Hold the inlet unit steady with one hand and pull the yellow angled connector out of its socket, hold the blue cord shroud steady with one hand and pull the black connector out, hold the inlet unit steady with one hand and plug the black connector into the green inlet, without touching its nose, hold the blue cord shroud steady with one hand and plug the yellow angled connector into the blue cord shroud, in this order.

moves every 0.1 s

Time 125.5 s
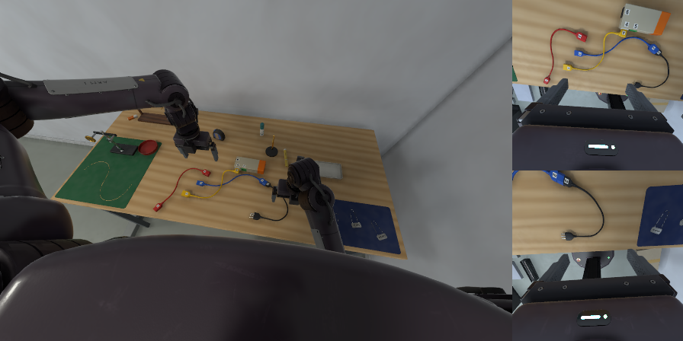C560 R531653302500600500600500490110e555622218 L445638340500600500600500490110e396540292

R501500499 L501499499
B503500502
B511501506
B522503512
B531504517
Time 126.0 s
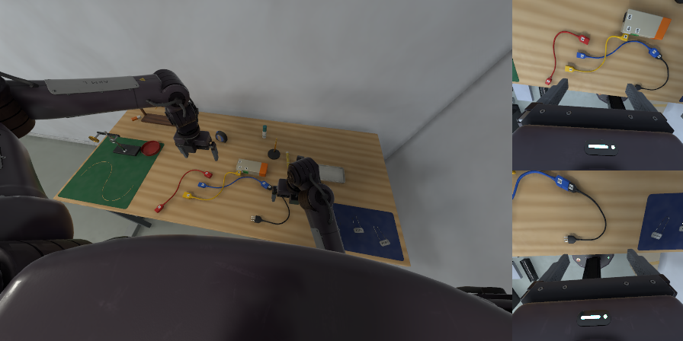C560 R531653304500600500600500490110e555623219 L445637342500600500600500490110e397540294

B538505520
R500500502 B542506522
B543506523
B540505522
B535505519
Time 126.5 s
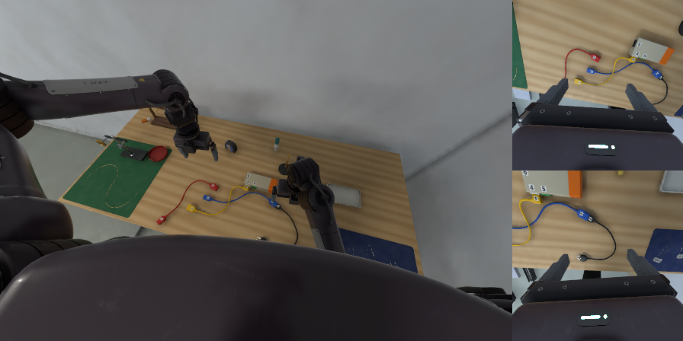C560 R531653301500600499600500490110e555622214 L445638339500600499600500490110e397540290

B527504515
B517502510
hold
hold
hold
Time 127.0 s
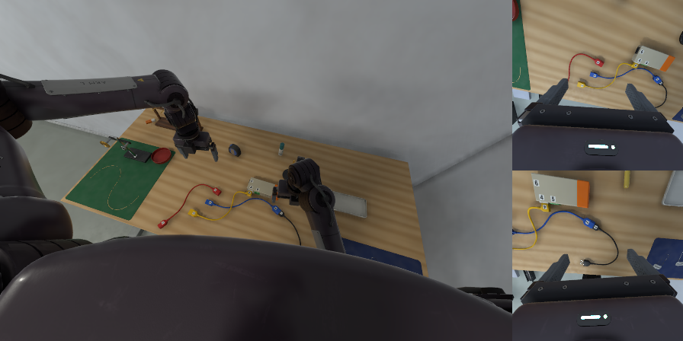C560 R531653301500600500600500490110e555622217 L445637339500600500600500490110e396540292

hold
hold
hold
hold
hold
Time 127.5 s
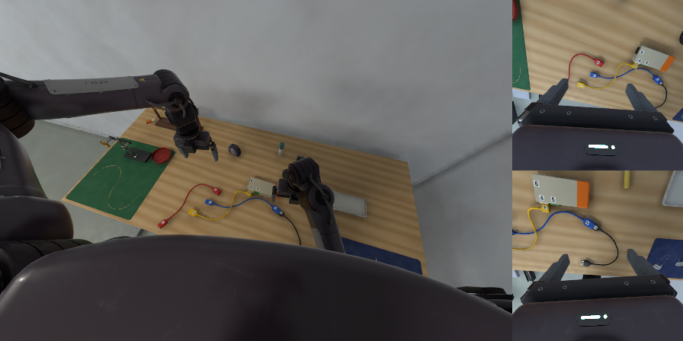C560 R531653302500600500600500490110e555622218 L445638340500600499600500490110e397540292

hold
R500502500501498500480 L504502497501500500460
R498508506502495500500 L507508497501501500460
R495518515504488500500 L514518496501502500460
R492528523507481500500 L521528495502503500500
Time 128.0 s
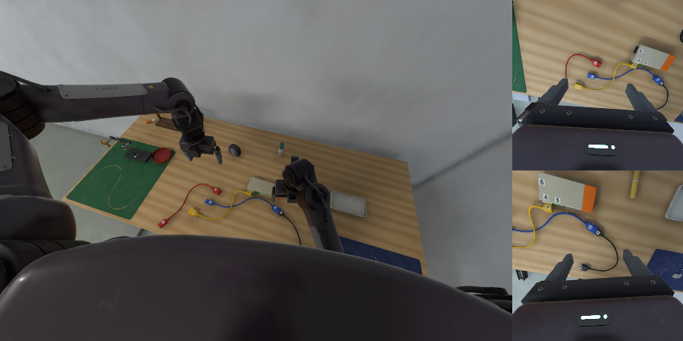C560 R530657306500600503600500500095e556623220 L449642340500600501599500489110e398542295

R488535530509476501500 L528537493503504500500
R485540534511472503500e503500511 L533543491505504499460e522520516
R481541536512469504500e506500522 L537545490505505499460
R479538536512468504500e505499531 L538544489505505499466
R475534535511466507500 L538544491505504499500
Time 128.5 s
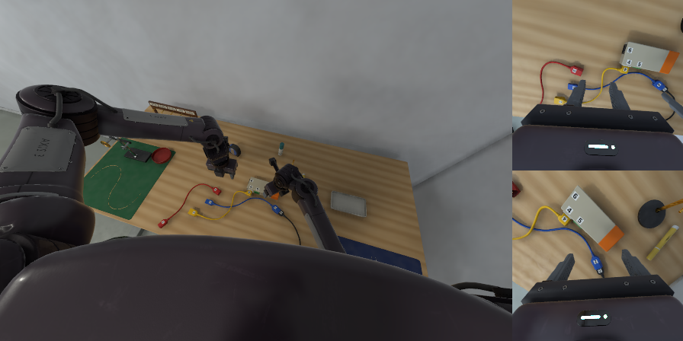C560 R520679325489598519586500552090e559623231 L466666336501600508598500480044e411554303

R476530533511466509500 L538545492505504498500
R481524527509467510500 L537545491505505498500
R486519519508468510500 L535544491505505499500e537530504
R490514512506474509500 L529538493504504499500
R495510508504480507500 L523529495503504499500
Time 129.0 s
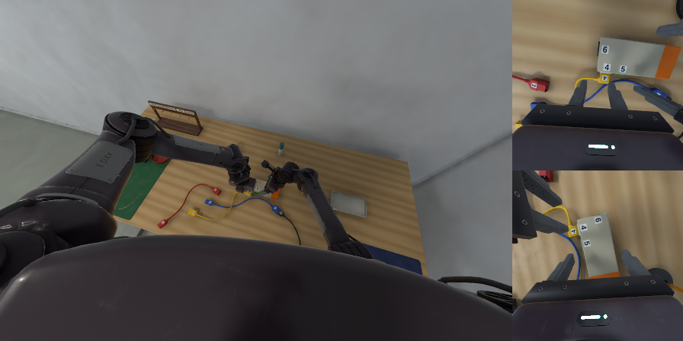C560 R509693338459590517538500592090e559619249 L487692332504599516596500471039e429571306

R497506504502488505500 L513518496
R498503501501495502500 L505509497
R499500499501498501500 L501503498
R500499499 L500500499
R500499499500500500500
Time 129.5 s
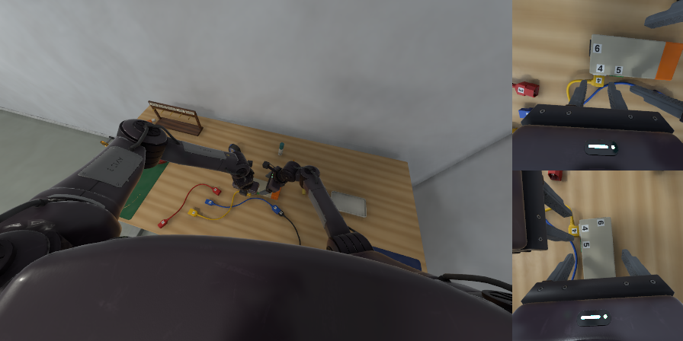C560 R509694339455588515530500595090e559617254 L489697331505598517595500470039e434576305

hold
hold
hold
L500498498
R501498498
hold
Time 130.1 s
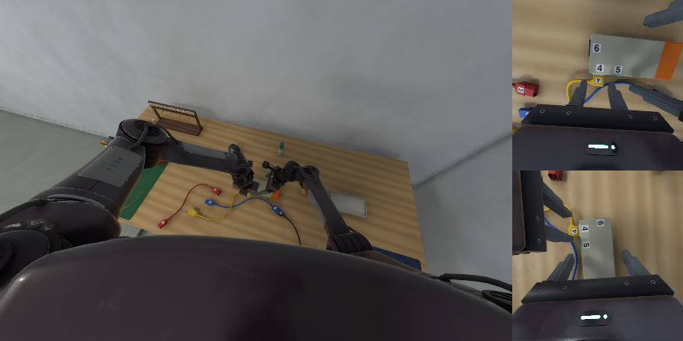C560 R509694339455588515530500595090e559617254 L489696331505598517595500470039e433575305

hold
R500500499
hold
hold
R500501499 L500500499
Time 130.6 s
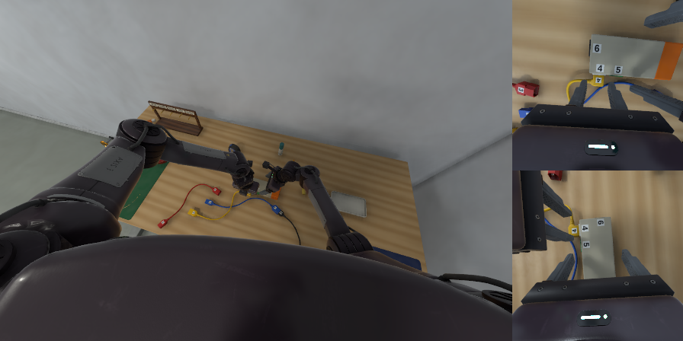C560 R509694339455588514530500595090e559617254 L489696331505598517595500470039e433575305

R500504499 L500503499
R500509498 L500505499
R500513498 L501507499
R500516499 L501509500
R500516499 L500510500
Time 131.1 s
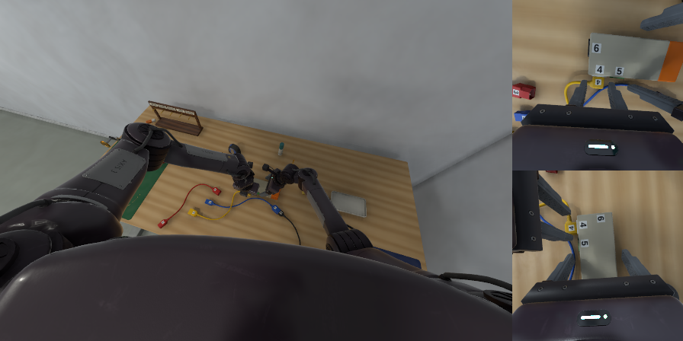C560 R509700339455588514530500595090e559616256 L490700331505598517595500470039e435578304

R500513498 L500508501
R500509498 L500505499
R501505498 L500502499
R501501499
hold
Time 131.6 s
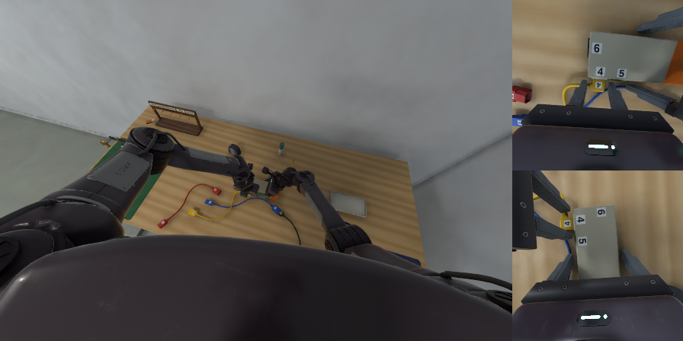C560 R509705339455588514530500595090e558615258 L490703332505598517595500470039e436580304

R500499499
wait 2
R500499499500500500460 L500500500500501500461
R500499499500500500460
R500499499500500500460
R500499499500500500460
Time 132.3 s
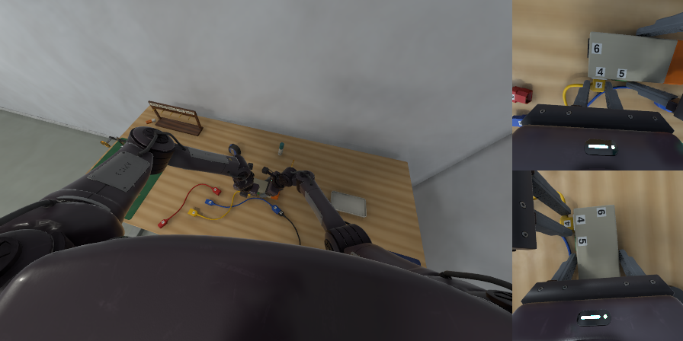C560 R509705339455588514530500595072e558615259 L490703332505599516595500469027e436580304

R501499499500500500460 L500500499
R500499498500499500490
R500499498500499500490
R500499498500500500490
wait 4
R501499499500501499500 L499499496
R501499500501502499500 L498499493e501498501
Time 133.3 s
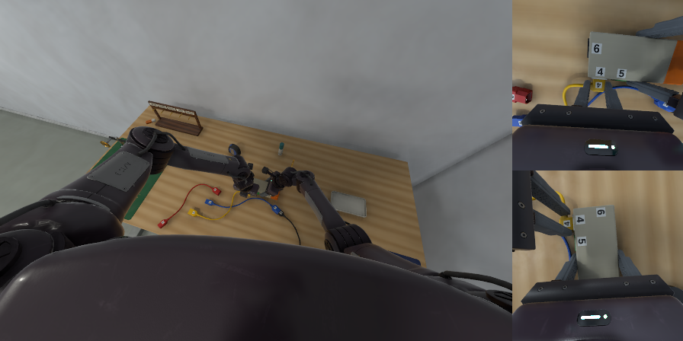C560 R509705339455588514530500595070e558615258 L489703331505598517595500469027e436580303

R502500502501504499500 L498499490499500500500
R503500503502505499500 L497499488497500501500
R503500504502506498500 L497500487
R504500506502506498500 L497500487
R502501502501503499500 L498501493
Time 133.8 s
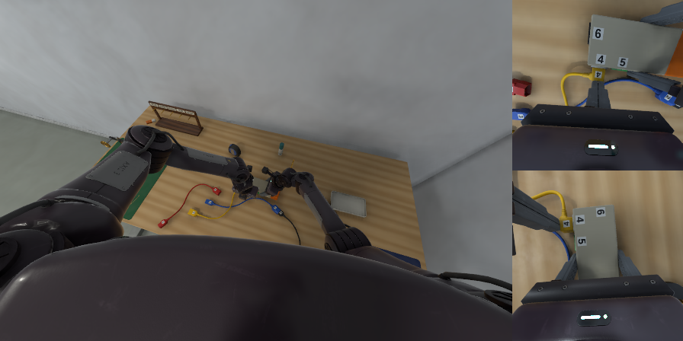C560 R509705340456588518535499594070e558616257 L488703328504599515595500470000e435579304

L499499497
R500499499500499500500 L501499501
L501500502
hold
hold
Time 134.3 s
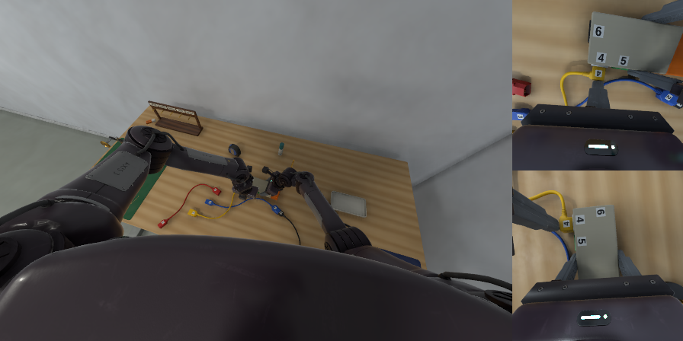C560 R509705340456588517535499594070e558616257 L488703327504599514595500470000e435579303

hold
L500499499500500500539
hold
L500499499
hold
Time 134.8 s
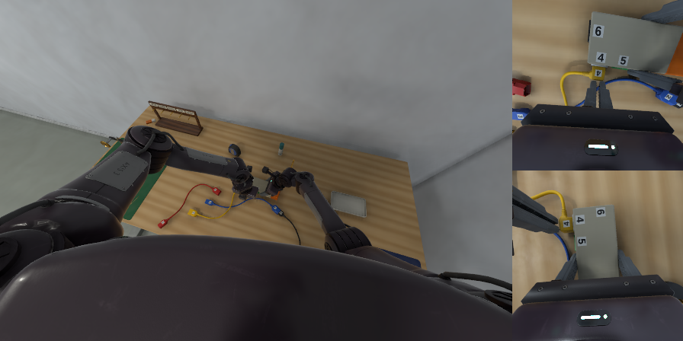C560 R509705340456588517535499594070e558616257 L488703327504599514595500470011e435579304

hold
hold
hold
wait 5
L500498500
L500497500
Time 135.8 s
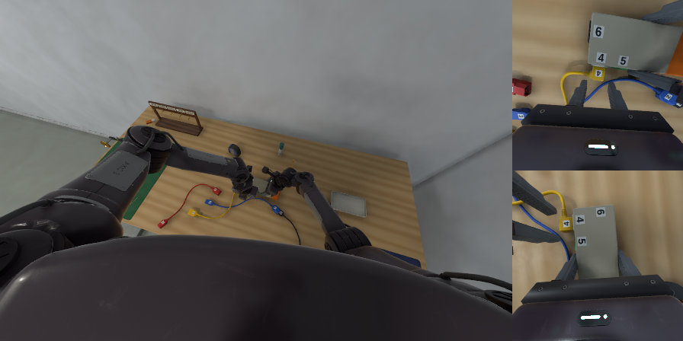C560 R509705340456588517535499594070e558616257 L488702328504599514595500470039e435579304

L501496503501501500500
L502496507502502499500
L502498510502503499500
R500499499500500500500 L501501510
L502502507501502500500
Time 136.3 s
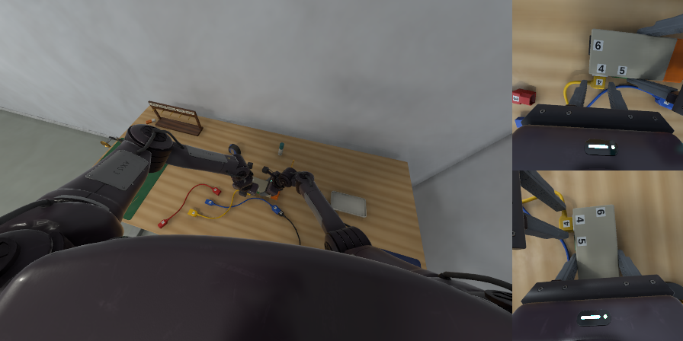C560 R509705340456588517535500594070e558616257 L489702333506598517594500466039e436579304

L502502502
L501502500
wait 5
L499500499
hold
hold
L500499498500500500461
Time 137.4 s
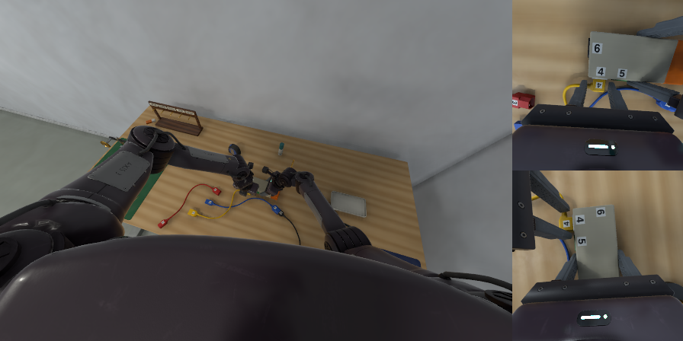C560 R509705340456588517535499594070e558616257 L489703333506598517594500465039e436579304

hold
L500499499
hold
hold
hold
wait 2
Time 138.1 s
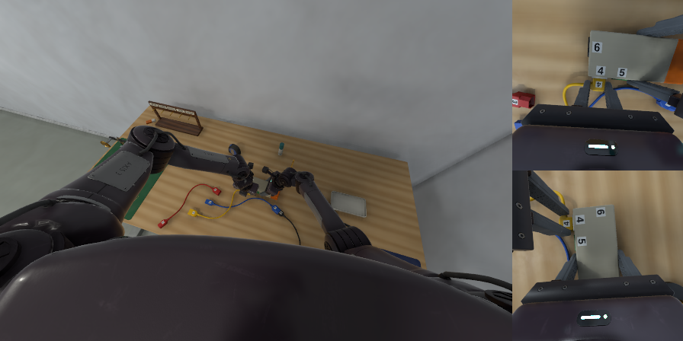C560 R509705340456588517535499594070e558616257 L489703333506598517594501465027e436579304

R501499499500502500500 L499499497
R501499500501503499500 L498499494499500500500
R501499501502504499500 L497499490498497500500
R503500502502505498500 L497499487498496500500
R504500504 L497499489498502501500
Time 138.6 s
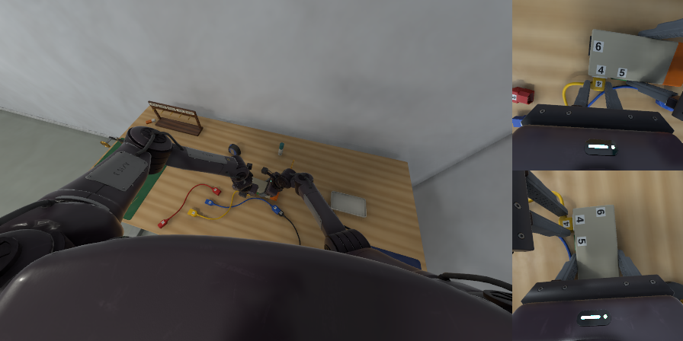C560 R508705339456588518536499593070e558616255 L489703332505598517595500469027e435579303

L496499491498508501500
L498500497500502500500e497504498
L502500498500495500500e498507496
hold
hold
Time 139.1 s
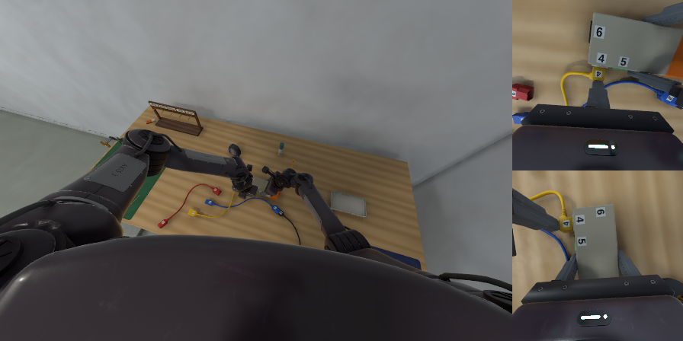C560 R509705340458588520539498592070e558617255 L488703329505599515594500467000e434581303

hold
R500499499500500500500
hold
hold
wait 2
L499499499500500500539
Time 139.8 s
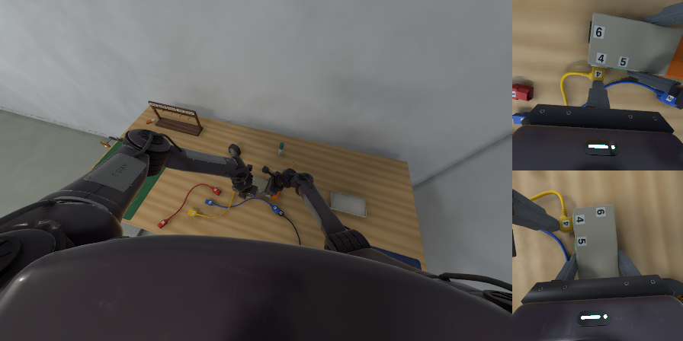C560 R509705340458588520539498592070e558616255 L488703329505599515594500467000e434581303

hold
hold
hold
hold
hold
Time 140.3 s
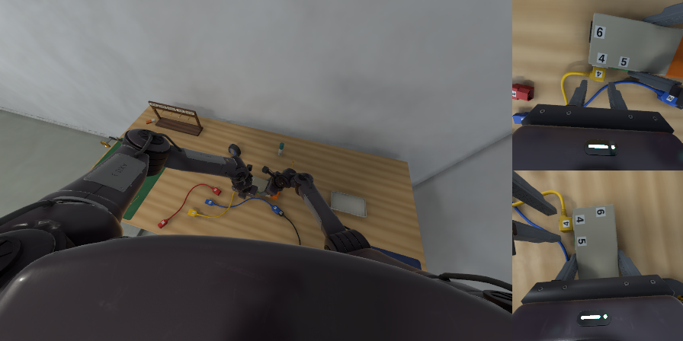C560 R509705340458588520539498592070e558616255 L488703329505599515594500467039e433581303

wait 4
L501499499
L501497500
R500498499 L501496502501501500500
R500498499500500500500 L501496506501503499500
L502498509501504499500
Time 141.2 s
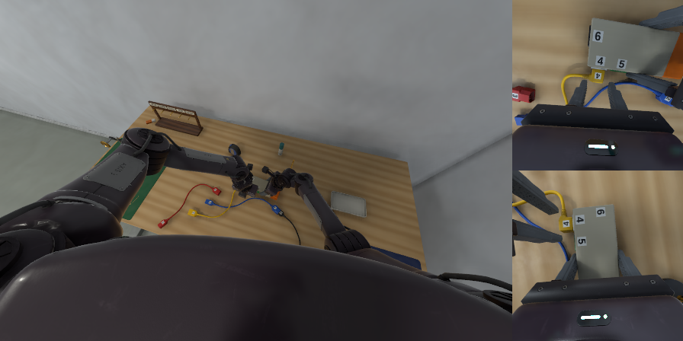C560 R509705340458588520539498592070e558616255 L489702331506599516594500465039e433580303

R500498499499500500500 L502500510502504499500
L502502508
L501503504501501500500
L501502500
hold
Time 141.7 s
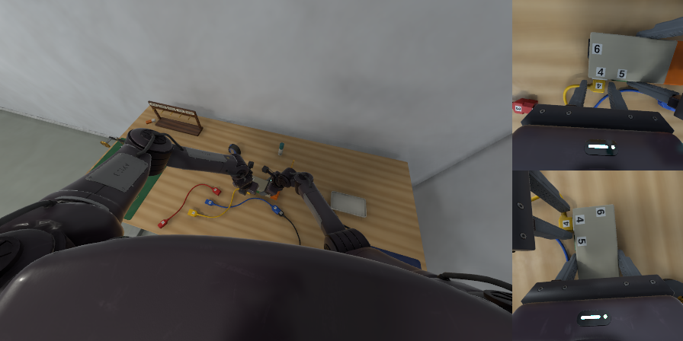C560 R509705340457589519539499592070e558616256 L489703335507598518592500461039e435580303

hold
hold
R501498499500500501500
hold
L501500499
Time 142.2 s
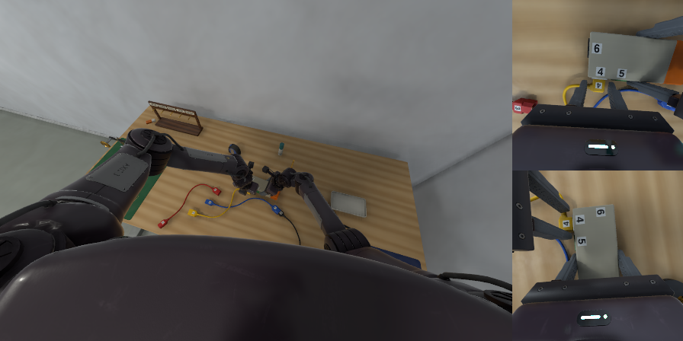C560 R509705340457588519539500592070e558616256 L489703335507598518592500461039e435581303

hold
L500500498
hold
L500500499500500500461
hold
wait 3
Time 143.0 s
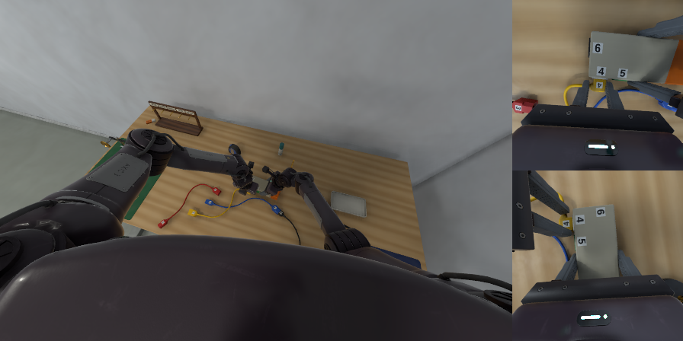C560 R509705340457588519539499592070e558616256 L489703335507598518592501461027e435581303

hold
L500500499
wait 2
R500498499500501500500 L499500496499500500500
R500499500501503500500 L498499493
R501499501501504499500 L498499490499498500500
R503499503502506498500 L498499488498496500500
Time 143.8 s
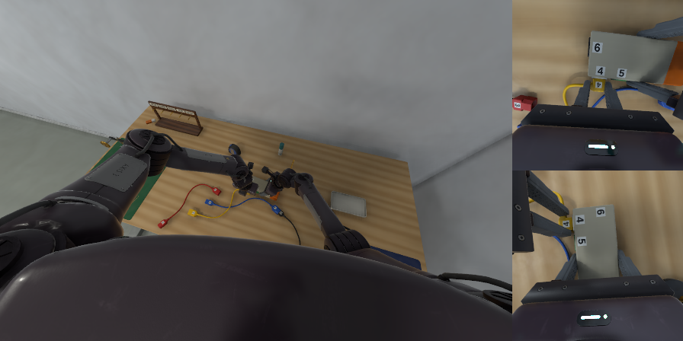C560 R509705339457588519540499592070e558616255 L489703334506598518593501464027e434581303

L496500489497502500500
L496500490497508500500
L497500491497502501500e502498501
L499500490498495501500e504501500
L498500491498500501500e502500500
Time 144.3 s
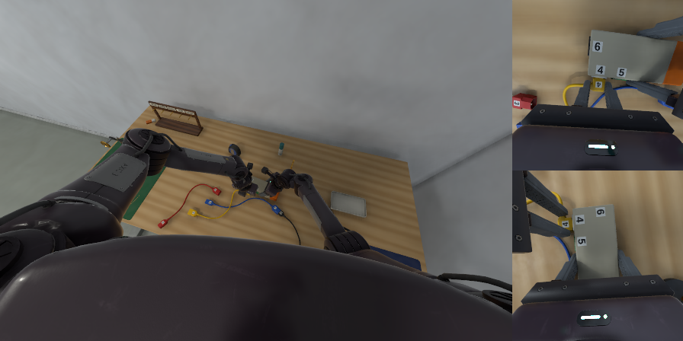C560 R508706339457588519540499592070e558617254 L489703333507598518593500463027e434580303

L496500491497507501500e500498501
L497500490497502501500e501500500
L499500490498494501500e502503499
L498500490498499501500
L497500491497507500500
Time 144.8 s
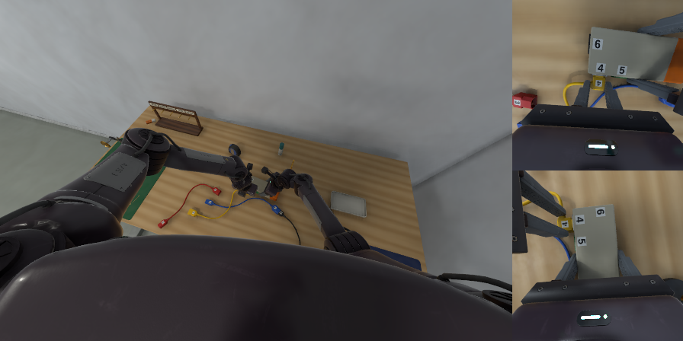C560 R509705340458589520541498591070e558617255 L488703332507598517592500461015e434580303

L498500492497502500500
L500500498500494501500
hold
L501499499500499500500
hold
hold
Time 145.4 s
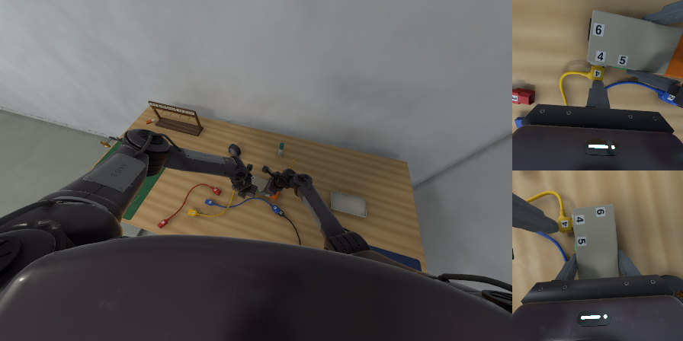C560 R509705341459588522544498590070e558617254 L488703330506599515593500464000e433581303

R500499499500500500500 L500499499500500500539
hold
hold
hold
hold
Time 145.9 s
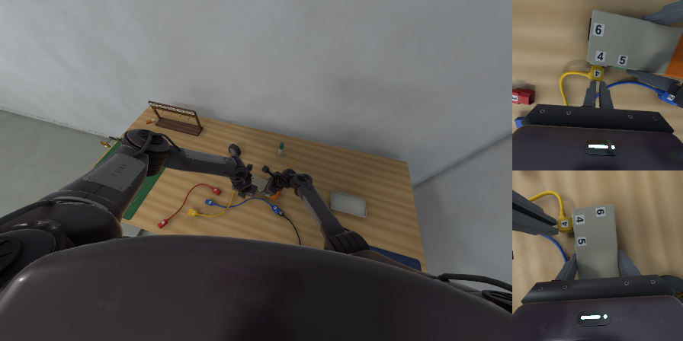C560 R509705341459588522544498590070e557617254 L488703330506599515593500464013e433581303

hold
hold
hold
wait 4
L500498499
R500498499 L500497500
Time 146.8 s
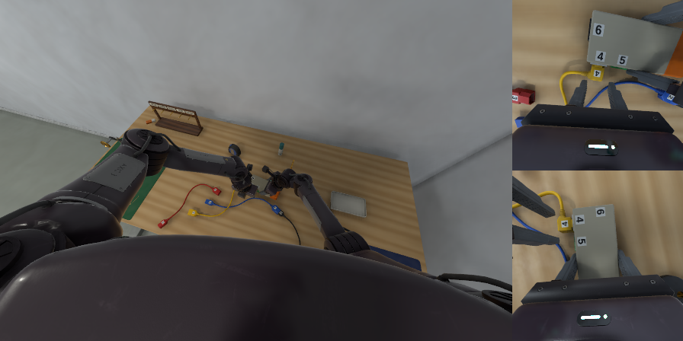C560 R509705341459588522544498590070e557617254 L488703330506599515593500464039e433580303

R500498499500500500500 L501496504501502500500
L502496507501503500500
R500498499499500501500 L502498509501504500500
L503501510501504499500
L502502507500503499500
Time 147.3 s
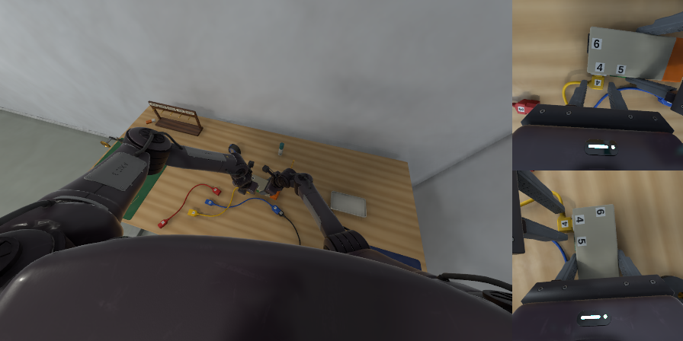C560 R509705341458588521544499590070e557617255 L489702335508598516591500458039e434580303

L501502503
L501501500
hold
hold
L500499499500500500461
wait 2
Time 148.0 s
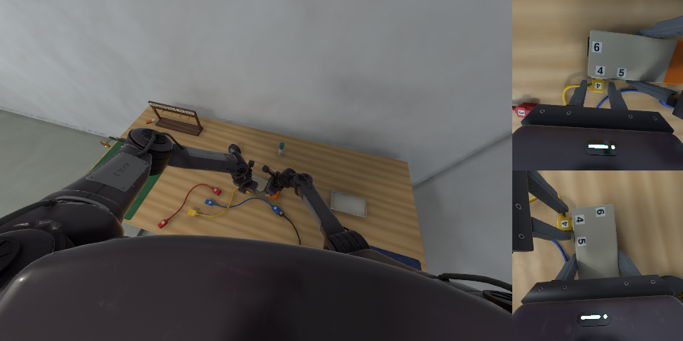C560 R509705341458588521544499590070e557617255 L489703336508598516591499457039e435580303

hold
hold
hold
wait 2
R500498499500501500500 L499499496
R501498500500503500500 L498499493
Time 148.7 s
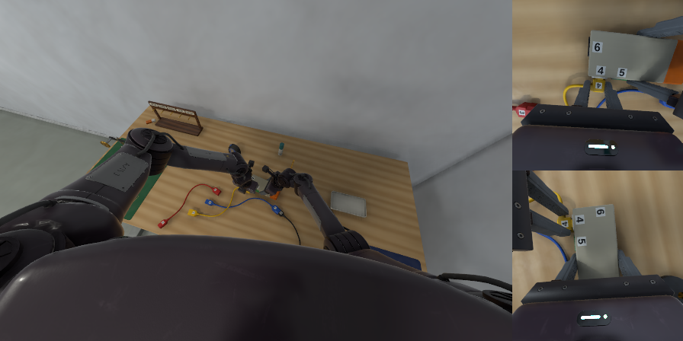C560 R509705341458589521544499590070e557617254 L489703336508598516591500458027e435580303

R502498501501505499500 L497499490499498501500
R503498503502506499500 L497499488498496501500
R504499505 L496500489498502501500
L495500491497508501500
L496500494498502501500
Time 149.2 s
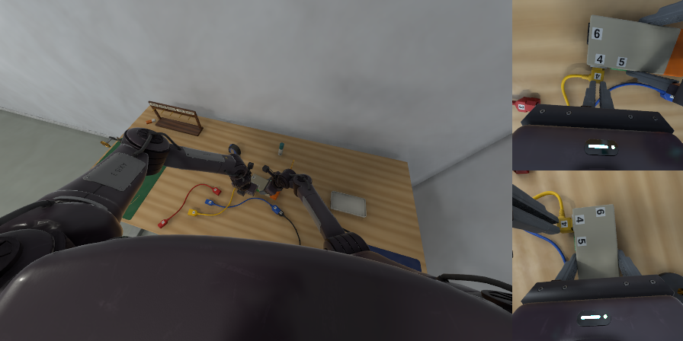C560 R510705342460588524548498588070e557617254 L488703333507599515589500455000e433580303

L501500498500494500500e504501500
L502500498500495500500
R501499499500500499500
hold
R500499499500500500500 L500499499500500500539
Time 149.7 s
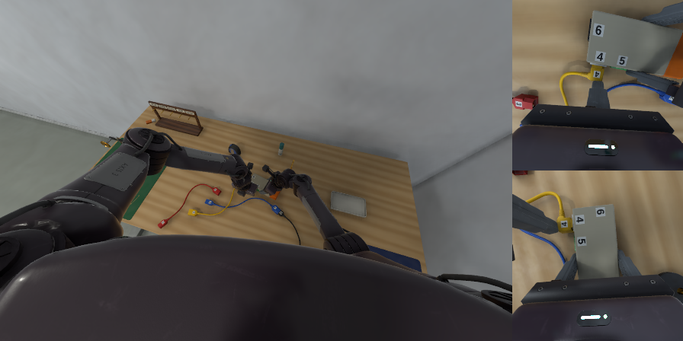C560 R510705342460589524549498587070e557617254 L488703332506599515592500460000e434580303

hold
hold
hold
hold
hold
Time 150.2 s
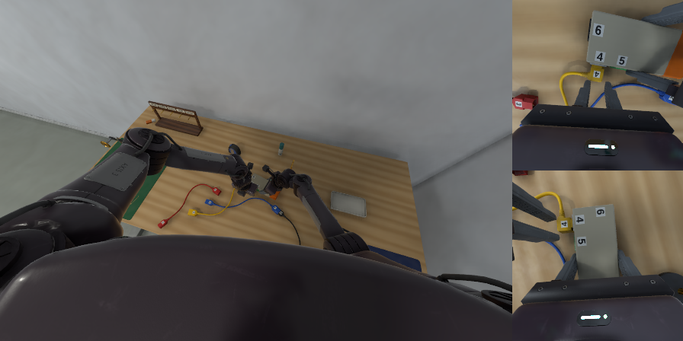C560 R510705342460588524549499587070e557617254 L488703332507599515592500460033e434580303

hold
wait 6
L500498499
R501498499 L500497500
L501496504501502500500
R500498499500500500500 L503495508501504500500
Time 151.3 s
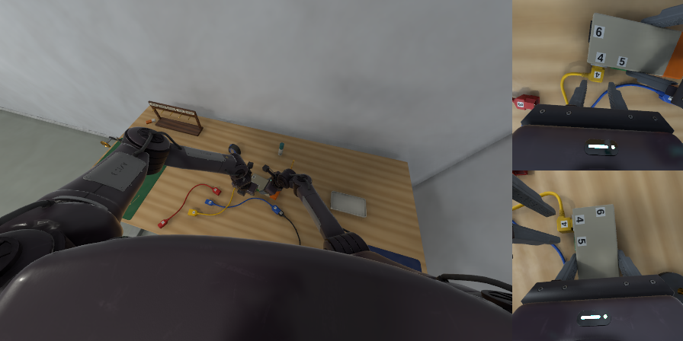C560 R510705342460588524549499587070e557617253 L488702333507599515591500460039e434580303

L503498510501505499500
R500498499499500501500 L503501510501505499500
L502503506501504500500
L501503503
hold
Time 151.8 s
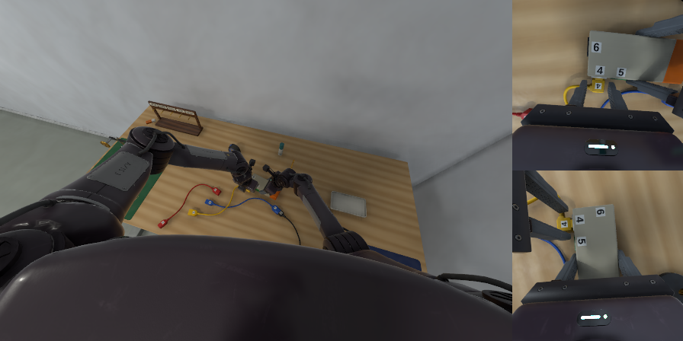C560 R510706342459589522548500587070e557617254 L489703338508598516588500452039e436580303

hold
hold
L500498499503500498500
L500496500507500496500
L500496501512500493500
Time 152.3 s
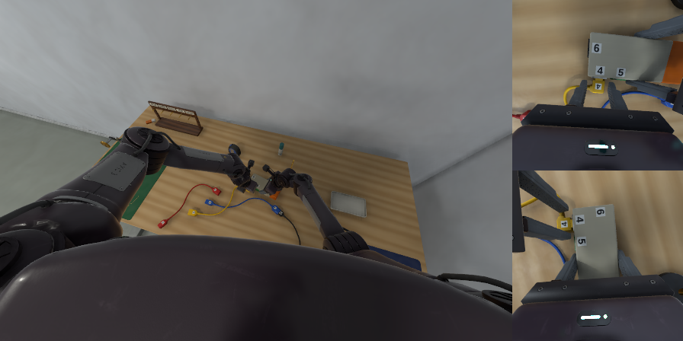C560 R509705342459588523548500587070e557617254 L489702338512596523588500452039e433580303

L501496500515500491500
L501497499515500491500e477509490
L501498500515500491500e479513487
L501499501514500492500e484514486
L501500501511500494500
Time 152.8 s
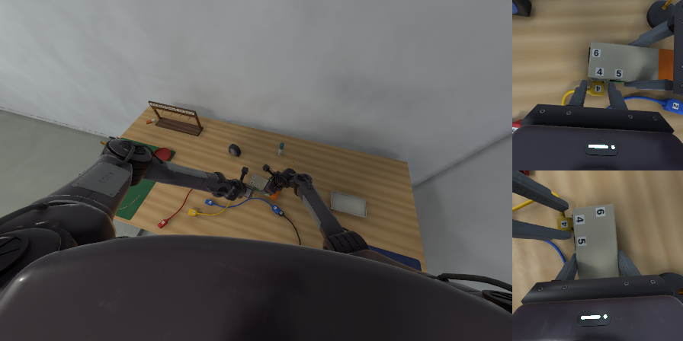C560 R510706342459589523549500587070e557617254 L490702339526584548588500453039e422584297

L501502500507500496500
L501503500504500498500e499509494
L502502500
Le499506496
hold
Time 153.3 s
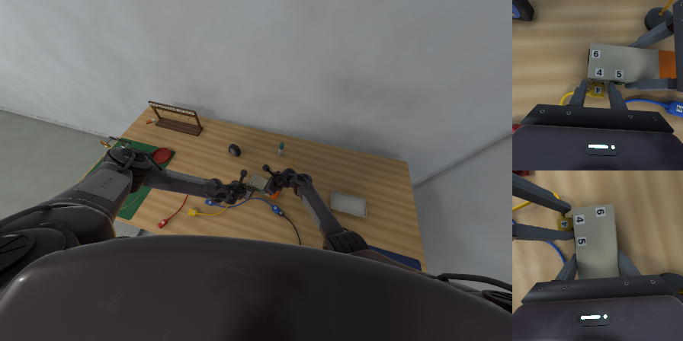C560 R510705342459589523548500587070e557617254 L490703340528580552588500453039e420588294

L500500499
hold
L500499499
L500499499500500500461
L500499499
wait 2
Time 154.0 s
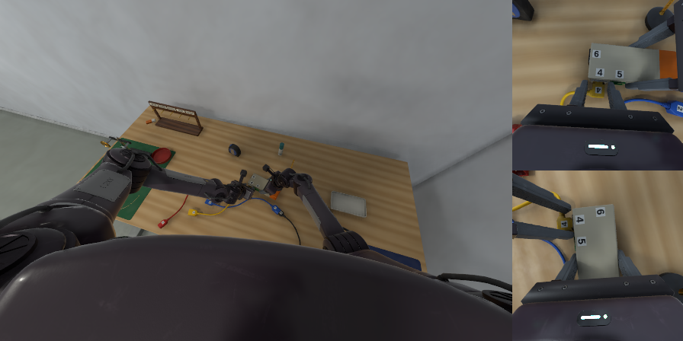C560 R510705342459589523548500587070e557617254 L490703340528580552588500453029e420588294

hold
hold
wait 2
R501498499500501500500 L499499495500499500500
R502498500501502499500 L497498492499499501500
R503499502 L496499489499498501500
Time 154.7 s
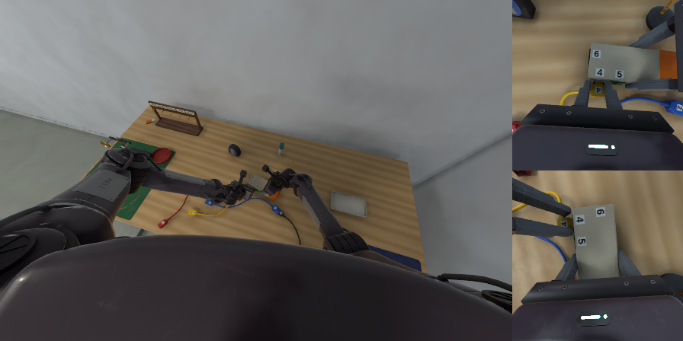C560 R509705341459588522548500588070e557617254 L489702339527581552589500454027e419588294

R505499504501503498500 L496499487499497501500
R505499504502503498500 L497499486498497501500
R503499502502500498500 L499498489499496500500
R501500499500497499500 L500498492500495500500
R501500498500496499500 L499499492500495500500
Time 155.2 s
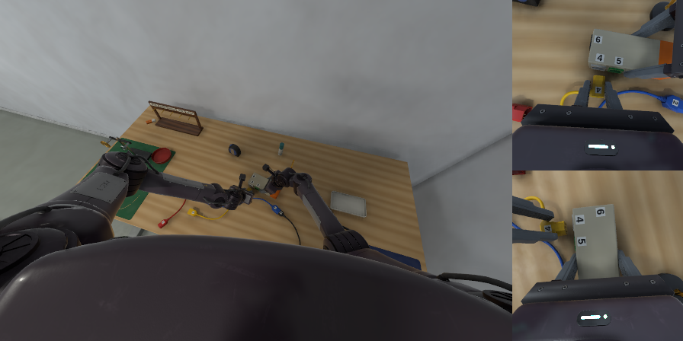C560 R510705343460589524547498588070e557617255 L488702334522582553592500461027e418589292

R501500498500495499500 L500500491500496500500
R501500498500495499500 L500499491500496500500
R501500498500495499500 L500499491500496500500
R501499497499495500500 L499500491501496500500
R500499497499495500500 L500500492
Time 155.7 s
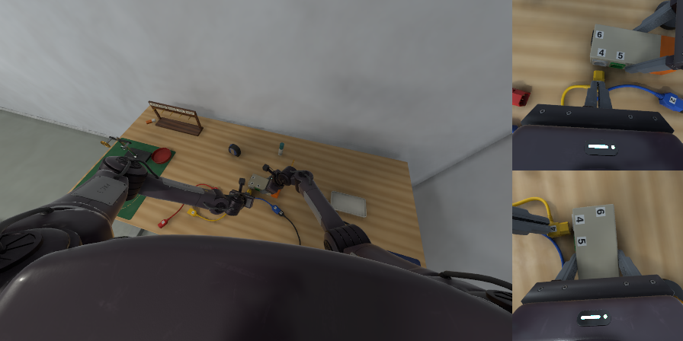C560 R510705343458589520540498592070e558615258 L488703330519582555595500468002e417591291

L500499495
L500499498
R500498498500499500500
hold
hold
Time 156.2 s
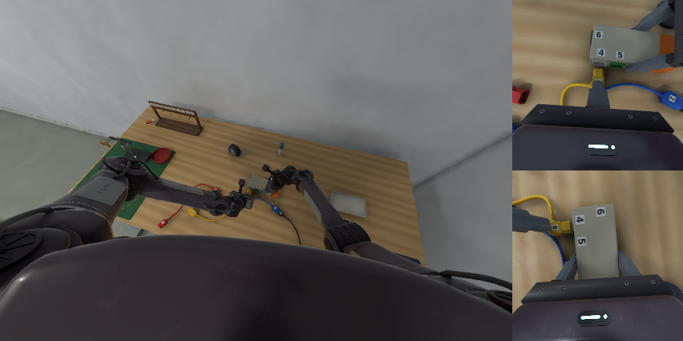C560 R510705342457589518537499593070e558614259 L488703328518581555595500468000e417591290

R500499499 L501499499497500501539
L501498500494499503500
L500498501491499504500
L500499501488499505500
L500499501489499505500
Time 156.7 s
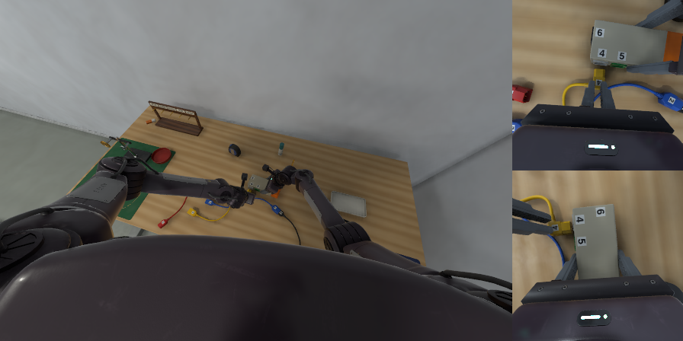C560 R510706343457589518537499593070e558614260 L488702329513590542595501469017e417591291

L501500499492499503500
L500503499
L500505499499500501500
L500506499
L500505499
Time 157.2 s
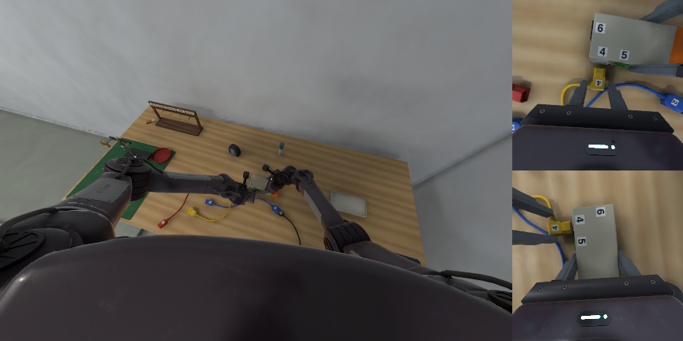C560 R510706342457589518537499593070e558614260 L488705329510592537595502470039e420593291

R501499498 L500503499
hold
hold
hold
R501499499500500500520 L500499499500500500461
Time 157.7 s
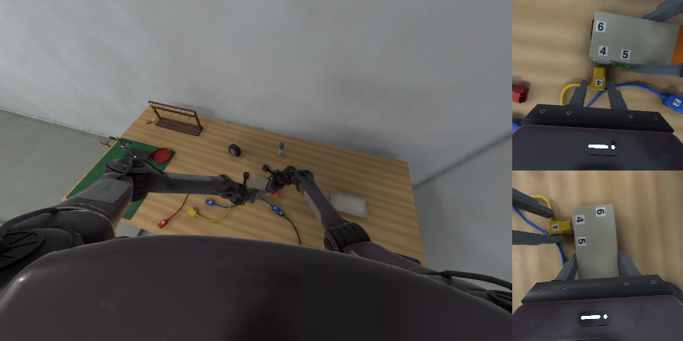C560 R510706342457589518537499593070e558615259 L488705329510592537595502470039e420593290

hold
hold
hold
hold
R500499498
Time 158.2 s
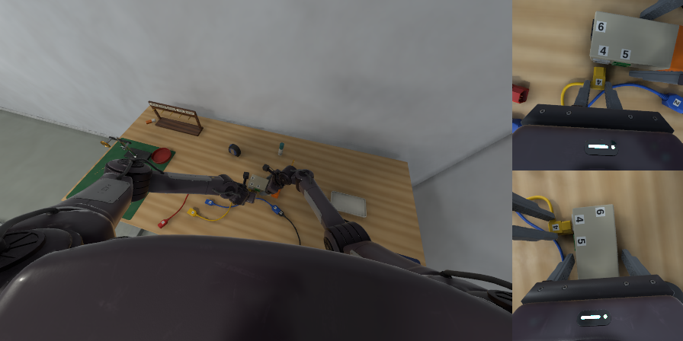C560 R510706343457589518537499593090e558614260 L488705329510592537595502470027e420593290

hold
hold
R500496499 L500498499
R500493499 L500497499
R501487499 L501493498
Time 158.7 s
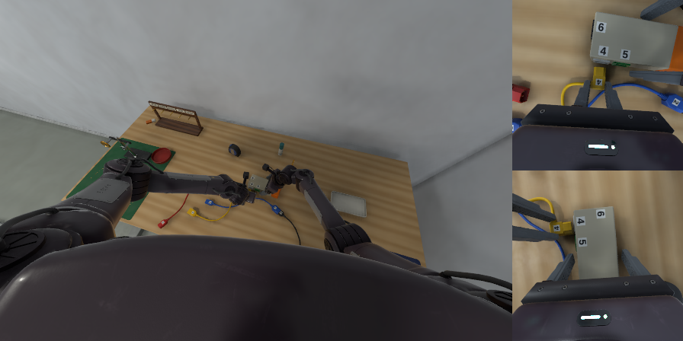C560 R510704342457589518537499593090e558615259 L488705329510592537595502470027e420593290

R501479498 L501487495e496494503
R500476498 L503480489501500499500e492491503
R500478498 L505473481
R500482498 L506471472501500500500
R499490497 L508473465501500500500
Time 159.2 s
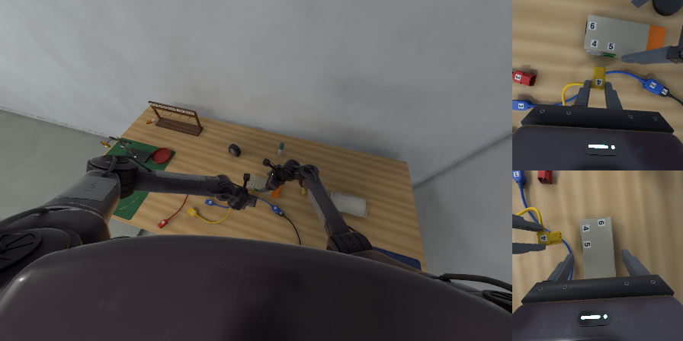C560 R510693342458589518537499593090e559617254 L491692319511592538595501470027e414589290

R499495497 L511483460502500500500e497502497
R499497497 L513496457502500500500e505507498
R499498496 L513511459502500499500e512511498
R499498495499500500500 L511525465e519514499
R500498495 L508531475e521514499
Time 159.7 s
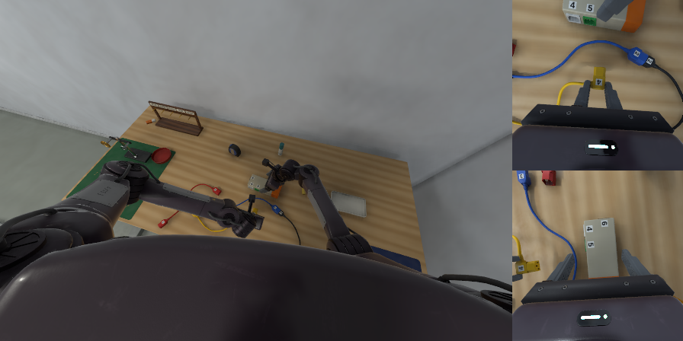C560 R509692340458589517537500593090e559617253 L497697299512591541595501470027e418593289

R500498497 L505529484501500500500e519512498
R501498498 L502522492
L501513496
R500499498 L500505498500500499500
L499501499
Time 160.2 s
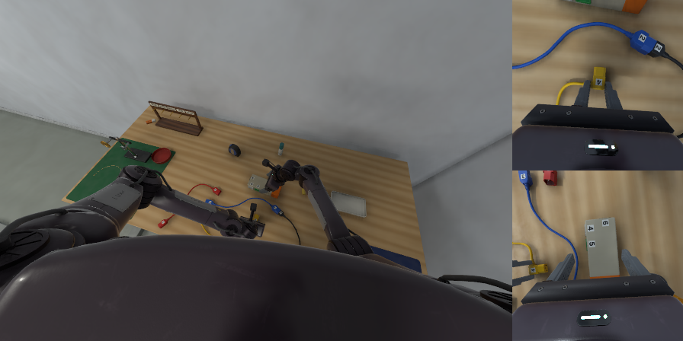C560 R509691340457589517537500593090e559618252 L498705296512590542595501470027e424598288

L499500499
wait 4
R501500499
hold
hold
hold
R500499499500500500460 L500499499500500500516
R500498499500500500460
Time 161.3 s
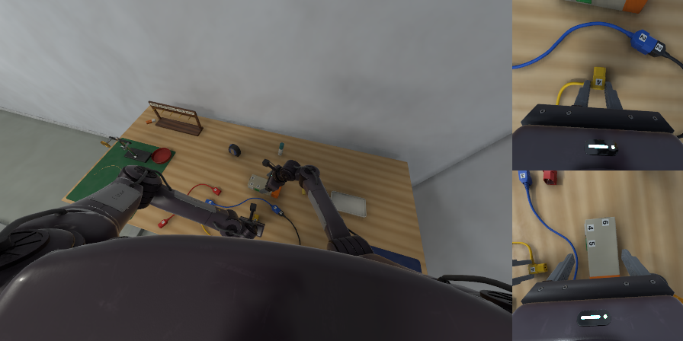C560 R509692340457589517537500593090e559618252 L498705296512590541595501470027e424598288

R500497499500500500460
R500497498
R500498498500500501460
R500498499500500500474
R500500499 L500496499
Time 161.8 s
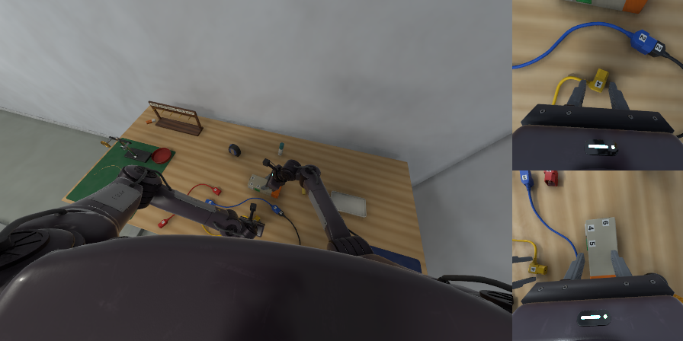C560 R509691340457589517537500593050e559618252 L498705296512590541595501470043e424598288

R500502498 L501490500
R502503495500501500500 L501482501499498501500
R505501490500503500500 L502476501497496501500
R511501481501505500500 L504477502492491502500e490511484
R517503472500507500500 L504483504488485503500e499522476
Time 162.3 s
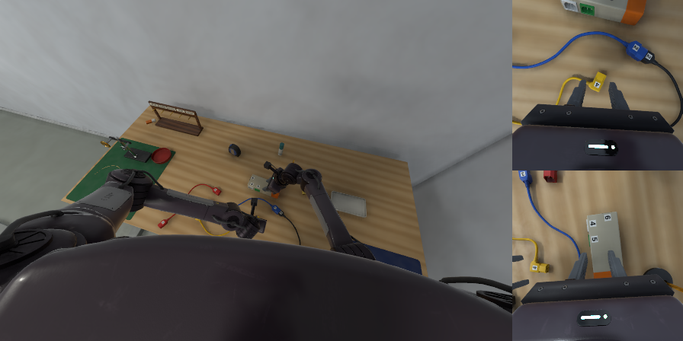C560 R512692335458589519541500591038e561620246 L499696297508593536597500477043e419599284

R521504465500508501500 L502490505484479502500e510527473
R523505461500509500500 L501497505481475501500e522526476
R523506461500509500500 L502501506479473500500e530521484
R521505463500508500500 L506501508479472498500e533514493
R518503469500507500500 L517501512481471496500e536507502
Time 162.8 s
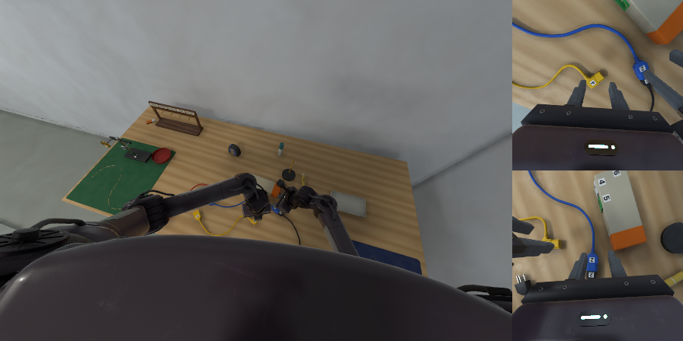C560 R523695318461589525554500584038e568622222 L500694301499600506598499519043e430611275

R514502477500507500500 L528502516483470494500
R511503483500506500500 L536504519486471493500
R508504488500505500500 L540506520489472492500
R505507492500504500500 L533509517492478493500
R503509494 L523511512495485495500
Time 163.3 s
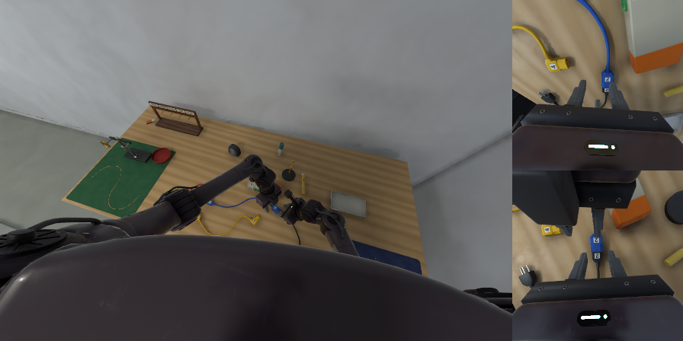C560 R530697307464589529564500577038e570620211 L518697311518596480571501570043e449610279

R502508495500501500500 L512509507498491497500
R500505498 L504505503500496498500
L500503501
hold
L499499499
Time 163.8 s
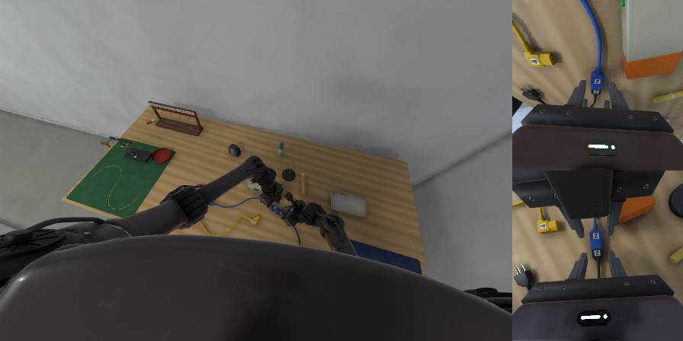C560 R531700306465589530565500576038e571620210 L522700314523595480565500576043e453609279

hold
hold
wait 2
R498500499 L498499499
hold
hold
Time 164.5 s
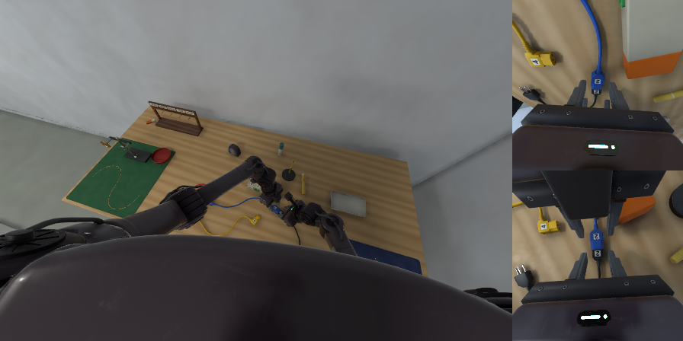C560 R530700306465589530565500576038e570620211 L522700314523595480565500576043e453609279

hold
R499501499 L499501499
R499503499 L499503499
R499507499 L500507499
R499511499 L500511499
R499513499501501500500 L499513499
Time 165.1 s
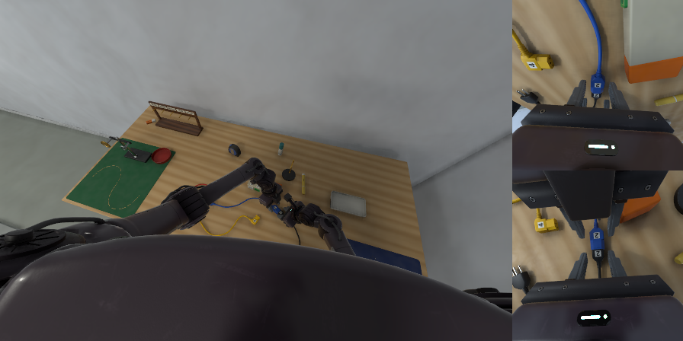C560 R530703306465589529565500576038e570620212 L522704314523595480565500576043e454609279

R499512499 L499512500
R499507499 L499507499
R499503499 L499503499
R499501499
hold
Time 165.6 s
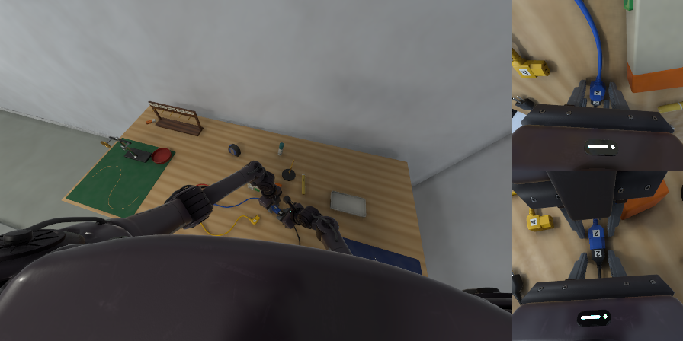C560 R530707306465588530565500576038e570620212 L522708314523595480565500576043e457608280

L499499499
hold
R500499499500500499462 L499499499500499500460
L499499499500499500460
R499500499500500500500 L499499499500500500460
hold
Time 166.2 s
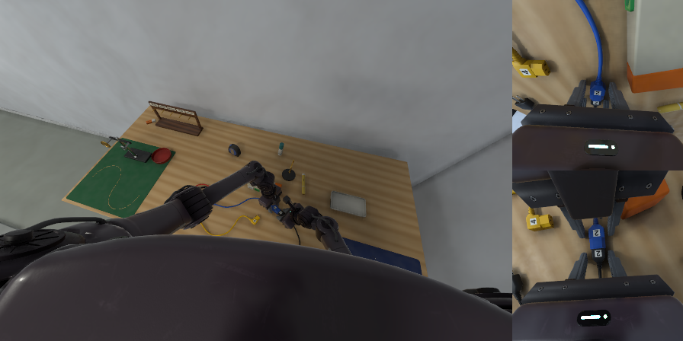C560 R530708306465589530565500576035e570620212 L522708314523595480565500576040e456609280

R500499500
L499499499500500500467
hold
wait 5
R502499497
R504499495499500499500 L498500500501500500500
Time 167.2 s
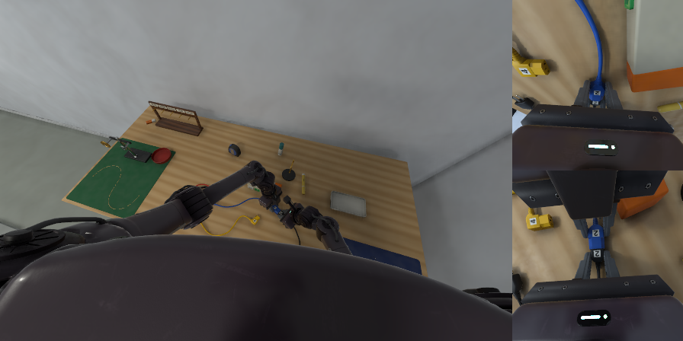C560 R530707306465589530565500576023e570620212 L522708314523595480565500576027e457608279

R506499493 L497500501501500501500
R507500492 L495501502502500502500
R507500492499500499500
R507500491 L492501505
R508500491
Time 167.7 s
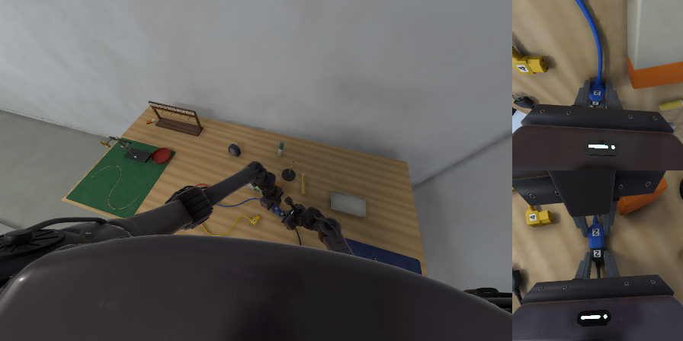C560 R532707305465589531565499576023e571620211 L523707313524595480565500576027e457609279

R508500490
R509500489
R508500490
R505499494
R504499495 L499500498500500500500
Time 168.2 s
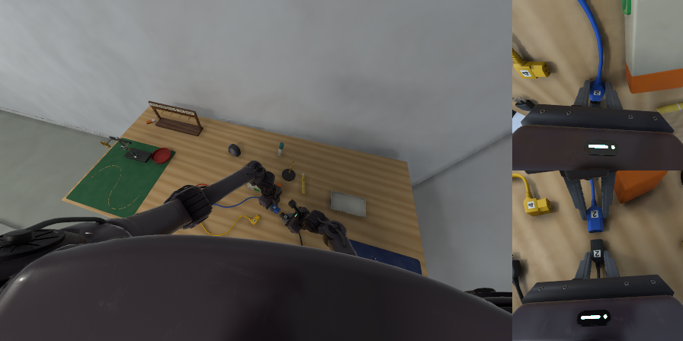C560 R536707301466589529565500576023e573619209 L521708315522596481565500576027e456609280

Re497501498
L500500498
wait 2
L499500498500500500540
R500499499 L499500498500500500540
R500498499 L499500499500500500540
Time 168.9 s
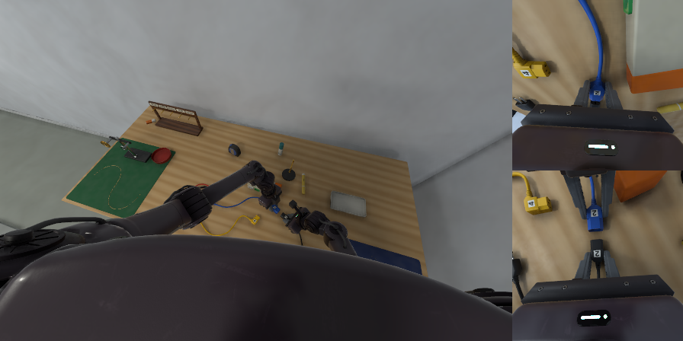C560 R536707301466589529565500576023e572619207 L521707314522596481565500576027e456609280

R500497499 L499500499500500500540
L499500499500500500540
R499498499 L500498499501500500540
L500494499501500500537
R499496499 L499490499
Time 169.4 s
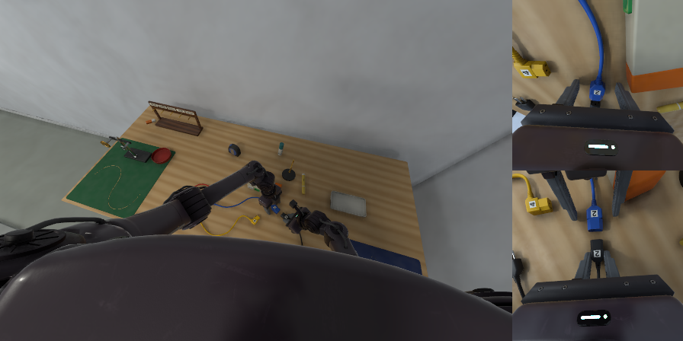C560 R536706301466589529565500576023e573619207 L521707314522596481565500576067e455609279

R499488500500501500500 L498480500
R500477501500503500500 L497472501500499500500
R500464501499507499500 L494472505500498501500
R500454503498511498500 L491476509501498501500e496502498
R500447506498515498500 L489485513502497502500e499503495
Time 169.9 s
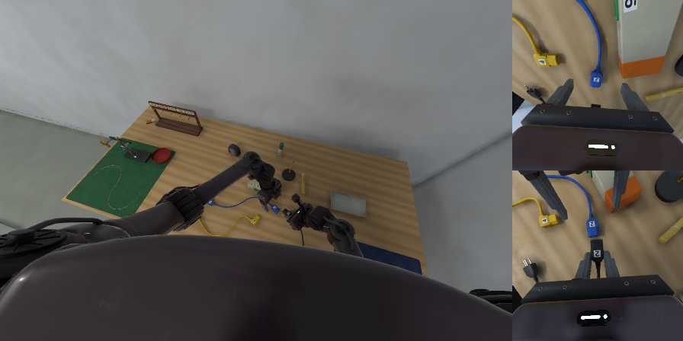C560 R537691302471590532573500568023e571618202 L519694317522596483563500578089e450610278

R500442507497518498500 L486495515502496502500e501501497
R501440507496520498500 L485499517502495502500e501500499
R500440508496520498500 L485500517501495503500e501500500
R499443508496521498500 L485500518502495502500e501500501
R496448509497523499500 L485500519502496502500e499498504
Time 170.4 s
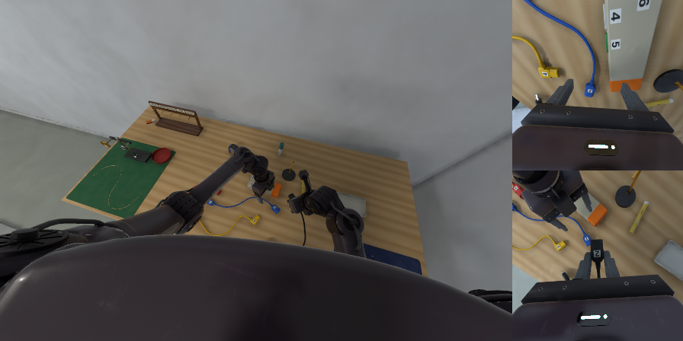C560 R538659306487593534593500537023e558619202 L512693327519597488556500583089e450611277

R489459510499525500500 L483501519502497502500e498495509
R482471510500528500500 L484500521501497502500
R476484510502531500500 L484500524
R472494510503533500500 L484500525501498501500
R470497510504534500500 L483500524
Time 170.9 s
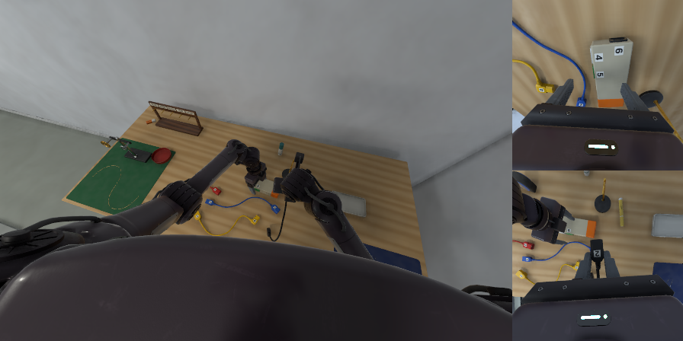C560 R527645312508592537598499481023e579620227 L502694339516598490552500586089e449607283

R468498510504535499500 L482500523501499501500
R468499509504533499500 L482499523501499501500
R468502509504530499500 L483499521501498500500
R472512509503522498500 L487499516501497501500
R476523508502512499500 L491499510501497502500
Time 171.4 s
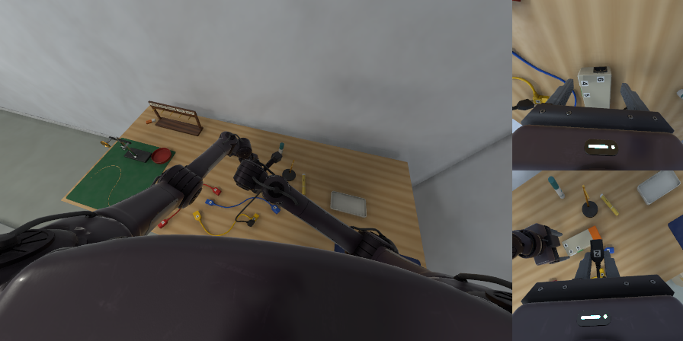C560 R512646317531589533574499432023e570615255 L494694350516598491549500587089e451599290

R480537508501500500500 L496498503502497502500
R484548507501490500500 L499498497502496503500
R486555506501484501500 L501499493502495503500
R486558507500481501500 L501499493502495503500
R487557507500481501500 L501500492501496503500
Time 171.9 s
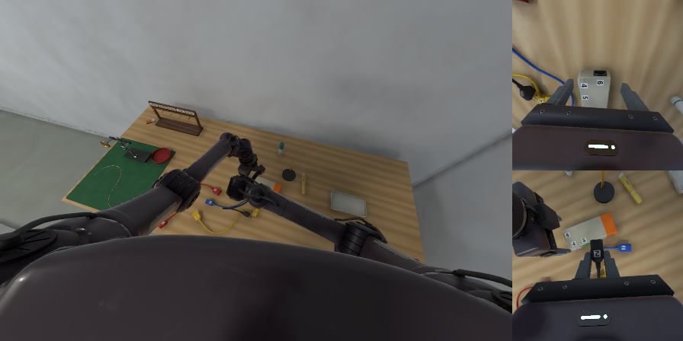C560 R501674322528588538582499443023e565614260 L492694351511599495541500591089e449602288

R487554507500482501500 L501500493501496502500
R490546507500485501500 L501500494501497502500
R493535507500488501500e490496509 L500501495501497502500
R497522504500492501500e493496507 L501501497
R499510501 L501501498
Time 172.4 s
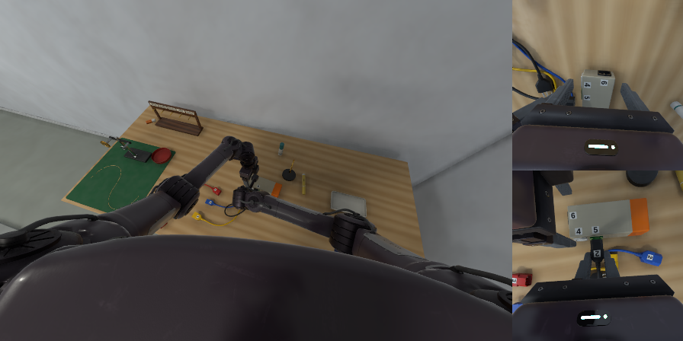C560 R497697326518588544593499464023e561611265 L493695349508600497536500593089e448605285

R500503499
hold
hold
hold
R500500499500499500500
R501500499 L501498498
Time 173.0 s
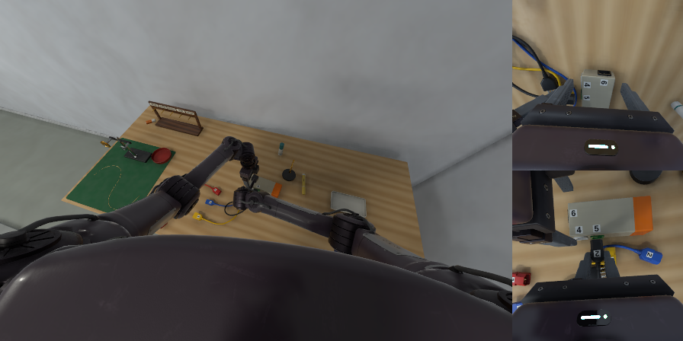C560 R496698326517588544594499465023e560612265 L493696349508600497536500593089e448605285

R502499499
hold
hold
hold
R501496499
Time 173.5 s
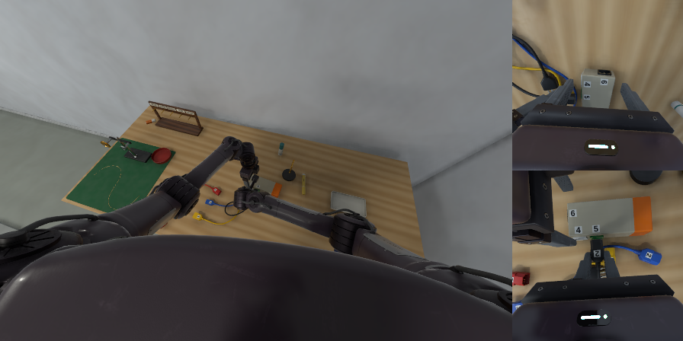C560 R497698327517588544594499465023e561612265 L493695349508600497536500593089e448605285

R503492498
R506484497499500501500
R510475495
R514466494
R516460494500499501500
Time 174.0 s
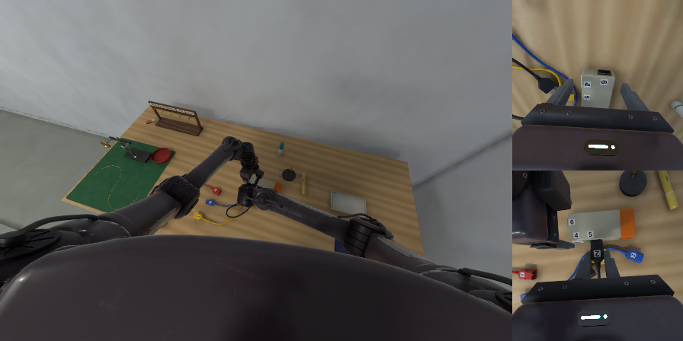C560 R502684325515589543594500466023e569612262 L493695349508600497536500593089e448605285

R518458494
R520458494500498501500
R520458494500497502500 L500499499
R520458494500497502500
R519457494500498502500
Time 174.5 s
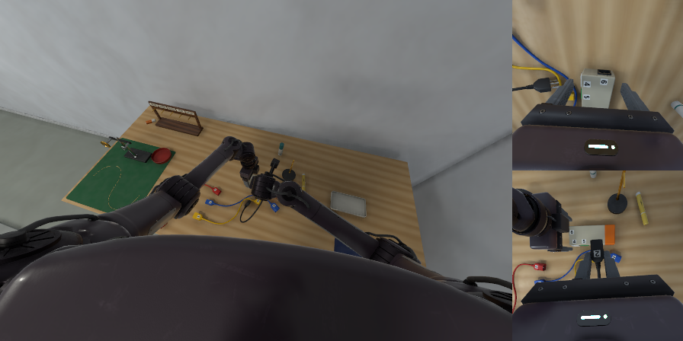C560 R512661322510589544595504471023e581615250 L493696349508600497536500593089e448605285

R519457494500498503500
R516457495501498503500
R513456497501499503500e475512475
R508456499501501504500e465512481
R504458501502503505500
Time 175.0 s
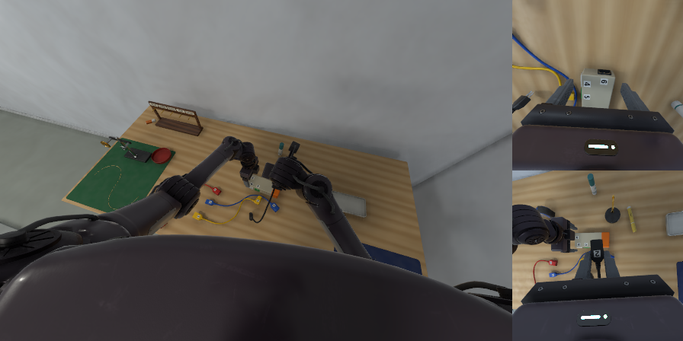C560 R520636321502589545595512472023e572621234 L493695349508600497536500593089e448605285

R496463504503505505500
R488472508503508505500
R479484513504512505500
R472495516505514504500
R473501515506514503500
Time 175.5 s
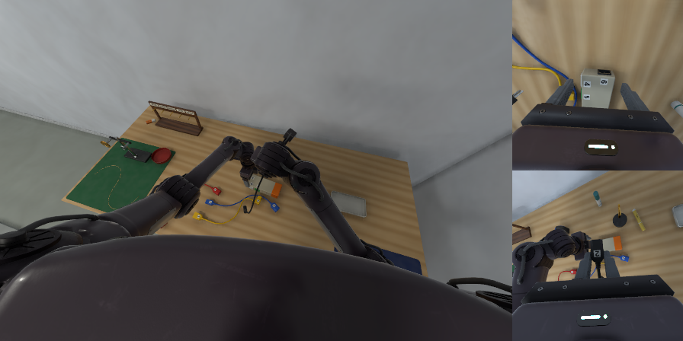C560 R510627328505586552586522454023e568619246 L493695349508600497536500593089e448605285

R477503512505511503500
R484502506503507502500
R492501501501504501500
R497500499
hold
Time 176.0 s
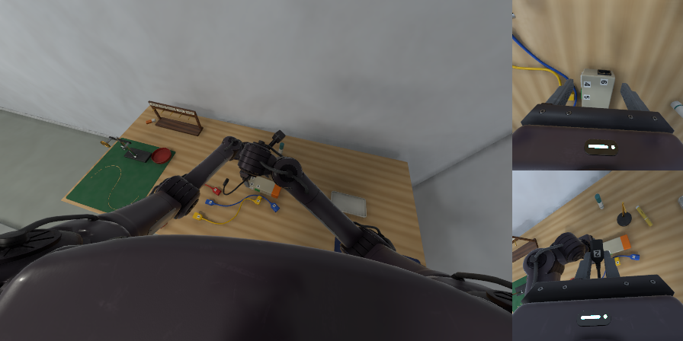C560 R504628331509584554581526447023e569615256 L493695349508600497536500593089e448605285

hold
hold
hold
hold
hold
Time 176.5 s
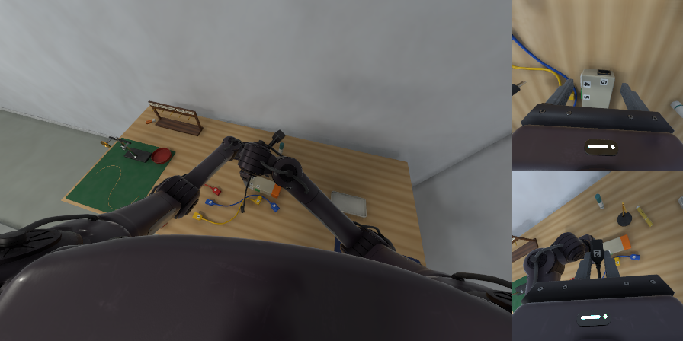C560 R504628331509584554581526447023e569615256 L493695349508600497536500593089e448605285

hold
hold
hold
hold
hold
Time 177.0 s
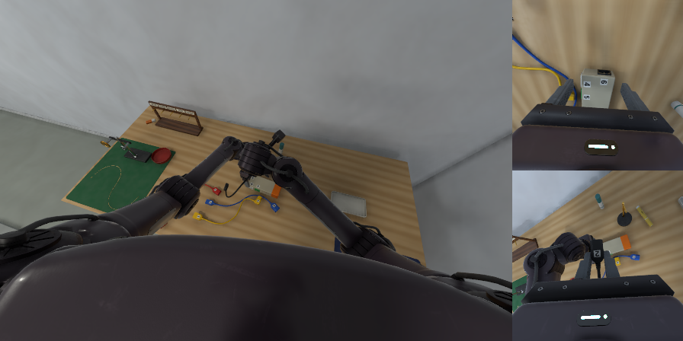C560 R504628331509584554581526447023e569615256 L493695349508600497536500593089e448605285

hold
hold
hold
hold
hold
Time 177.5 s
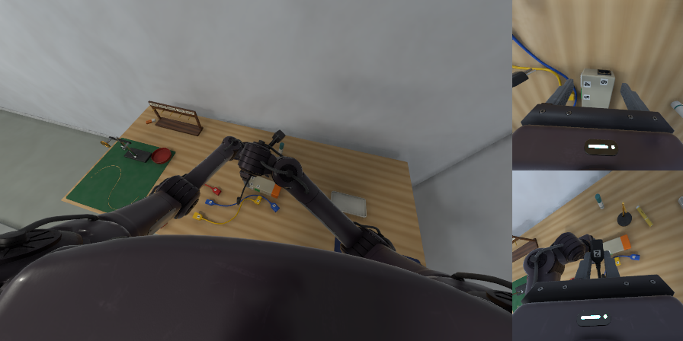C560 R504628331509584554581526447023e569615256 L493695349508600497536500593089e448605285

hold
hold
hold
hold
hold
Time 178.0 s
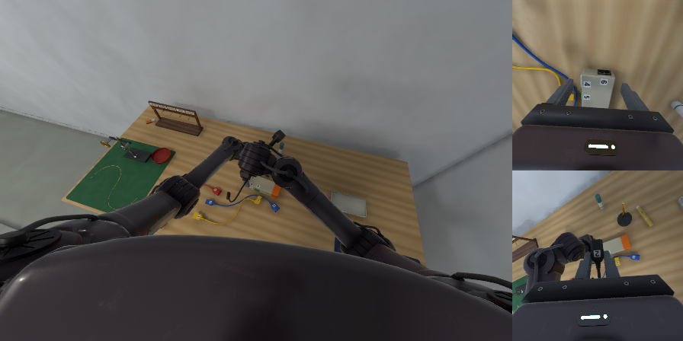C560 R504628331509584554581526447023e569615256 L493695349508600497536500593089e448605285

hold
hold
hold
hold
hold
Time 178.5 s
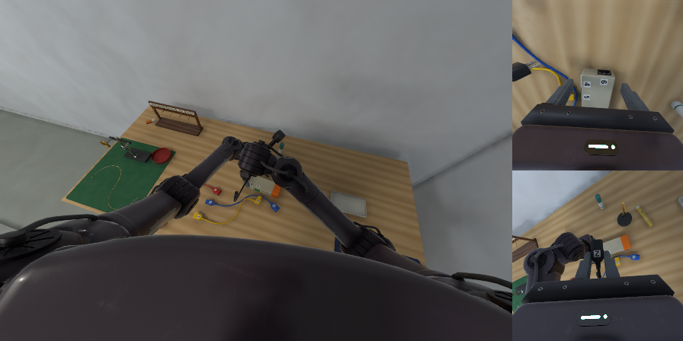C560 R504628331509584554581526447023e569615256 L493695349508600497536500593089e448605285

hold
hold
hold
hold
hold
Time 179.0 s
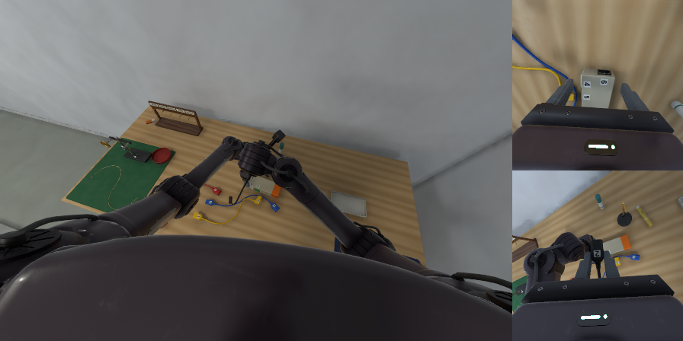C560 R504628331509584554581526447023e569615256 L493695349508600497536500593089e448605285

hold
hold
hold
hold
hold
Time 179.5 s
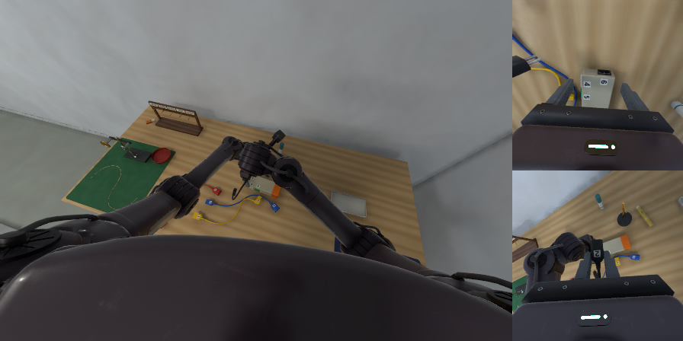C560 R504628331509584554581526447023e569615256 L493695349508600497536500593089e448605285

hold
hold
hold
hold
hold
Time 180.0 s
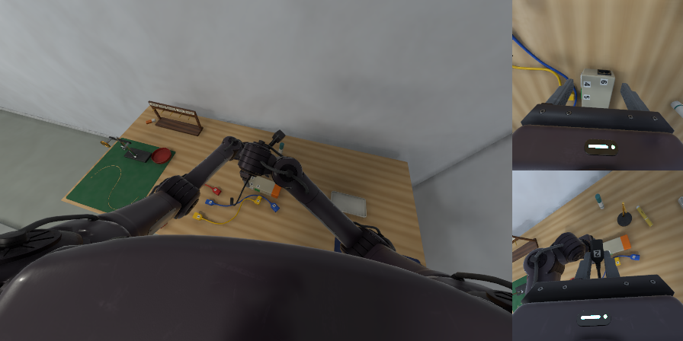C560 R504628331509584554581526447023e569615256 L493695349508600497536500593089e448605285

hold
hold
hold
hold
hold
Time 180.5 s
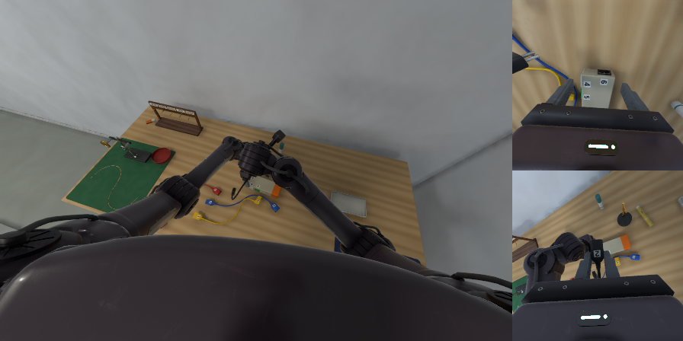C560 R504628331509584554581526447023e569615256 L493695349508600497536500593089e448605285

hold
hold
hold
hold
hold
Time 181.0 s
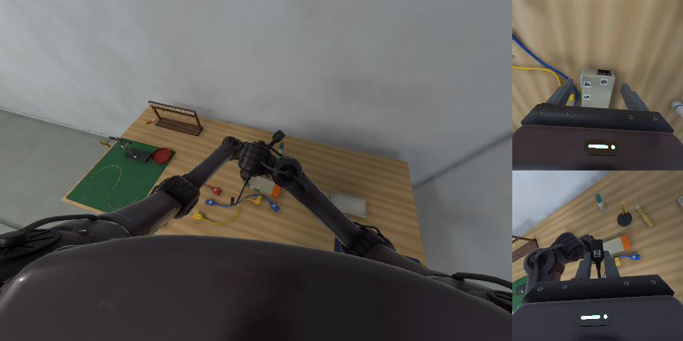C560 R504628331509584554581526447023e569615256 L493695349508600497536500593089e448605285

hold
hold
hold
hold
hold
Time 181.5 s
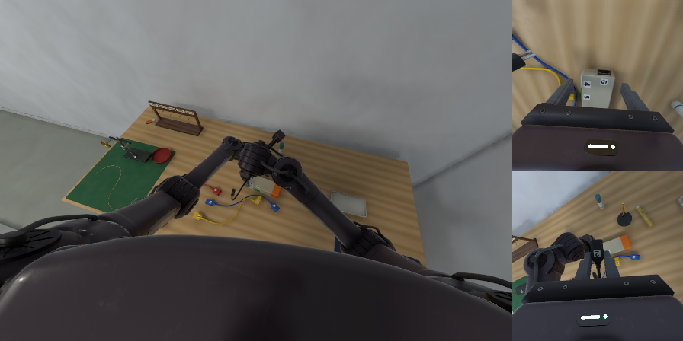C560 R504628331509584554581526447023e569615256 L493695349508600497536500593089e448605285

hold
hold
hold
hold
hold
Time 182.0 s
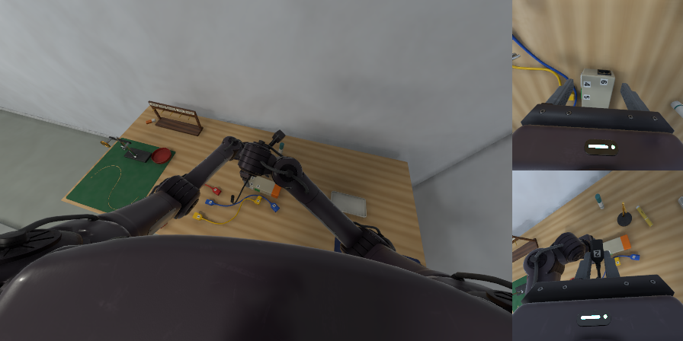C560 R504628331509584554581526447023e569615256 L493695349508600497536500593089e448605285

hold
hold
hold
hold
hold
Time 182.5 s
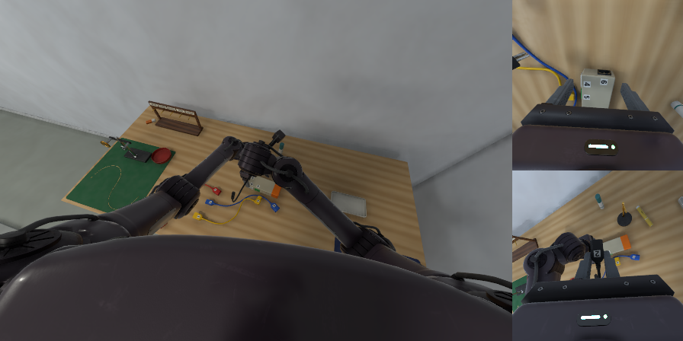C560 R504628331509584554581526447023e569615256 L493695349508600497536500593089e448605285

hold
R501502498500501500500
R502507497500502500500
R503516496500505499500
R504525494499508498500
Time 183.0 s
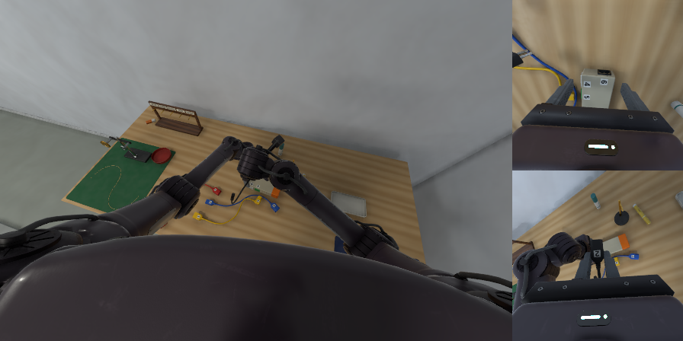C560 R505633330513584553578524442023e571615257 L493695349508600497536500593089e448605285

R505533491497508498500
R504538489497507498500
R501541487497504497500
R497541487496501497500
R495541487495498497500
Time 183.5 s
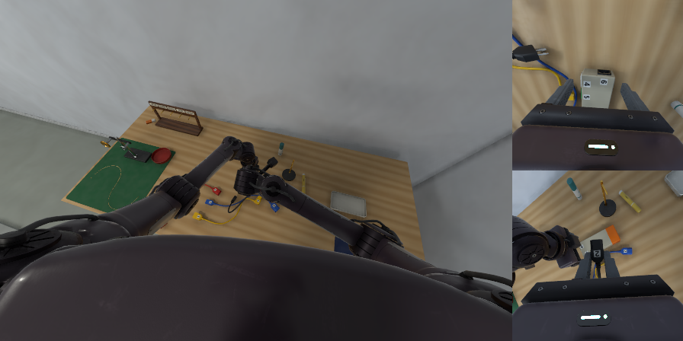C560 R505656324522586546574516435023e573613258 L493695349508600497536500593089e448605285

R494541489495496497500
R492541492496493497500 L500501498
R491542496496490496500 L500504499
R490542500496488496500 L500507499
R490541503496487497500e486495514 L500510498
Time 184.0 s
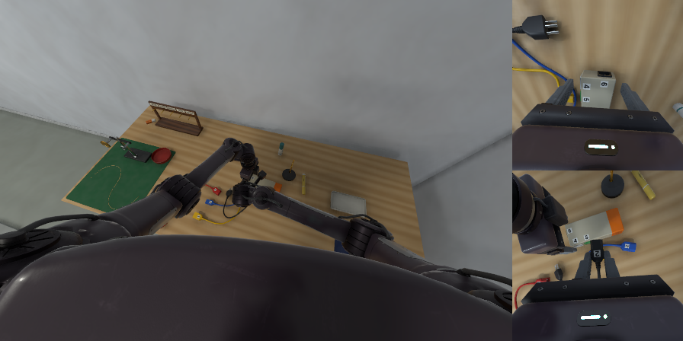C560 R501680322522588543585504448023e569612262 L493698349508600497536500593089e449605285

R491540505497487498500e485493515 L500512498
R492538507498488498500 L500512499
R494533507499491499500 L500511498500500500500
R496526505499494500500 L501511497
R498515503500496500500 L501507498
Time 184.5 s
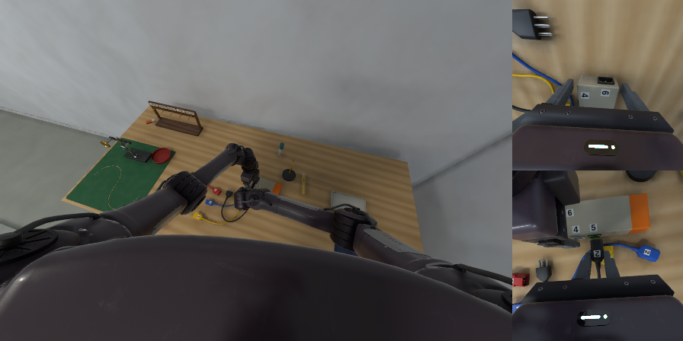C560 R497699326517588543593500463023e561610267 L493706349508600497536500593089e453603287

R499506502 L500504498
R500502500500499500500 L500501498
hold
hold
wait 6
L500498497500500500460
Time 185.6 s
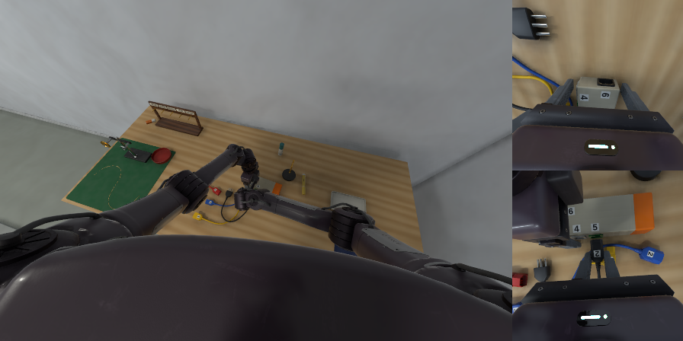C560 R497700326517588544593500464023e560609268 L493707349508600497536500593089e454602287

R500500499 L500498497500500500460
R500502499 L499498498500500500460
R500503499
R500503499 L500498498500500500460
R501504499 L500499498500500500490
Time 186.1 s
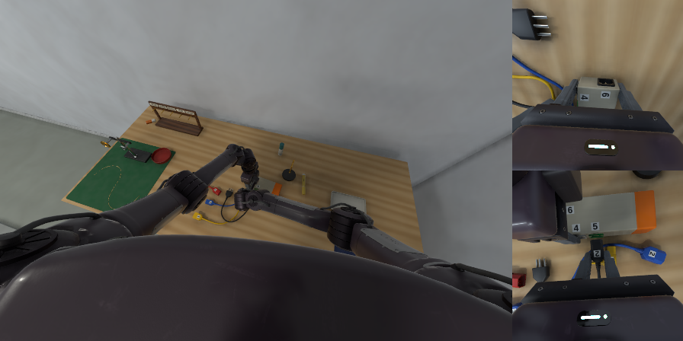C560 R497701326517588544593500464023e559609268 L493706348508600497536500593073e454602287

R500503500 L499499499500500500490
R497502501 L497499499500500500490
R495502503 L494499501
R494503504 L492499502
R494503504 L492499501
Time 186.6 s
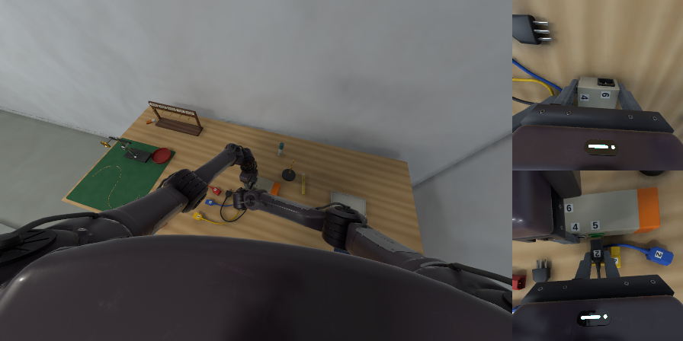C560 R495703328517588544593500464023e554609268 L491706350508600497537500593073e454602288

R494503503 L492499500
R496503501 L494499499
R498503500 L497499499
R499502500
hold
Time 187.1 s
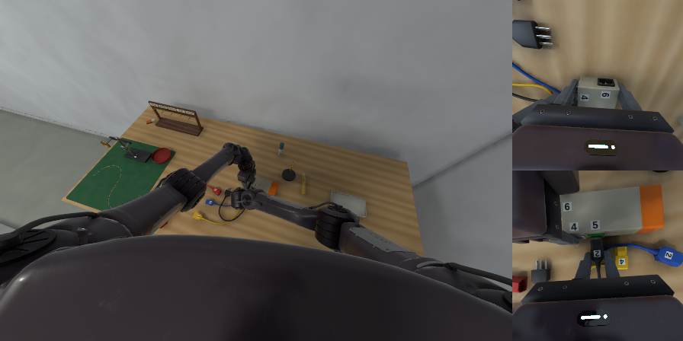C560 R493705329517588544593500464023e550609268 L489706350508600497537500593073e453601289

L499499498
hold
hold
R501499500
R502499501
R503499502
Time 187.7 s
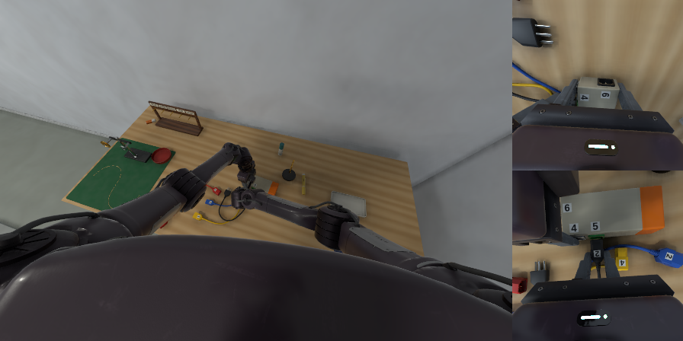C560 R493705330517588544593500464023e550609268 L489706350508600497537500593073e453601288

R503499503
R503499504
R502499504
R502499503
R502499502
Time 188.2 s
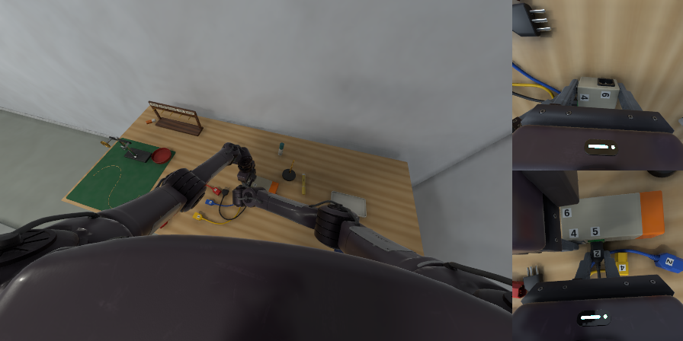C560 R494706332517588544594500465023e550608269 L489706350508600497536500593073e453601288

hold
hold
R503499504 L500499498
R504499508
R505499509 L499499495500502501500
R506499508502501500500 L497499490499504501500
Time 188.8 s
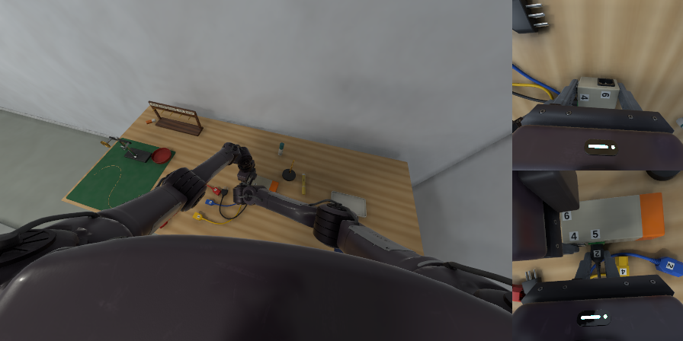C560 R494705334517589543593500464023e549608269 L489706351508600497536500593073e453601288

R505499507 L497499488498505501500
R506499508502500499500 L496499486497505501500
R507499509 L497499485497505501500
R508499511 L498500485497506501500
R507499510503501499500
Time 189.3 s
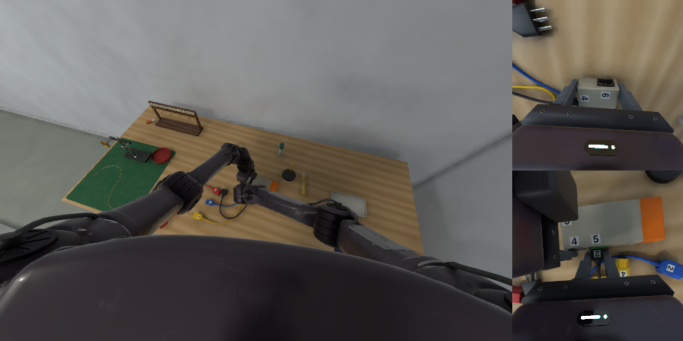C560 R495705334517588544594500465023e550608270 L488706350508600498538499593073e451603287

R507499510 L499500486496505501500
hold
R506499509502501500500 L499501486
R505499506 L500501489497503501500
R504499502501501500500 L502501493498501500500e508493507
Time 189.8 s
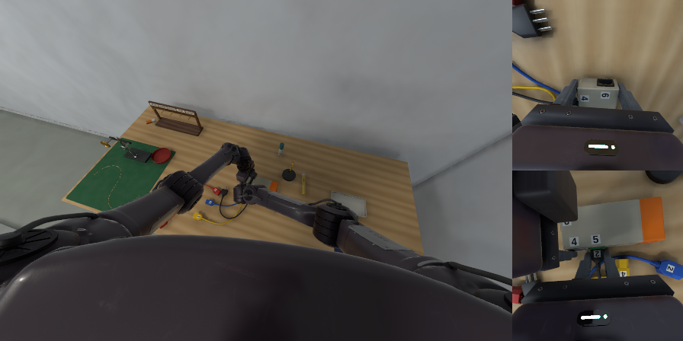C560 R495705334517588544594499465023e549608270 L488706350508600497538500593073e451603287

R502499500501501501500e499498503 L503500496499499500500
R501498498501501501500 L503499500500498500500
R500498497 L503499501
R499498496500500500500 L502499501501498500500
L501499501
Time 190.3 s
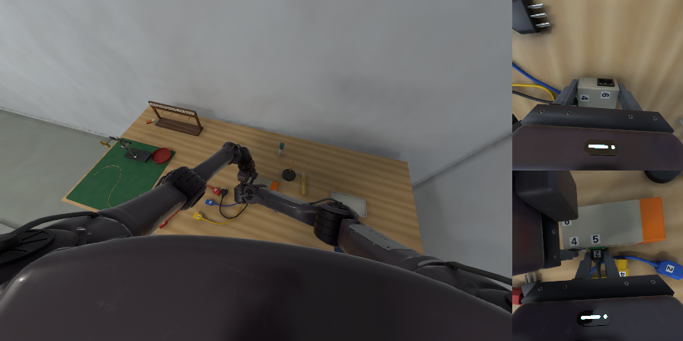C560 R495706335516589544593500464023e550607270 L489706350508600497536500593073e453601289

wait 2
R499498496500500500516 L501499501501499500517
L501499500
R499498497
R500498498 L500499498500500500500
hold
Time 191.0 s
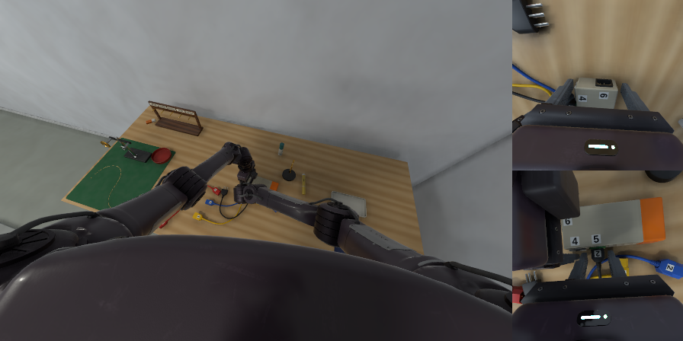C560 R495705334516589543593500464038e550607270 L489707350508600497536500593090e453600289

R501499499 L500497497
R501498499 L500494497
R501495499501500500500 L500490497
R502490496 L500482498500501500500
R504487490501501500500 L501475498500502500500
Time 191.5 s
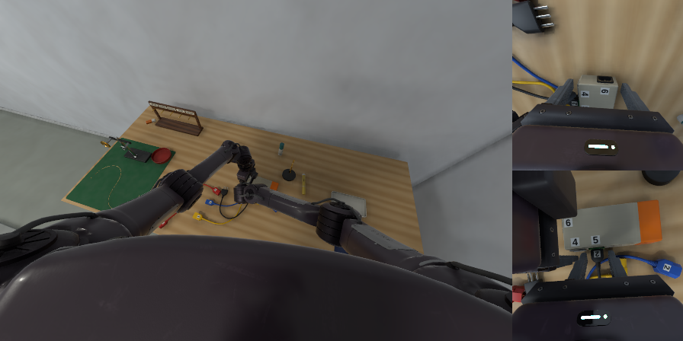C560 R495704334517588544593500464039e552607270 L489704350508600496537500593090e450602288

R508488482502502499500 L500474498501503500500
R510491475502503499500 L500477498500505500500
R511496473502503499500 L500483498500505500500
R510500476503502499500 L501490498500505500500
R507502484502501499500
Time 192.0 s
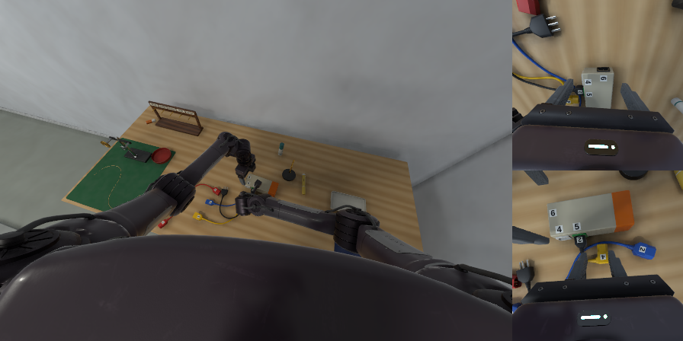C560 R500700322520586547592501460039e563610267 L489692350507600497545500589090e445604286

R504501492501501499500 L500498499500502500500
hold
hold
hold
hold
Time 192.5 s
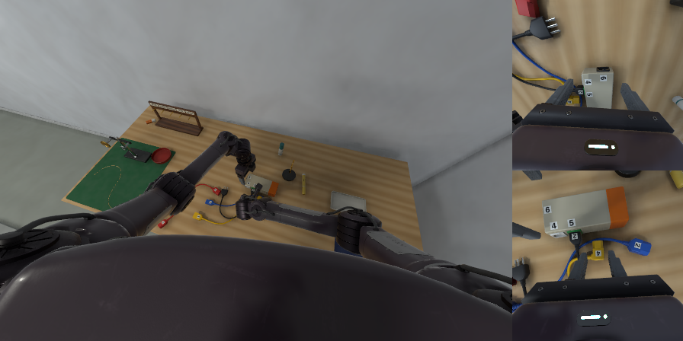C560 R501700320521586547591500460039e564610266 L489692350507600497546500589090e445603287

R500501499 L501499499500500500460
R500503499 L500499499500500500460
R500505499499500501500 L500499498500500500460
R500508499 L500499498
R500509499499500501500
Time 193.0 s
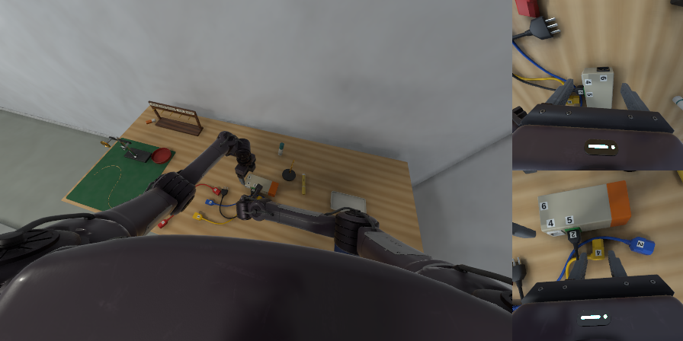C560 R501703320520586546591500460039e563611266 L489692350507600496546500589090e445603287

R501508499
R501505500
R500503499 L501499499500500500460
hold
hold
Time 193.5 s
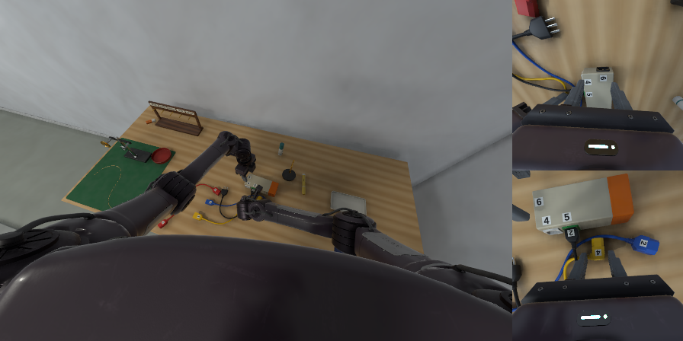C560 R501706320520587546591501460039e561611266 L489692350507600496546500589050e446603287

L500498498
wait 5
L501499499
hold
hold
L500499499
hold
R500499499500500500461
hold
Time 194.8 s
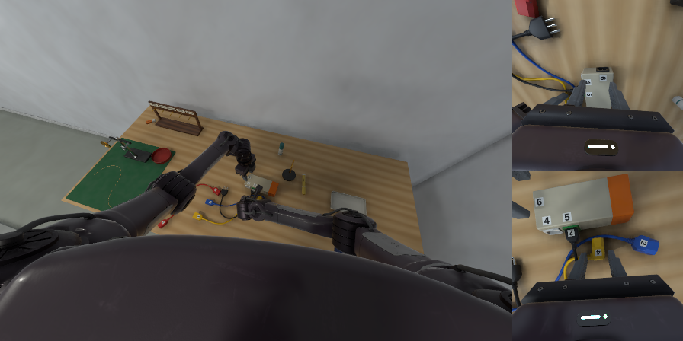C560 R501706320520587546591501460039e561611266 L489692350507600496546500589043e446603287

hold
R501500499
hold
hold
hold
R502499497 L501499497
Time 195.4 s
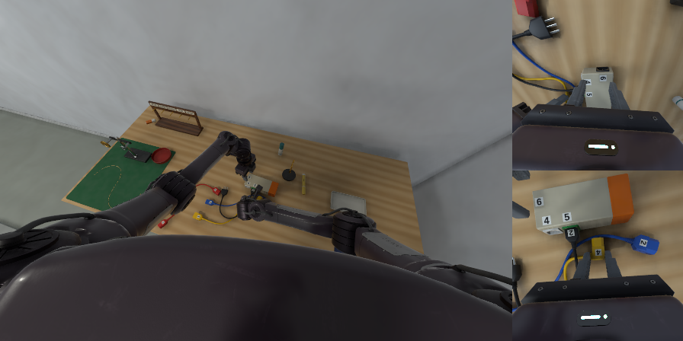C560 R501706320520587546591501460027e561611266 L489692350508600496546500589043e446603287

R503499493 L503499495
R506498486500498500500e511498501 L506499492500501500500
R510497479501496500500 L509499488500502500500
R515496474502494499500 L513499485500503500500
R517495471501491499500 L516499482500504499500
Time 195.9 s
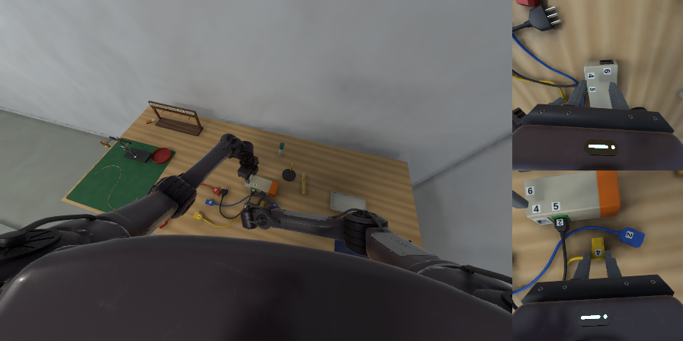C560 R505705312517586548594501465027e570610265 L493692346507600496549500587043e446605284

R517495475501487500500 L518499479499505498500
R518495480501483500500 L519499477498506497500
R518495484500480500500 L521500477497506497500
R518495486500477500500e525472519 L521500477497506496500e507501498
R518495488500476499500e520469521 L521500476497506496500
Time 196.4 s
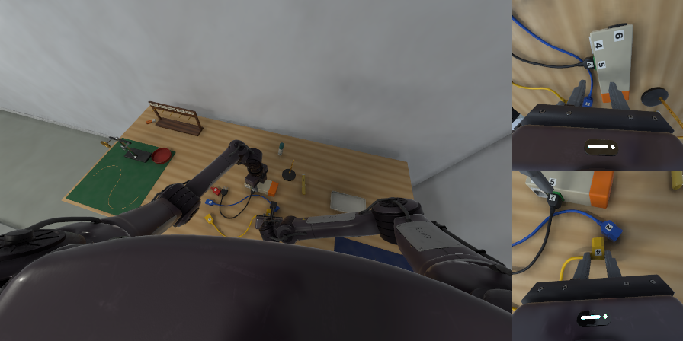C560 R515702301500585552600501499027e586599273 L504692335512599491558500581043e448608281

R519495489500477499500e521472514 L520500476497505496500
R519495491500477500500e524478504 L520500477497505496500
R519496494500476500500e527481496 L518501478497505497500
R520497499500476500500e527484491 L517503480497505497500
R520498504500477500500e527485488 L515506482498505497500
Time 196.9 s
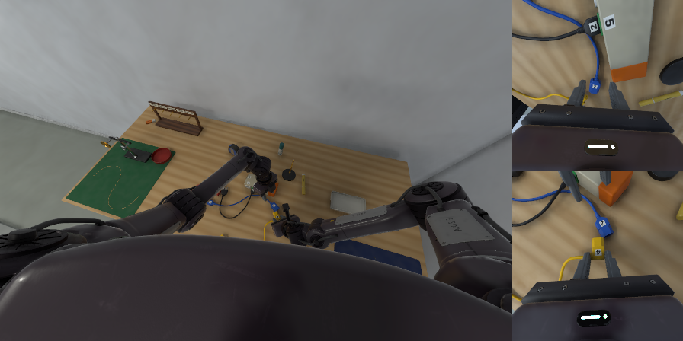C560 R526700298477586546590500543027e599586275 L515693323518597484566500575043e452610278

R519499507500478500500e523488487 L513508484499504498500
R517500507500480500500e518491488 L511508486499503499500
R512500505500485500500e512494492 L507509490499502499500
R507500504500491500500e506497495 L504509493499501499500
R502500503500495500500e503500496 L502507496499501499500
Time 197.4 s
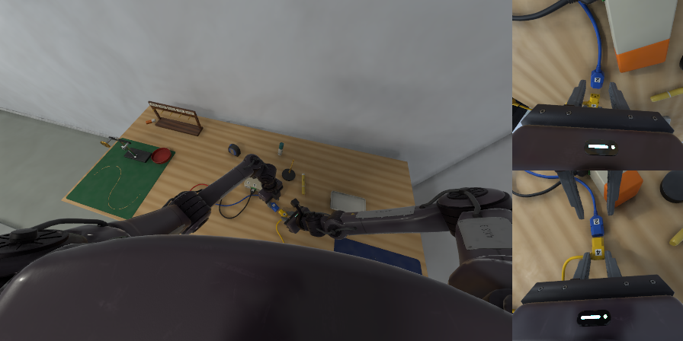C560 R534700302463586537572501570027e608582269 L521699317519596481570500572043e455610276

R500501501e501502497 L500504498
Re500502498
hold
hold
hold
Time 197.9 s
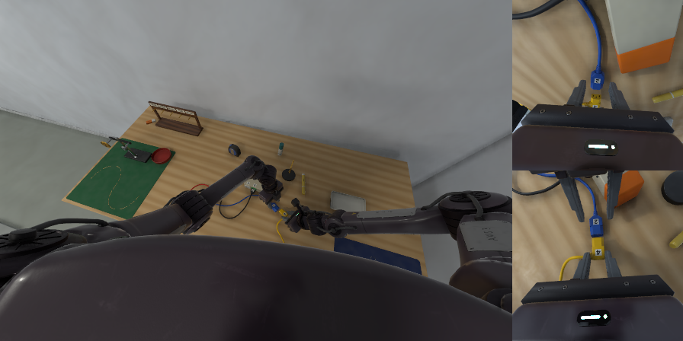C560 R534701302463586536570501571027e609582268 L521700317519596480570500571043e456610277

hold
hold
R497499500 L498499499
L497499499
hold
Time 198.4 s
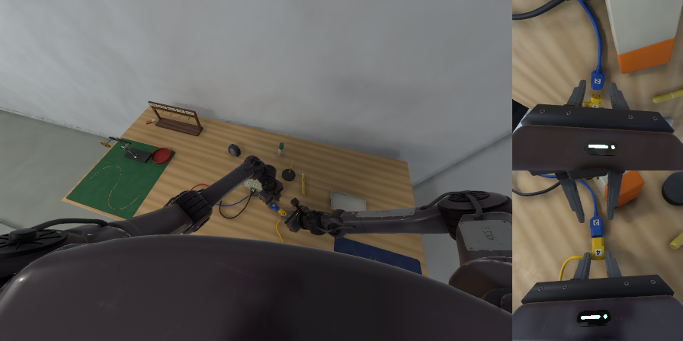C560 R534700303463586536570501571027e608582268 L521700317519596480570500571043e456610277

hold
hold
hold
hold
hold
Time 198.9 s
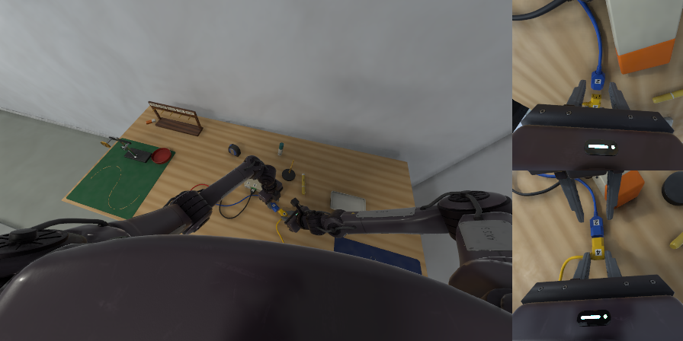C560 R534700303463586536570501571027e608582268 L521700317519596480570500571043e456610277

hold
hold
R499500499 L499501499
R499502500e500504497 L499504499
R498504500500499499500e499507496 L499508499
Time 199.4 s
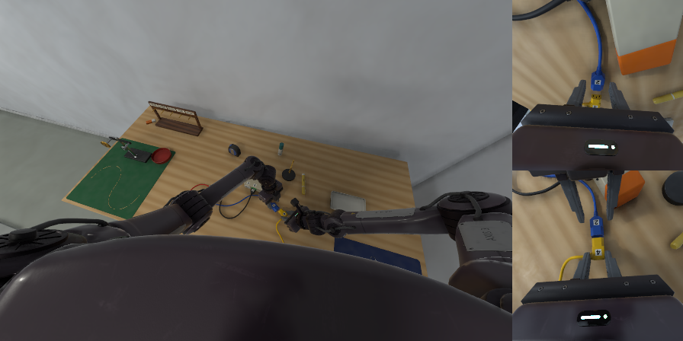C560 R534701303463586536570501571027e608583267 L521701317519596480570500571043e456610277

R498507500e497508497 L499511500
R497508501 L499512499
R498507500500499499500 L499512499
R498504500 L499508499501501499500
R499502500 L499503499
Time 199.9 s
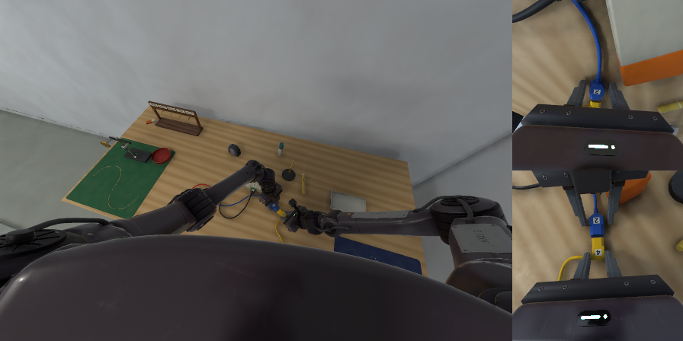C560 R533705303463586535569500572027e606586267 L521707317519596480570500571043e459609278

L498501499
hold
hold
R499500499
L499498499500500500460
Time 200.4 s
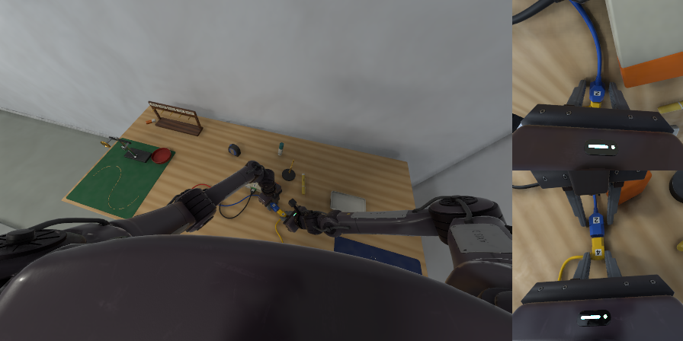C560 R533705303464586535569500572027e606587267 L521708317520596481571500570043e459609278

L499498499500500500460
L499499499500500500460
hold
R499499499 L499499499500500500460
hold
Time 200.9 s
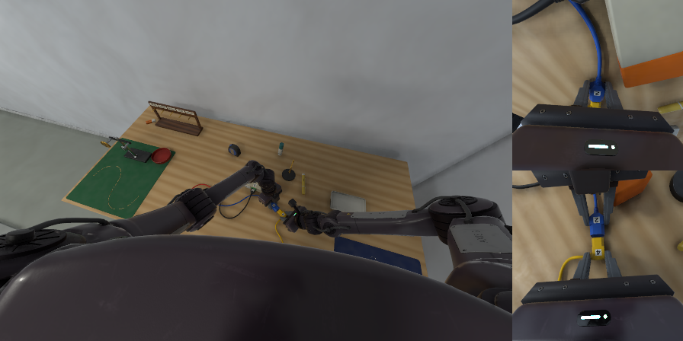C560 R533705303464586535569500572027e606587267 L521708317520596481571500570027e459609278

hold
hold
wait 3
R499499500499501500500
R498499501
R496499502
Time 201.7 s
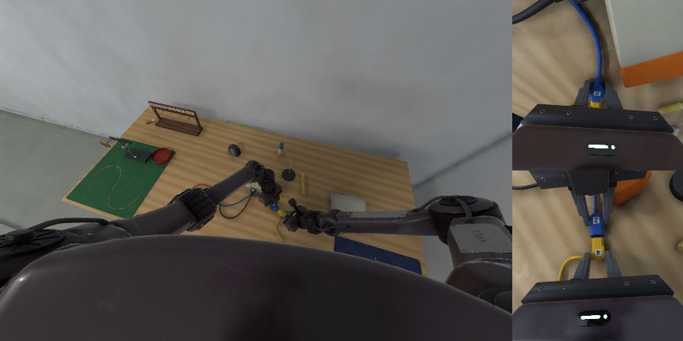C560 R533705304464587535570501571027e606587267 L521708317519596481571500570027e459609278

R496499503
R496500503
R496500503
R496499502
R497499501
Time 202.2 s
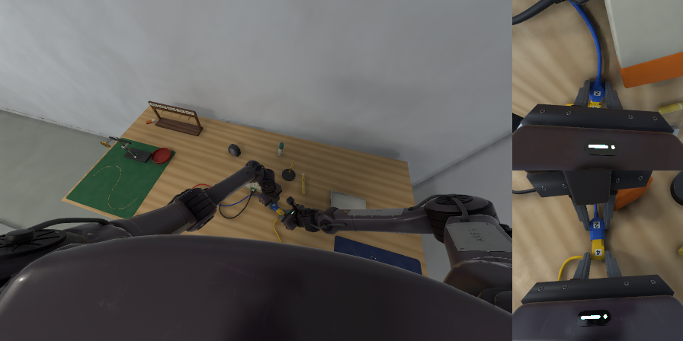C560 R531705305464587535570501571027e605587268 L521708317519596481571500570027e459609278

hold
R498499501
hold
hold
R495499503500500500500
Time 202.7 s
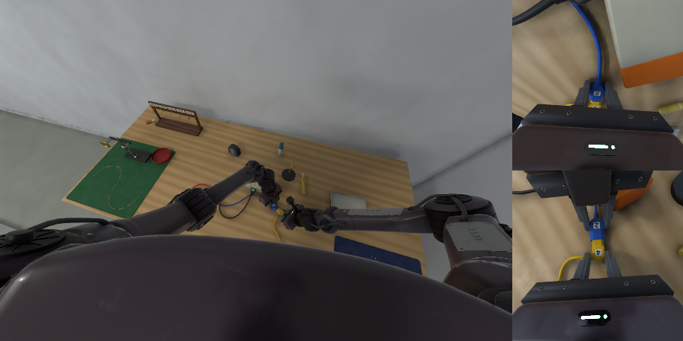C560 R531705305464587534570501571027e605587268 L520708317519596481571500570027e459609278

R493499506 L499499499
R492499507501500501500 L501499497
R492498507502500502500 L504499493499500499500
R492498507502500502500 L506499491498500498500
R491498508503500502500 L507499490
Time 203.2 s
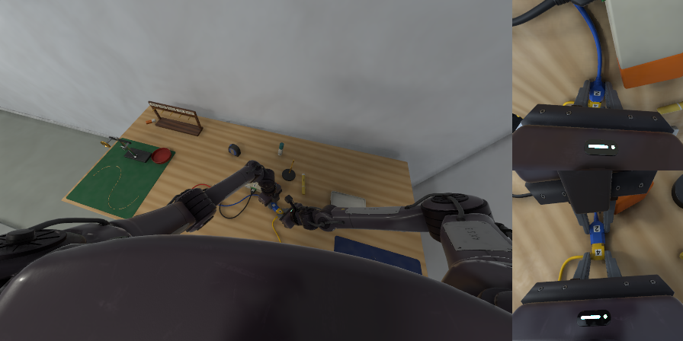C560 R530705307464587534570501571027e604588269 L520708317519596481570500571027e459609278

R491497509 L508499489
R490497509503500503500 L509499489
R490497510 L509499489
R490497510 L509499489497501497500
hold
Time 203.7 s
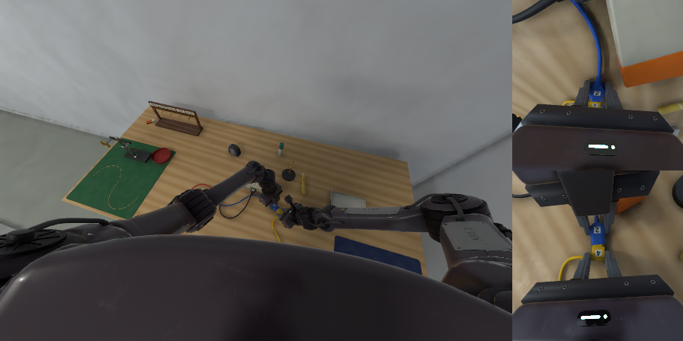C560 R530706307464587534570501571027e604588269 L521708317519596482570500571027e459609278

L508499490
R493497508502500502500 L506499492498500498500
R495497505502500501500 L503499495499500498500
R497497503501500500500 L500499498500501499500
R498498501 L498499500
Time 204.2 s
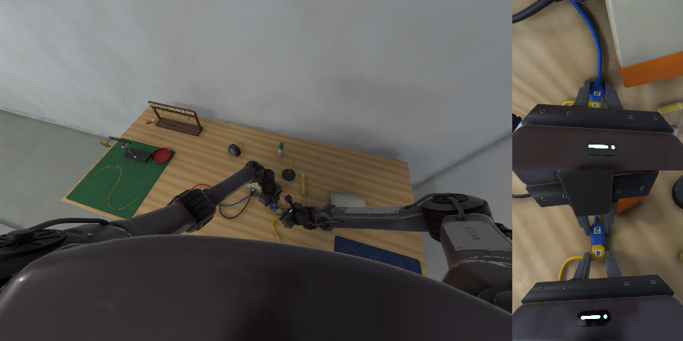C560 R529705307464587534570501572027e603588269 L521708317520596481571499571027e459609278

R499499499501501500500 L497499500500500500500
R500499498 L497499499
R501499498500500499500 L497499500
hold
hold
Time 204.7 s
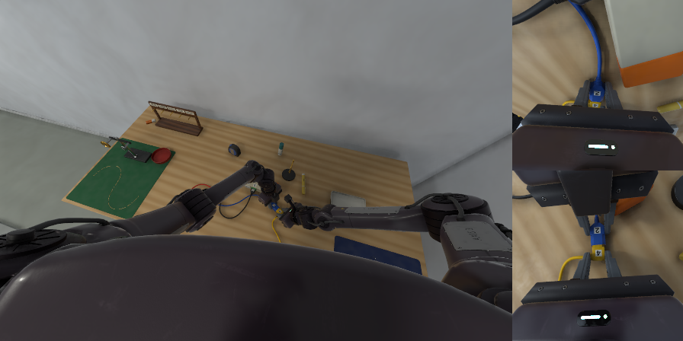C560 R529705307464587534570501571027e604588269 L521708317520596481571499571027e459609278

R498499501501500500500 L499500498
R496499503501500501500 L502499495500500500500
R494498505502500501500e495501505 L504499492499500499500
R492498508503500502500 L507499491498500498500
R490498510503499503500 L508499490
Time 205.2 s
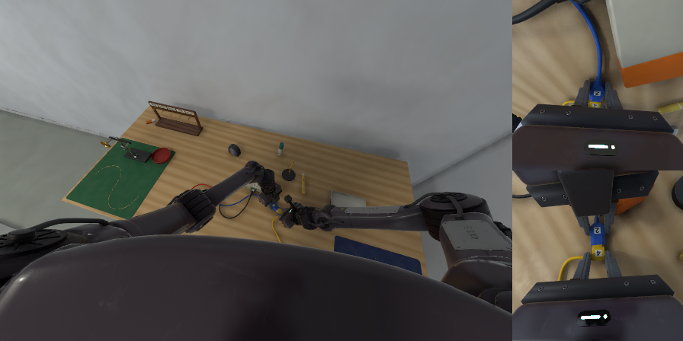C560 R529705307464587534570501572027e603588270 L521708317519596481570499571027e459609278

R489497511503498503500 L509499489
R489497511503501502500 L510499488497501497500
R489497510503504502500
R489497510503501503500 L509499488
R489497511504497503500
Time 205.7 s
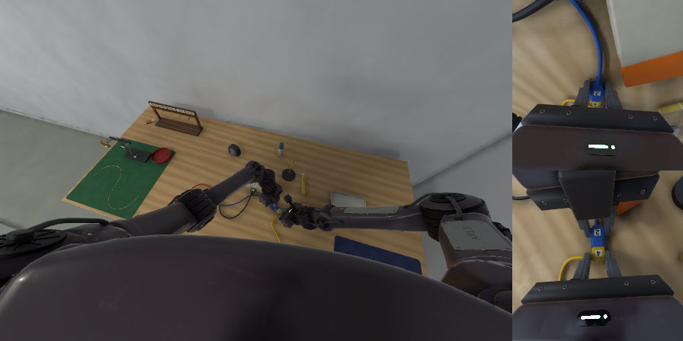C560 R529705307463586534570501571027e603588270 L521708317519596481570500571027e459609278

R489497511504500503500
R489497511503505503500
R489497511503503502500
R490497511503500502500
R493498508503499502500 L506499492498500498500
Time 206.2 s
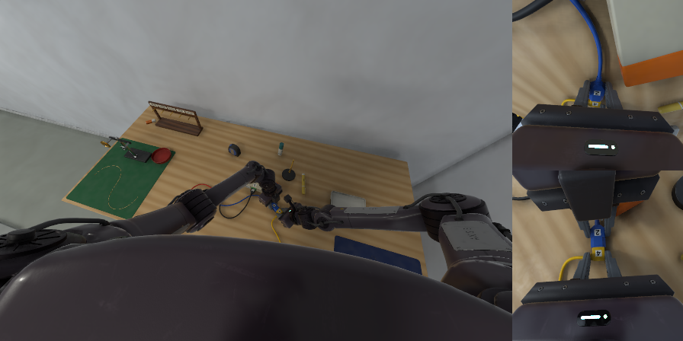C560 R529705307464586535570501571027e603588269 L521708317519596481570500571027e459609278

R496498504502500501500 L502499496499500499500
R499498502501501500500 L500499499500501499500
R501498499500500499500 L497499501500500500500
R501499498 L496499501
R501500497500500499500 L495500501501500501500
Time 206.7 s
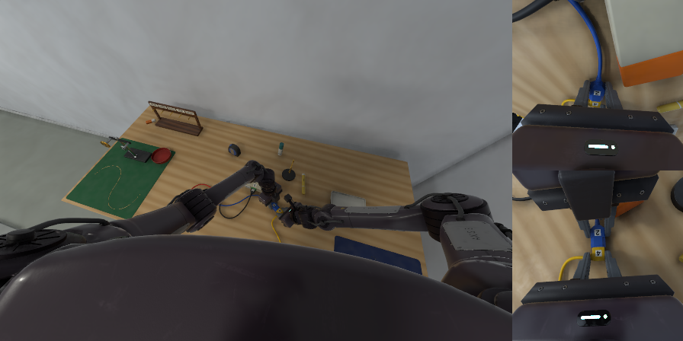C560 R529705308463586535570501571027e603588269 L521708317520596480570500571027e459609278

R502500496
hold
hold
hold
R502500497499500499512 L496500501501500501516
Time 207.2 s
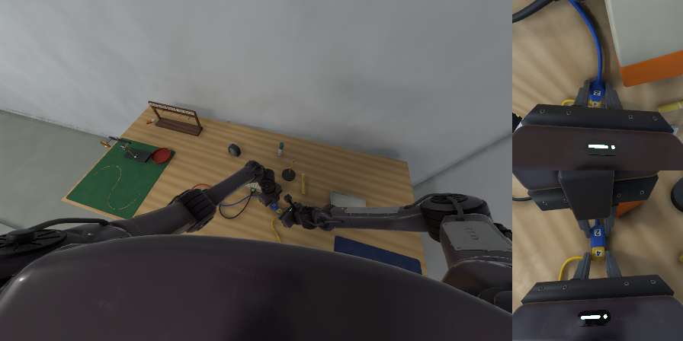C560 R529705308463586535570501571027e603588269 L521708317520596481571499571027e459609278

L496500500
R501500498
L497500499500500501500
R499499499
L500498499
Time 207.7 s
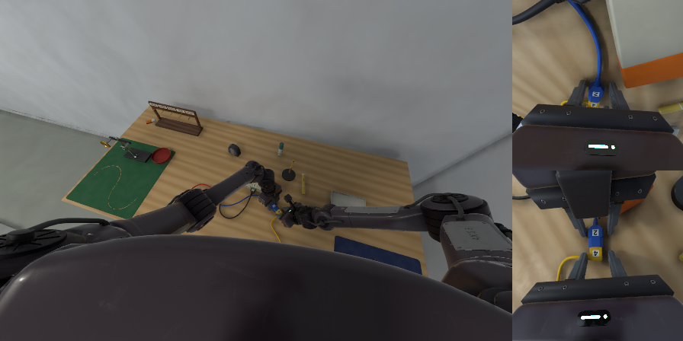C560 R529705307464587534570501571039e603588269 L520708317519596481571500571043e459609278

R499495500501500500500 L500495499
R499490499e503493503 L499490499
R501480497 L497479499
R503470495 L497468500
R506460492 L496458502e492499503
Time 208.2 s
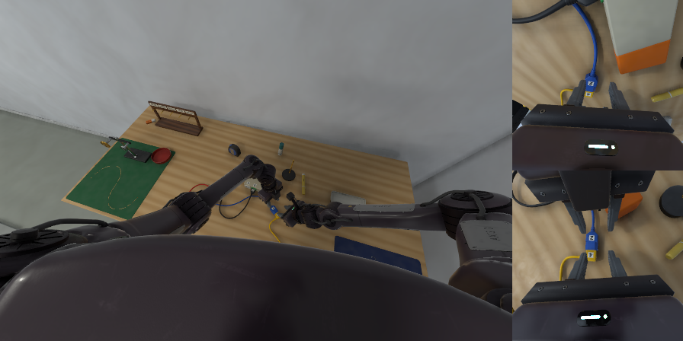C560 R531694306464587535570501571039e608583268 L520697317519596481571500571043e455611276

R508456490 L494454504
R507464491 L494461504
R505474493e512484494 L496471503e499493512
R503481495 L498477503e491484524
R501487497 L497485502e488482525
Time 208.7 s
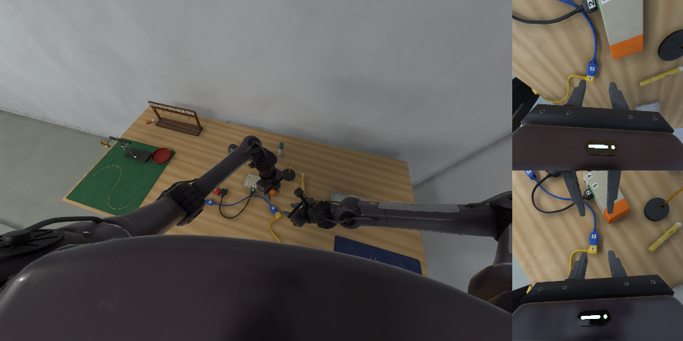C560 R534678303464587535570501571039e618571263 L518679320519596482571499571043e451608281

R500493498 L496493500e492487517
L497497498e497493509
hold
hold
hold
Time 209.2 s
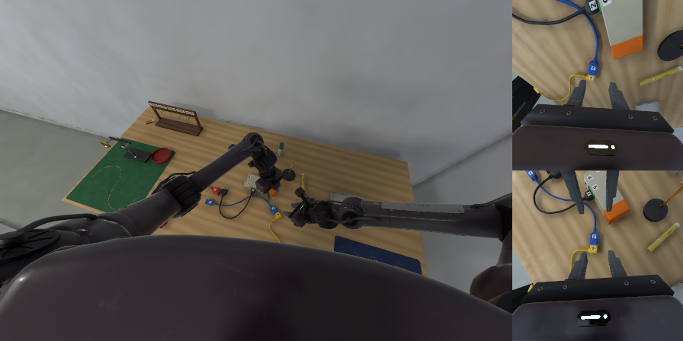C560 R534677302464587535570501571039e619570262 L518678320519596481571500571043e448605285

hold
hold
R499499499
hold
hold
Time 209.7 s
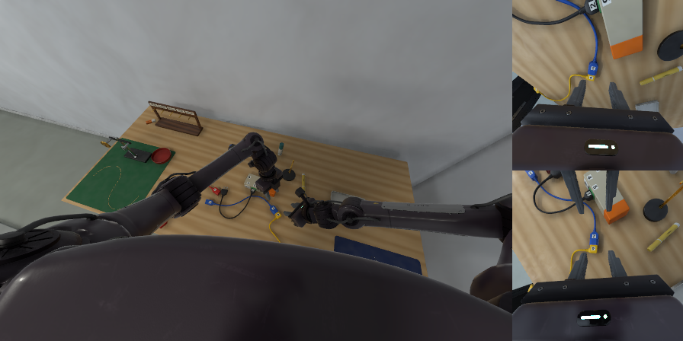C560 R534677302464587535570501571039e619570262 L518678320519596481571500571043e448605285

hold
hold
hold
hold
hold
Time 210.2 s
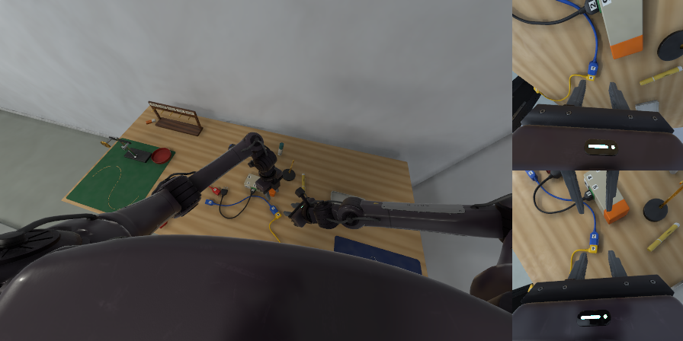C560 R534677302464587535570501571039e619570262 L518678320519596481571500571043e448605285

done
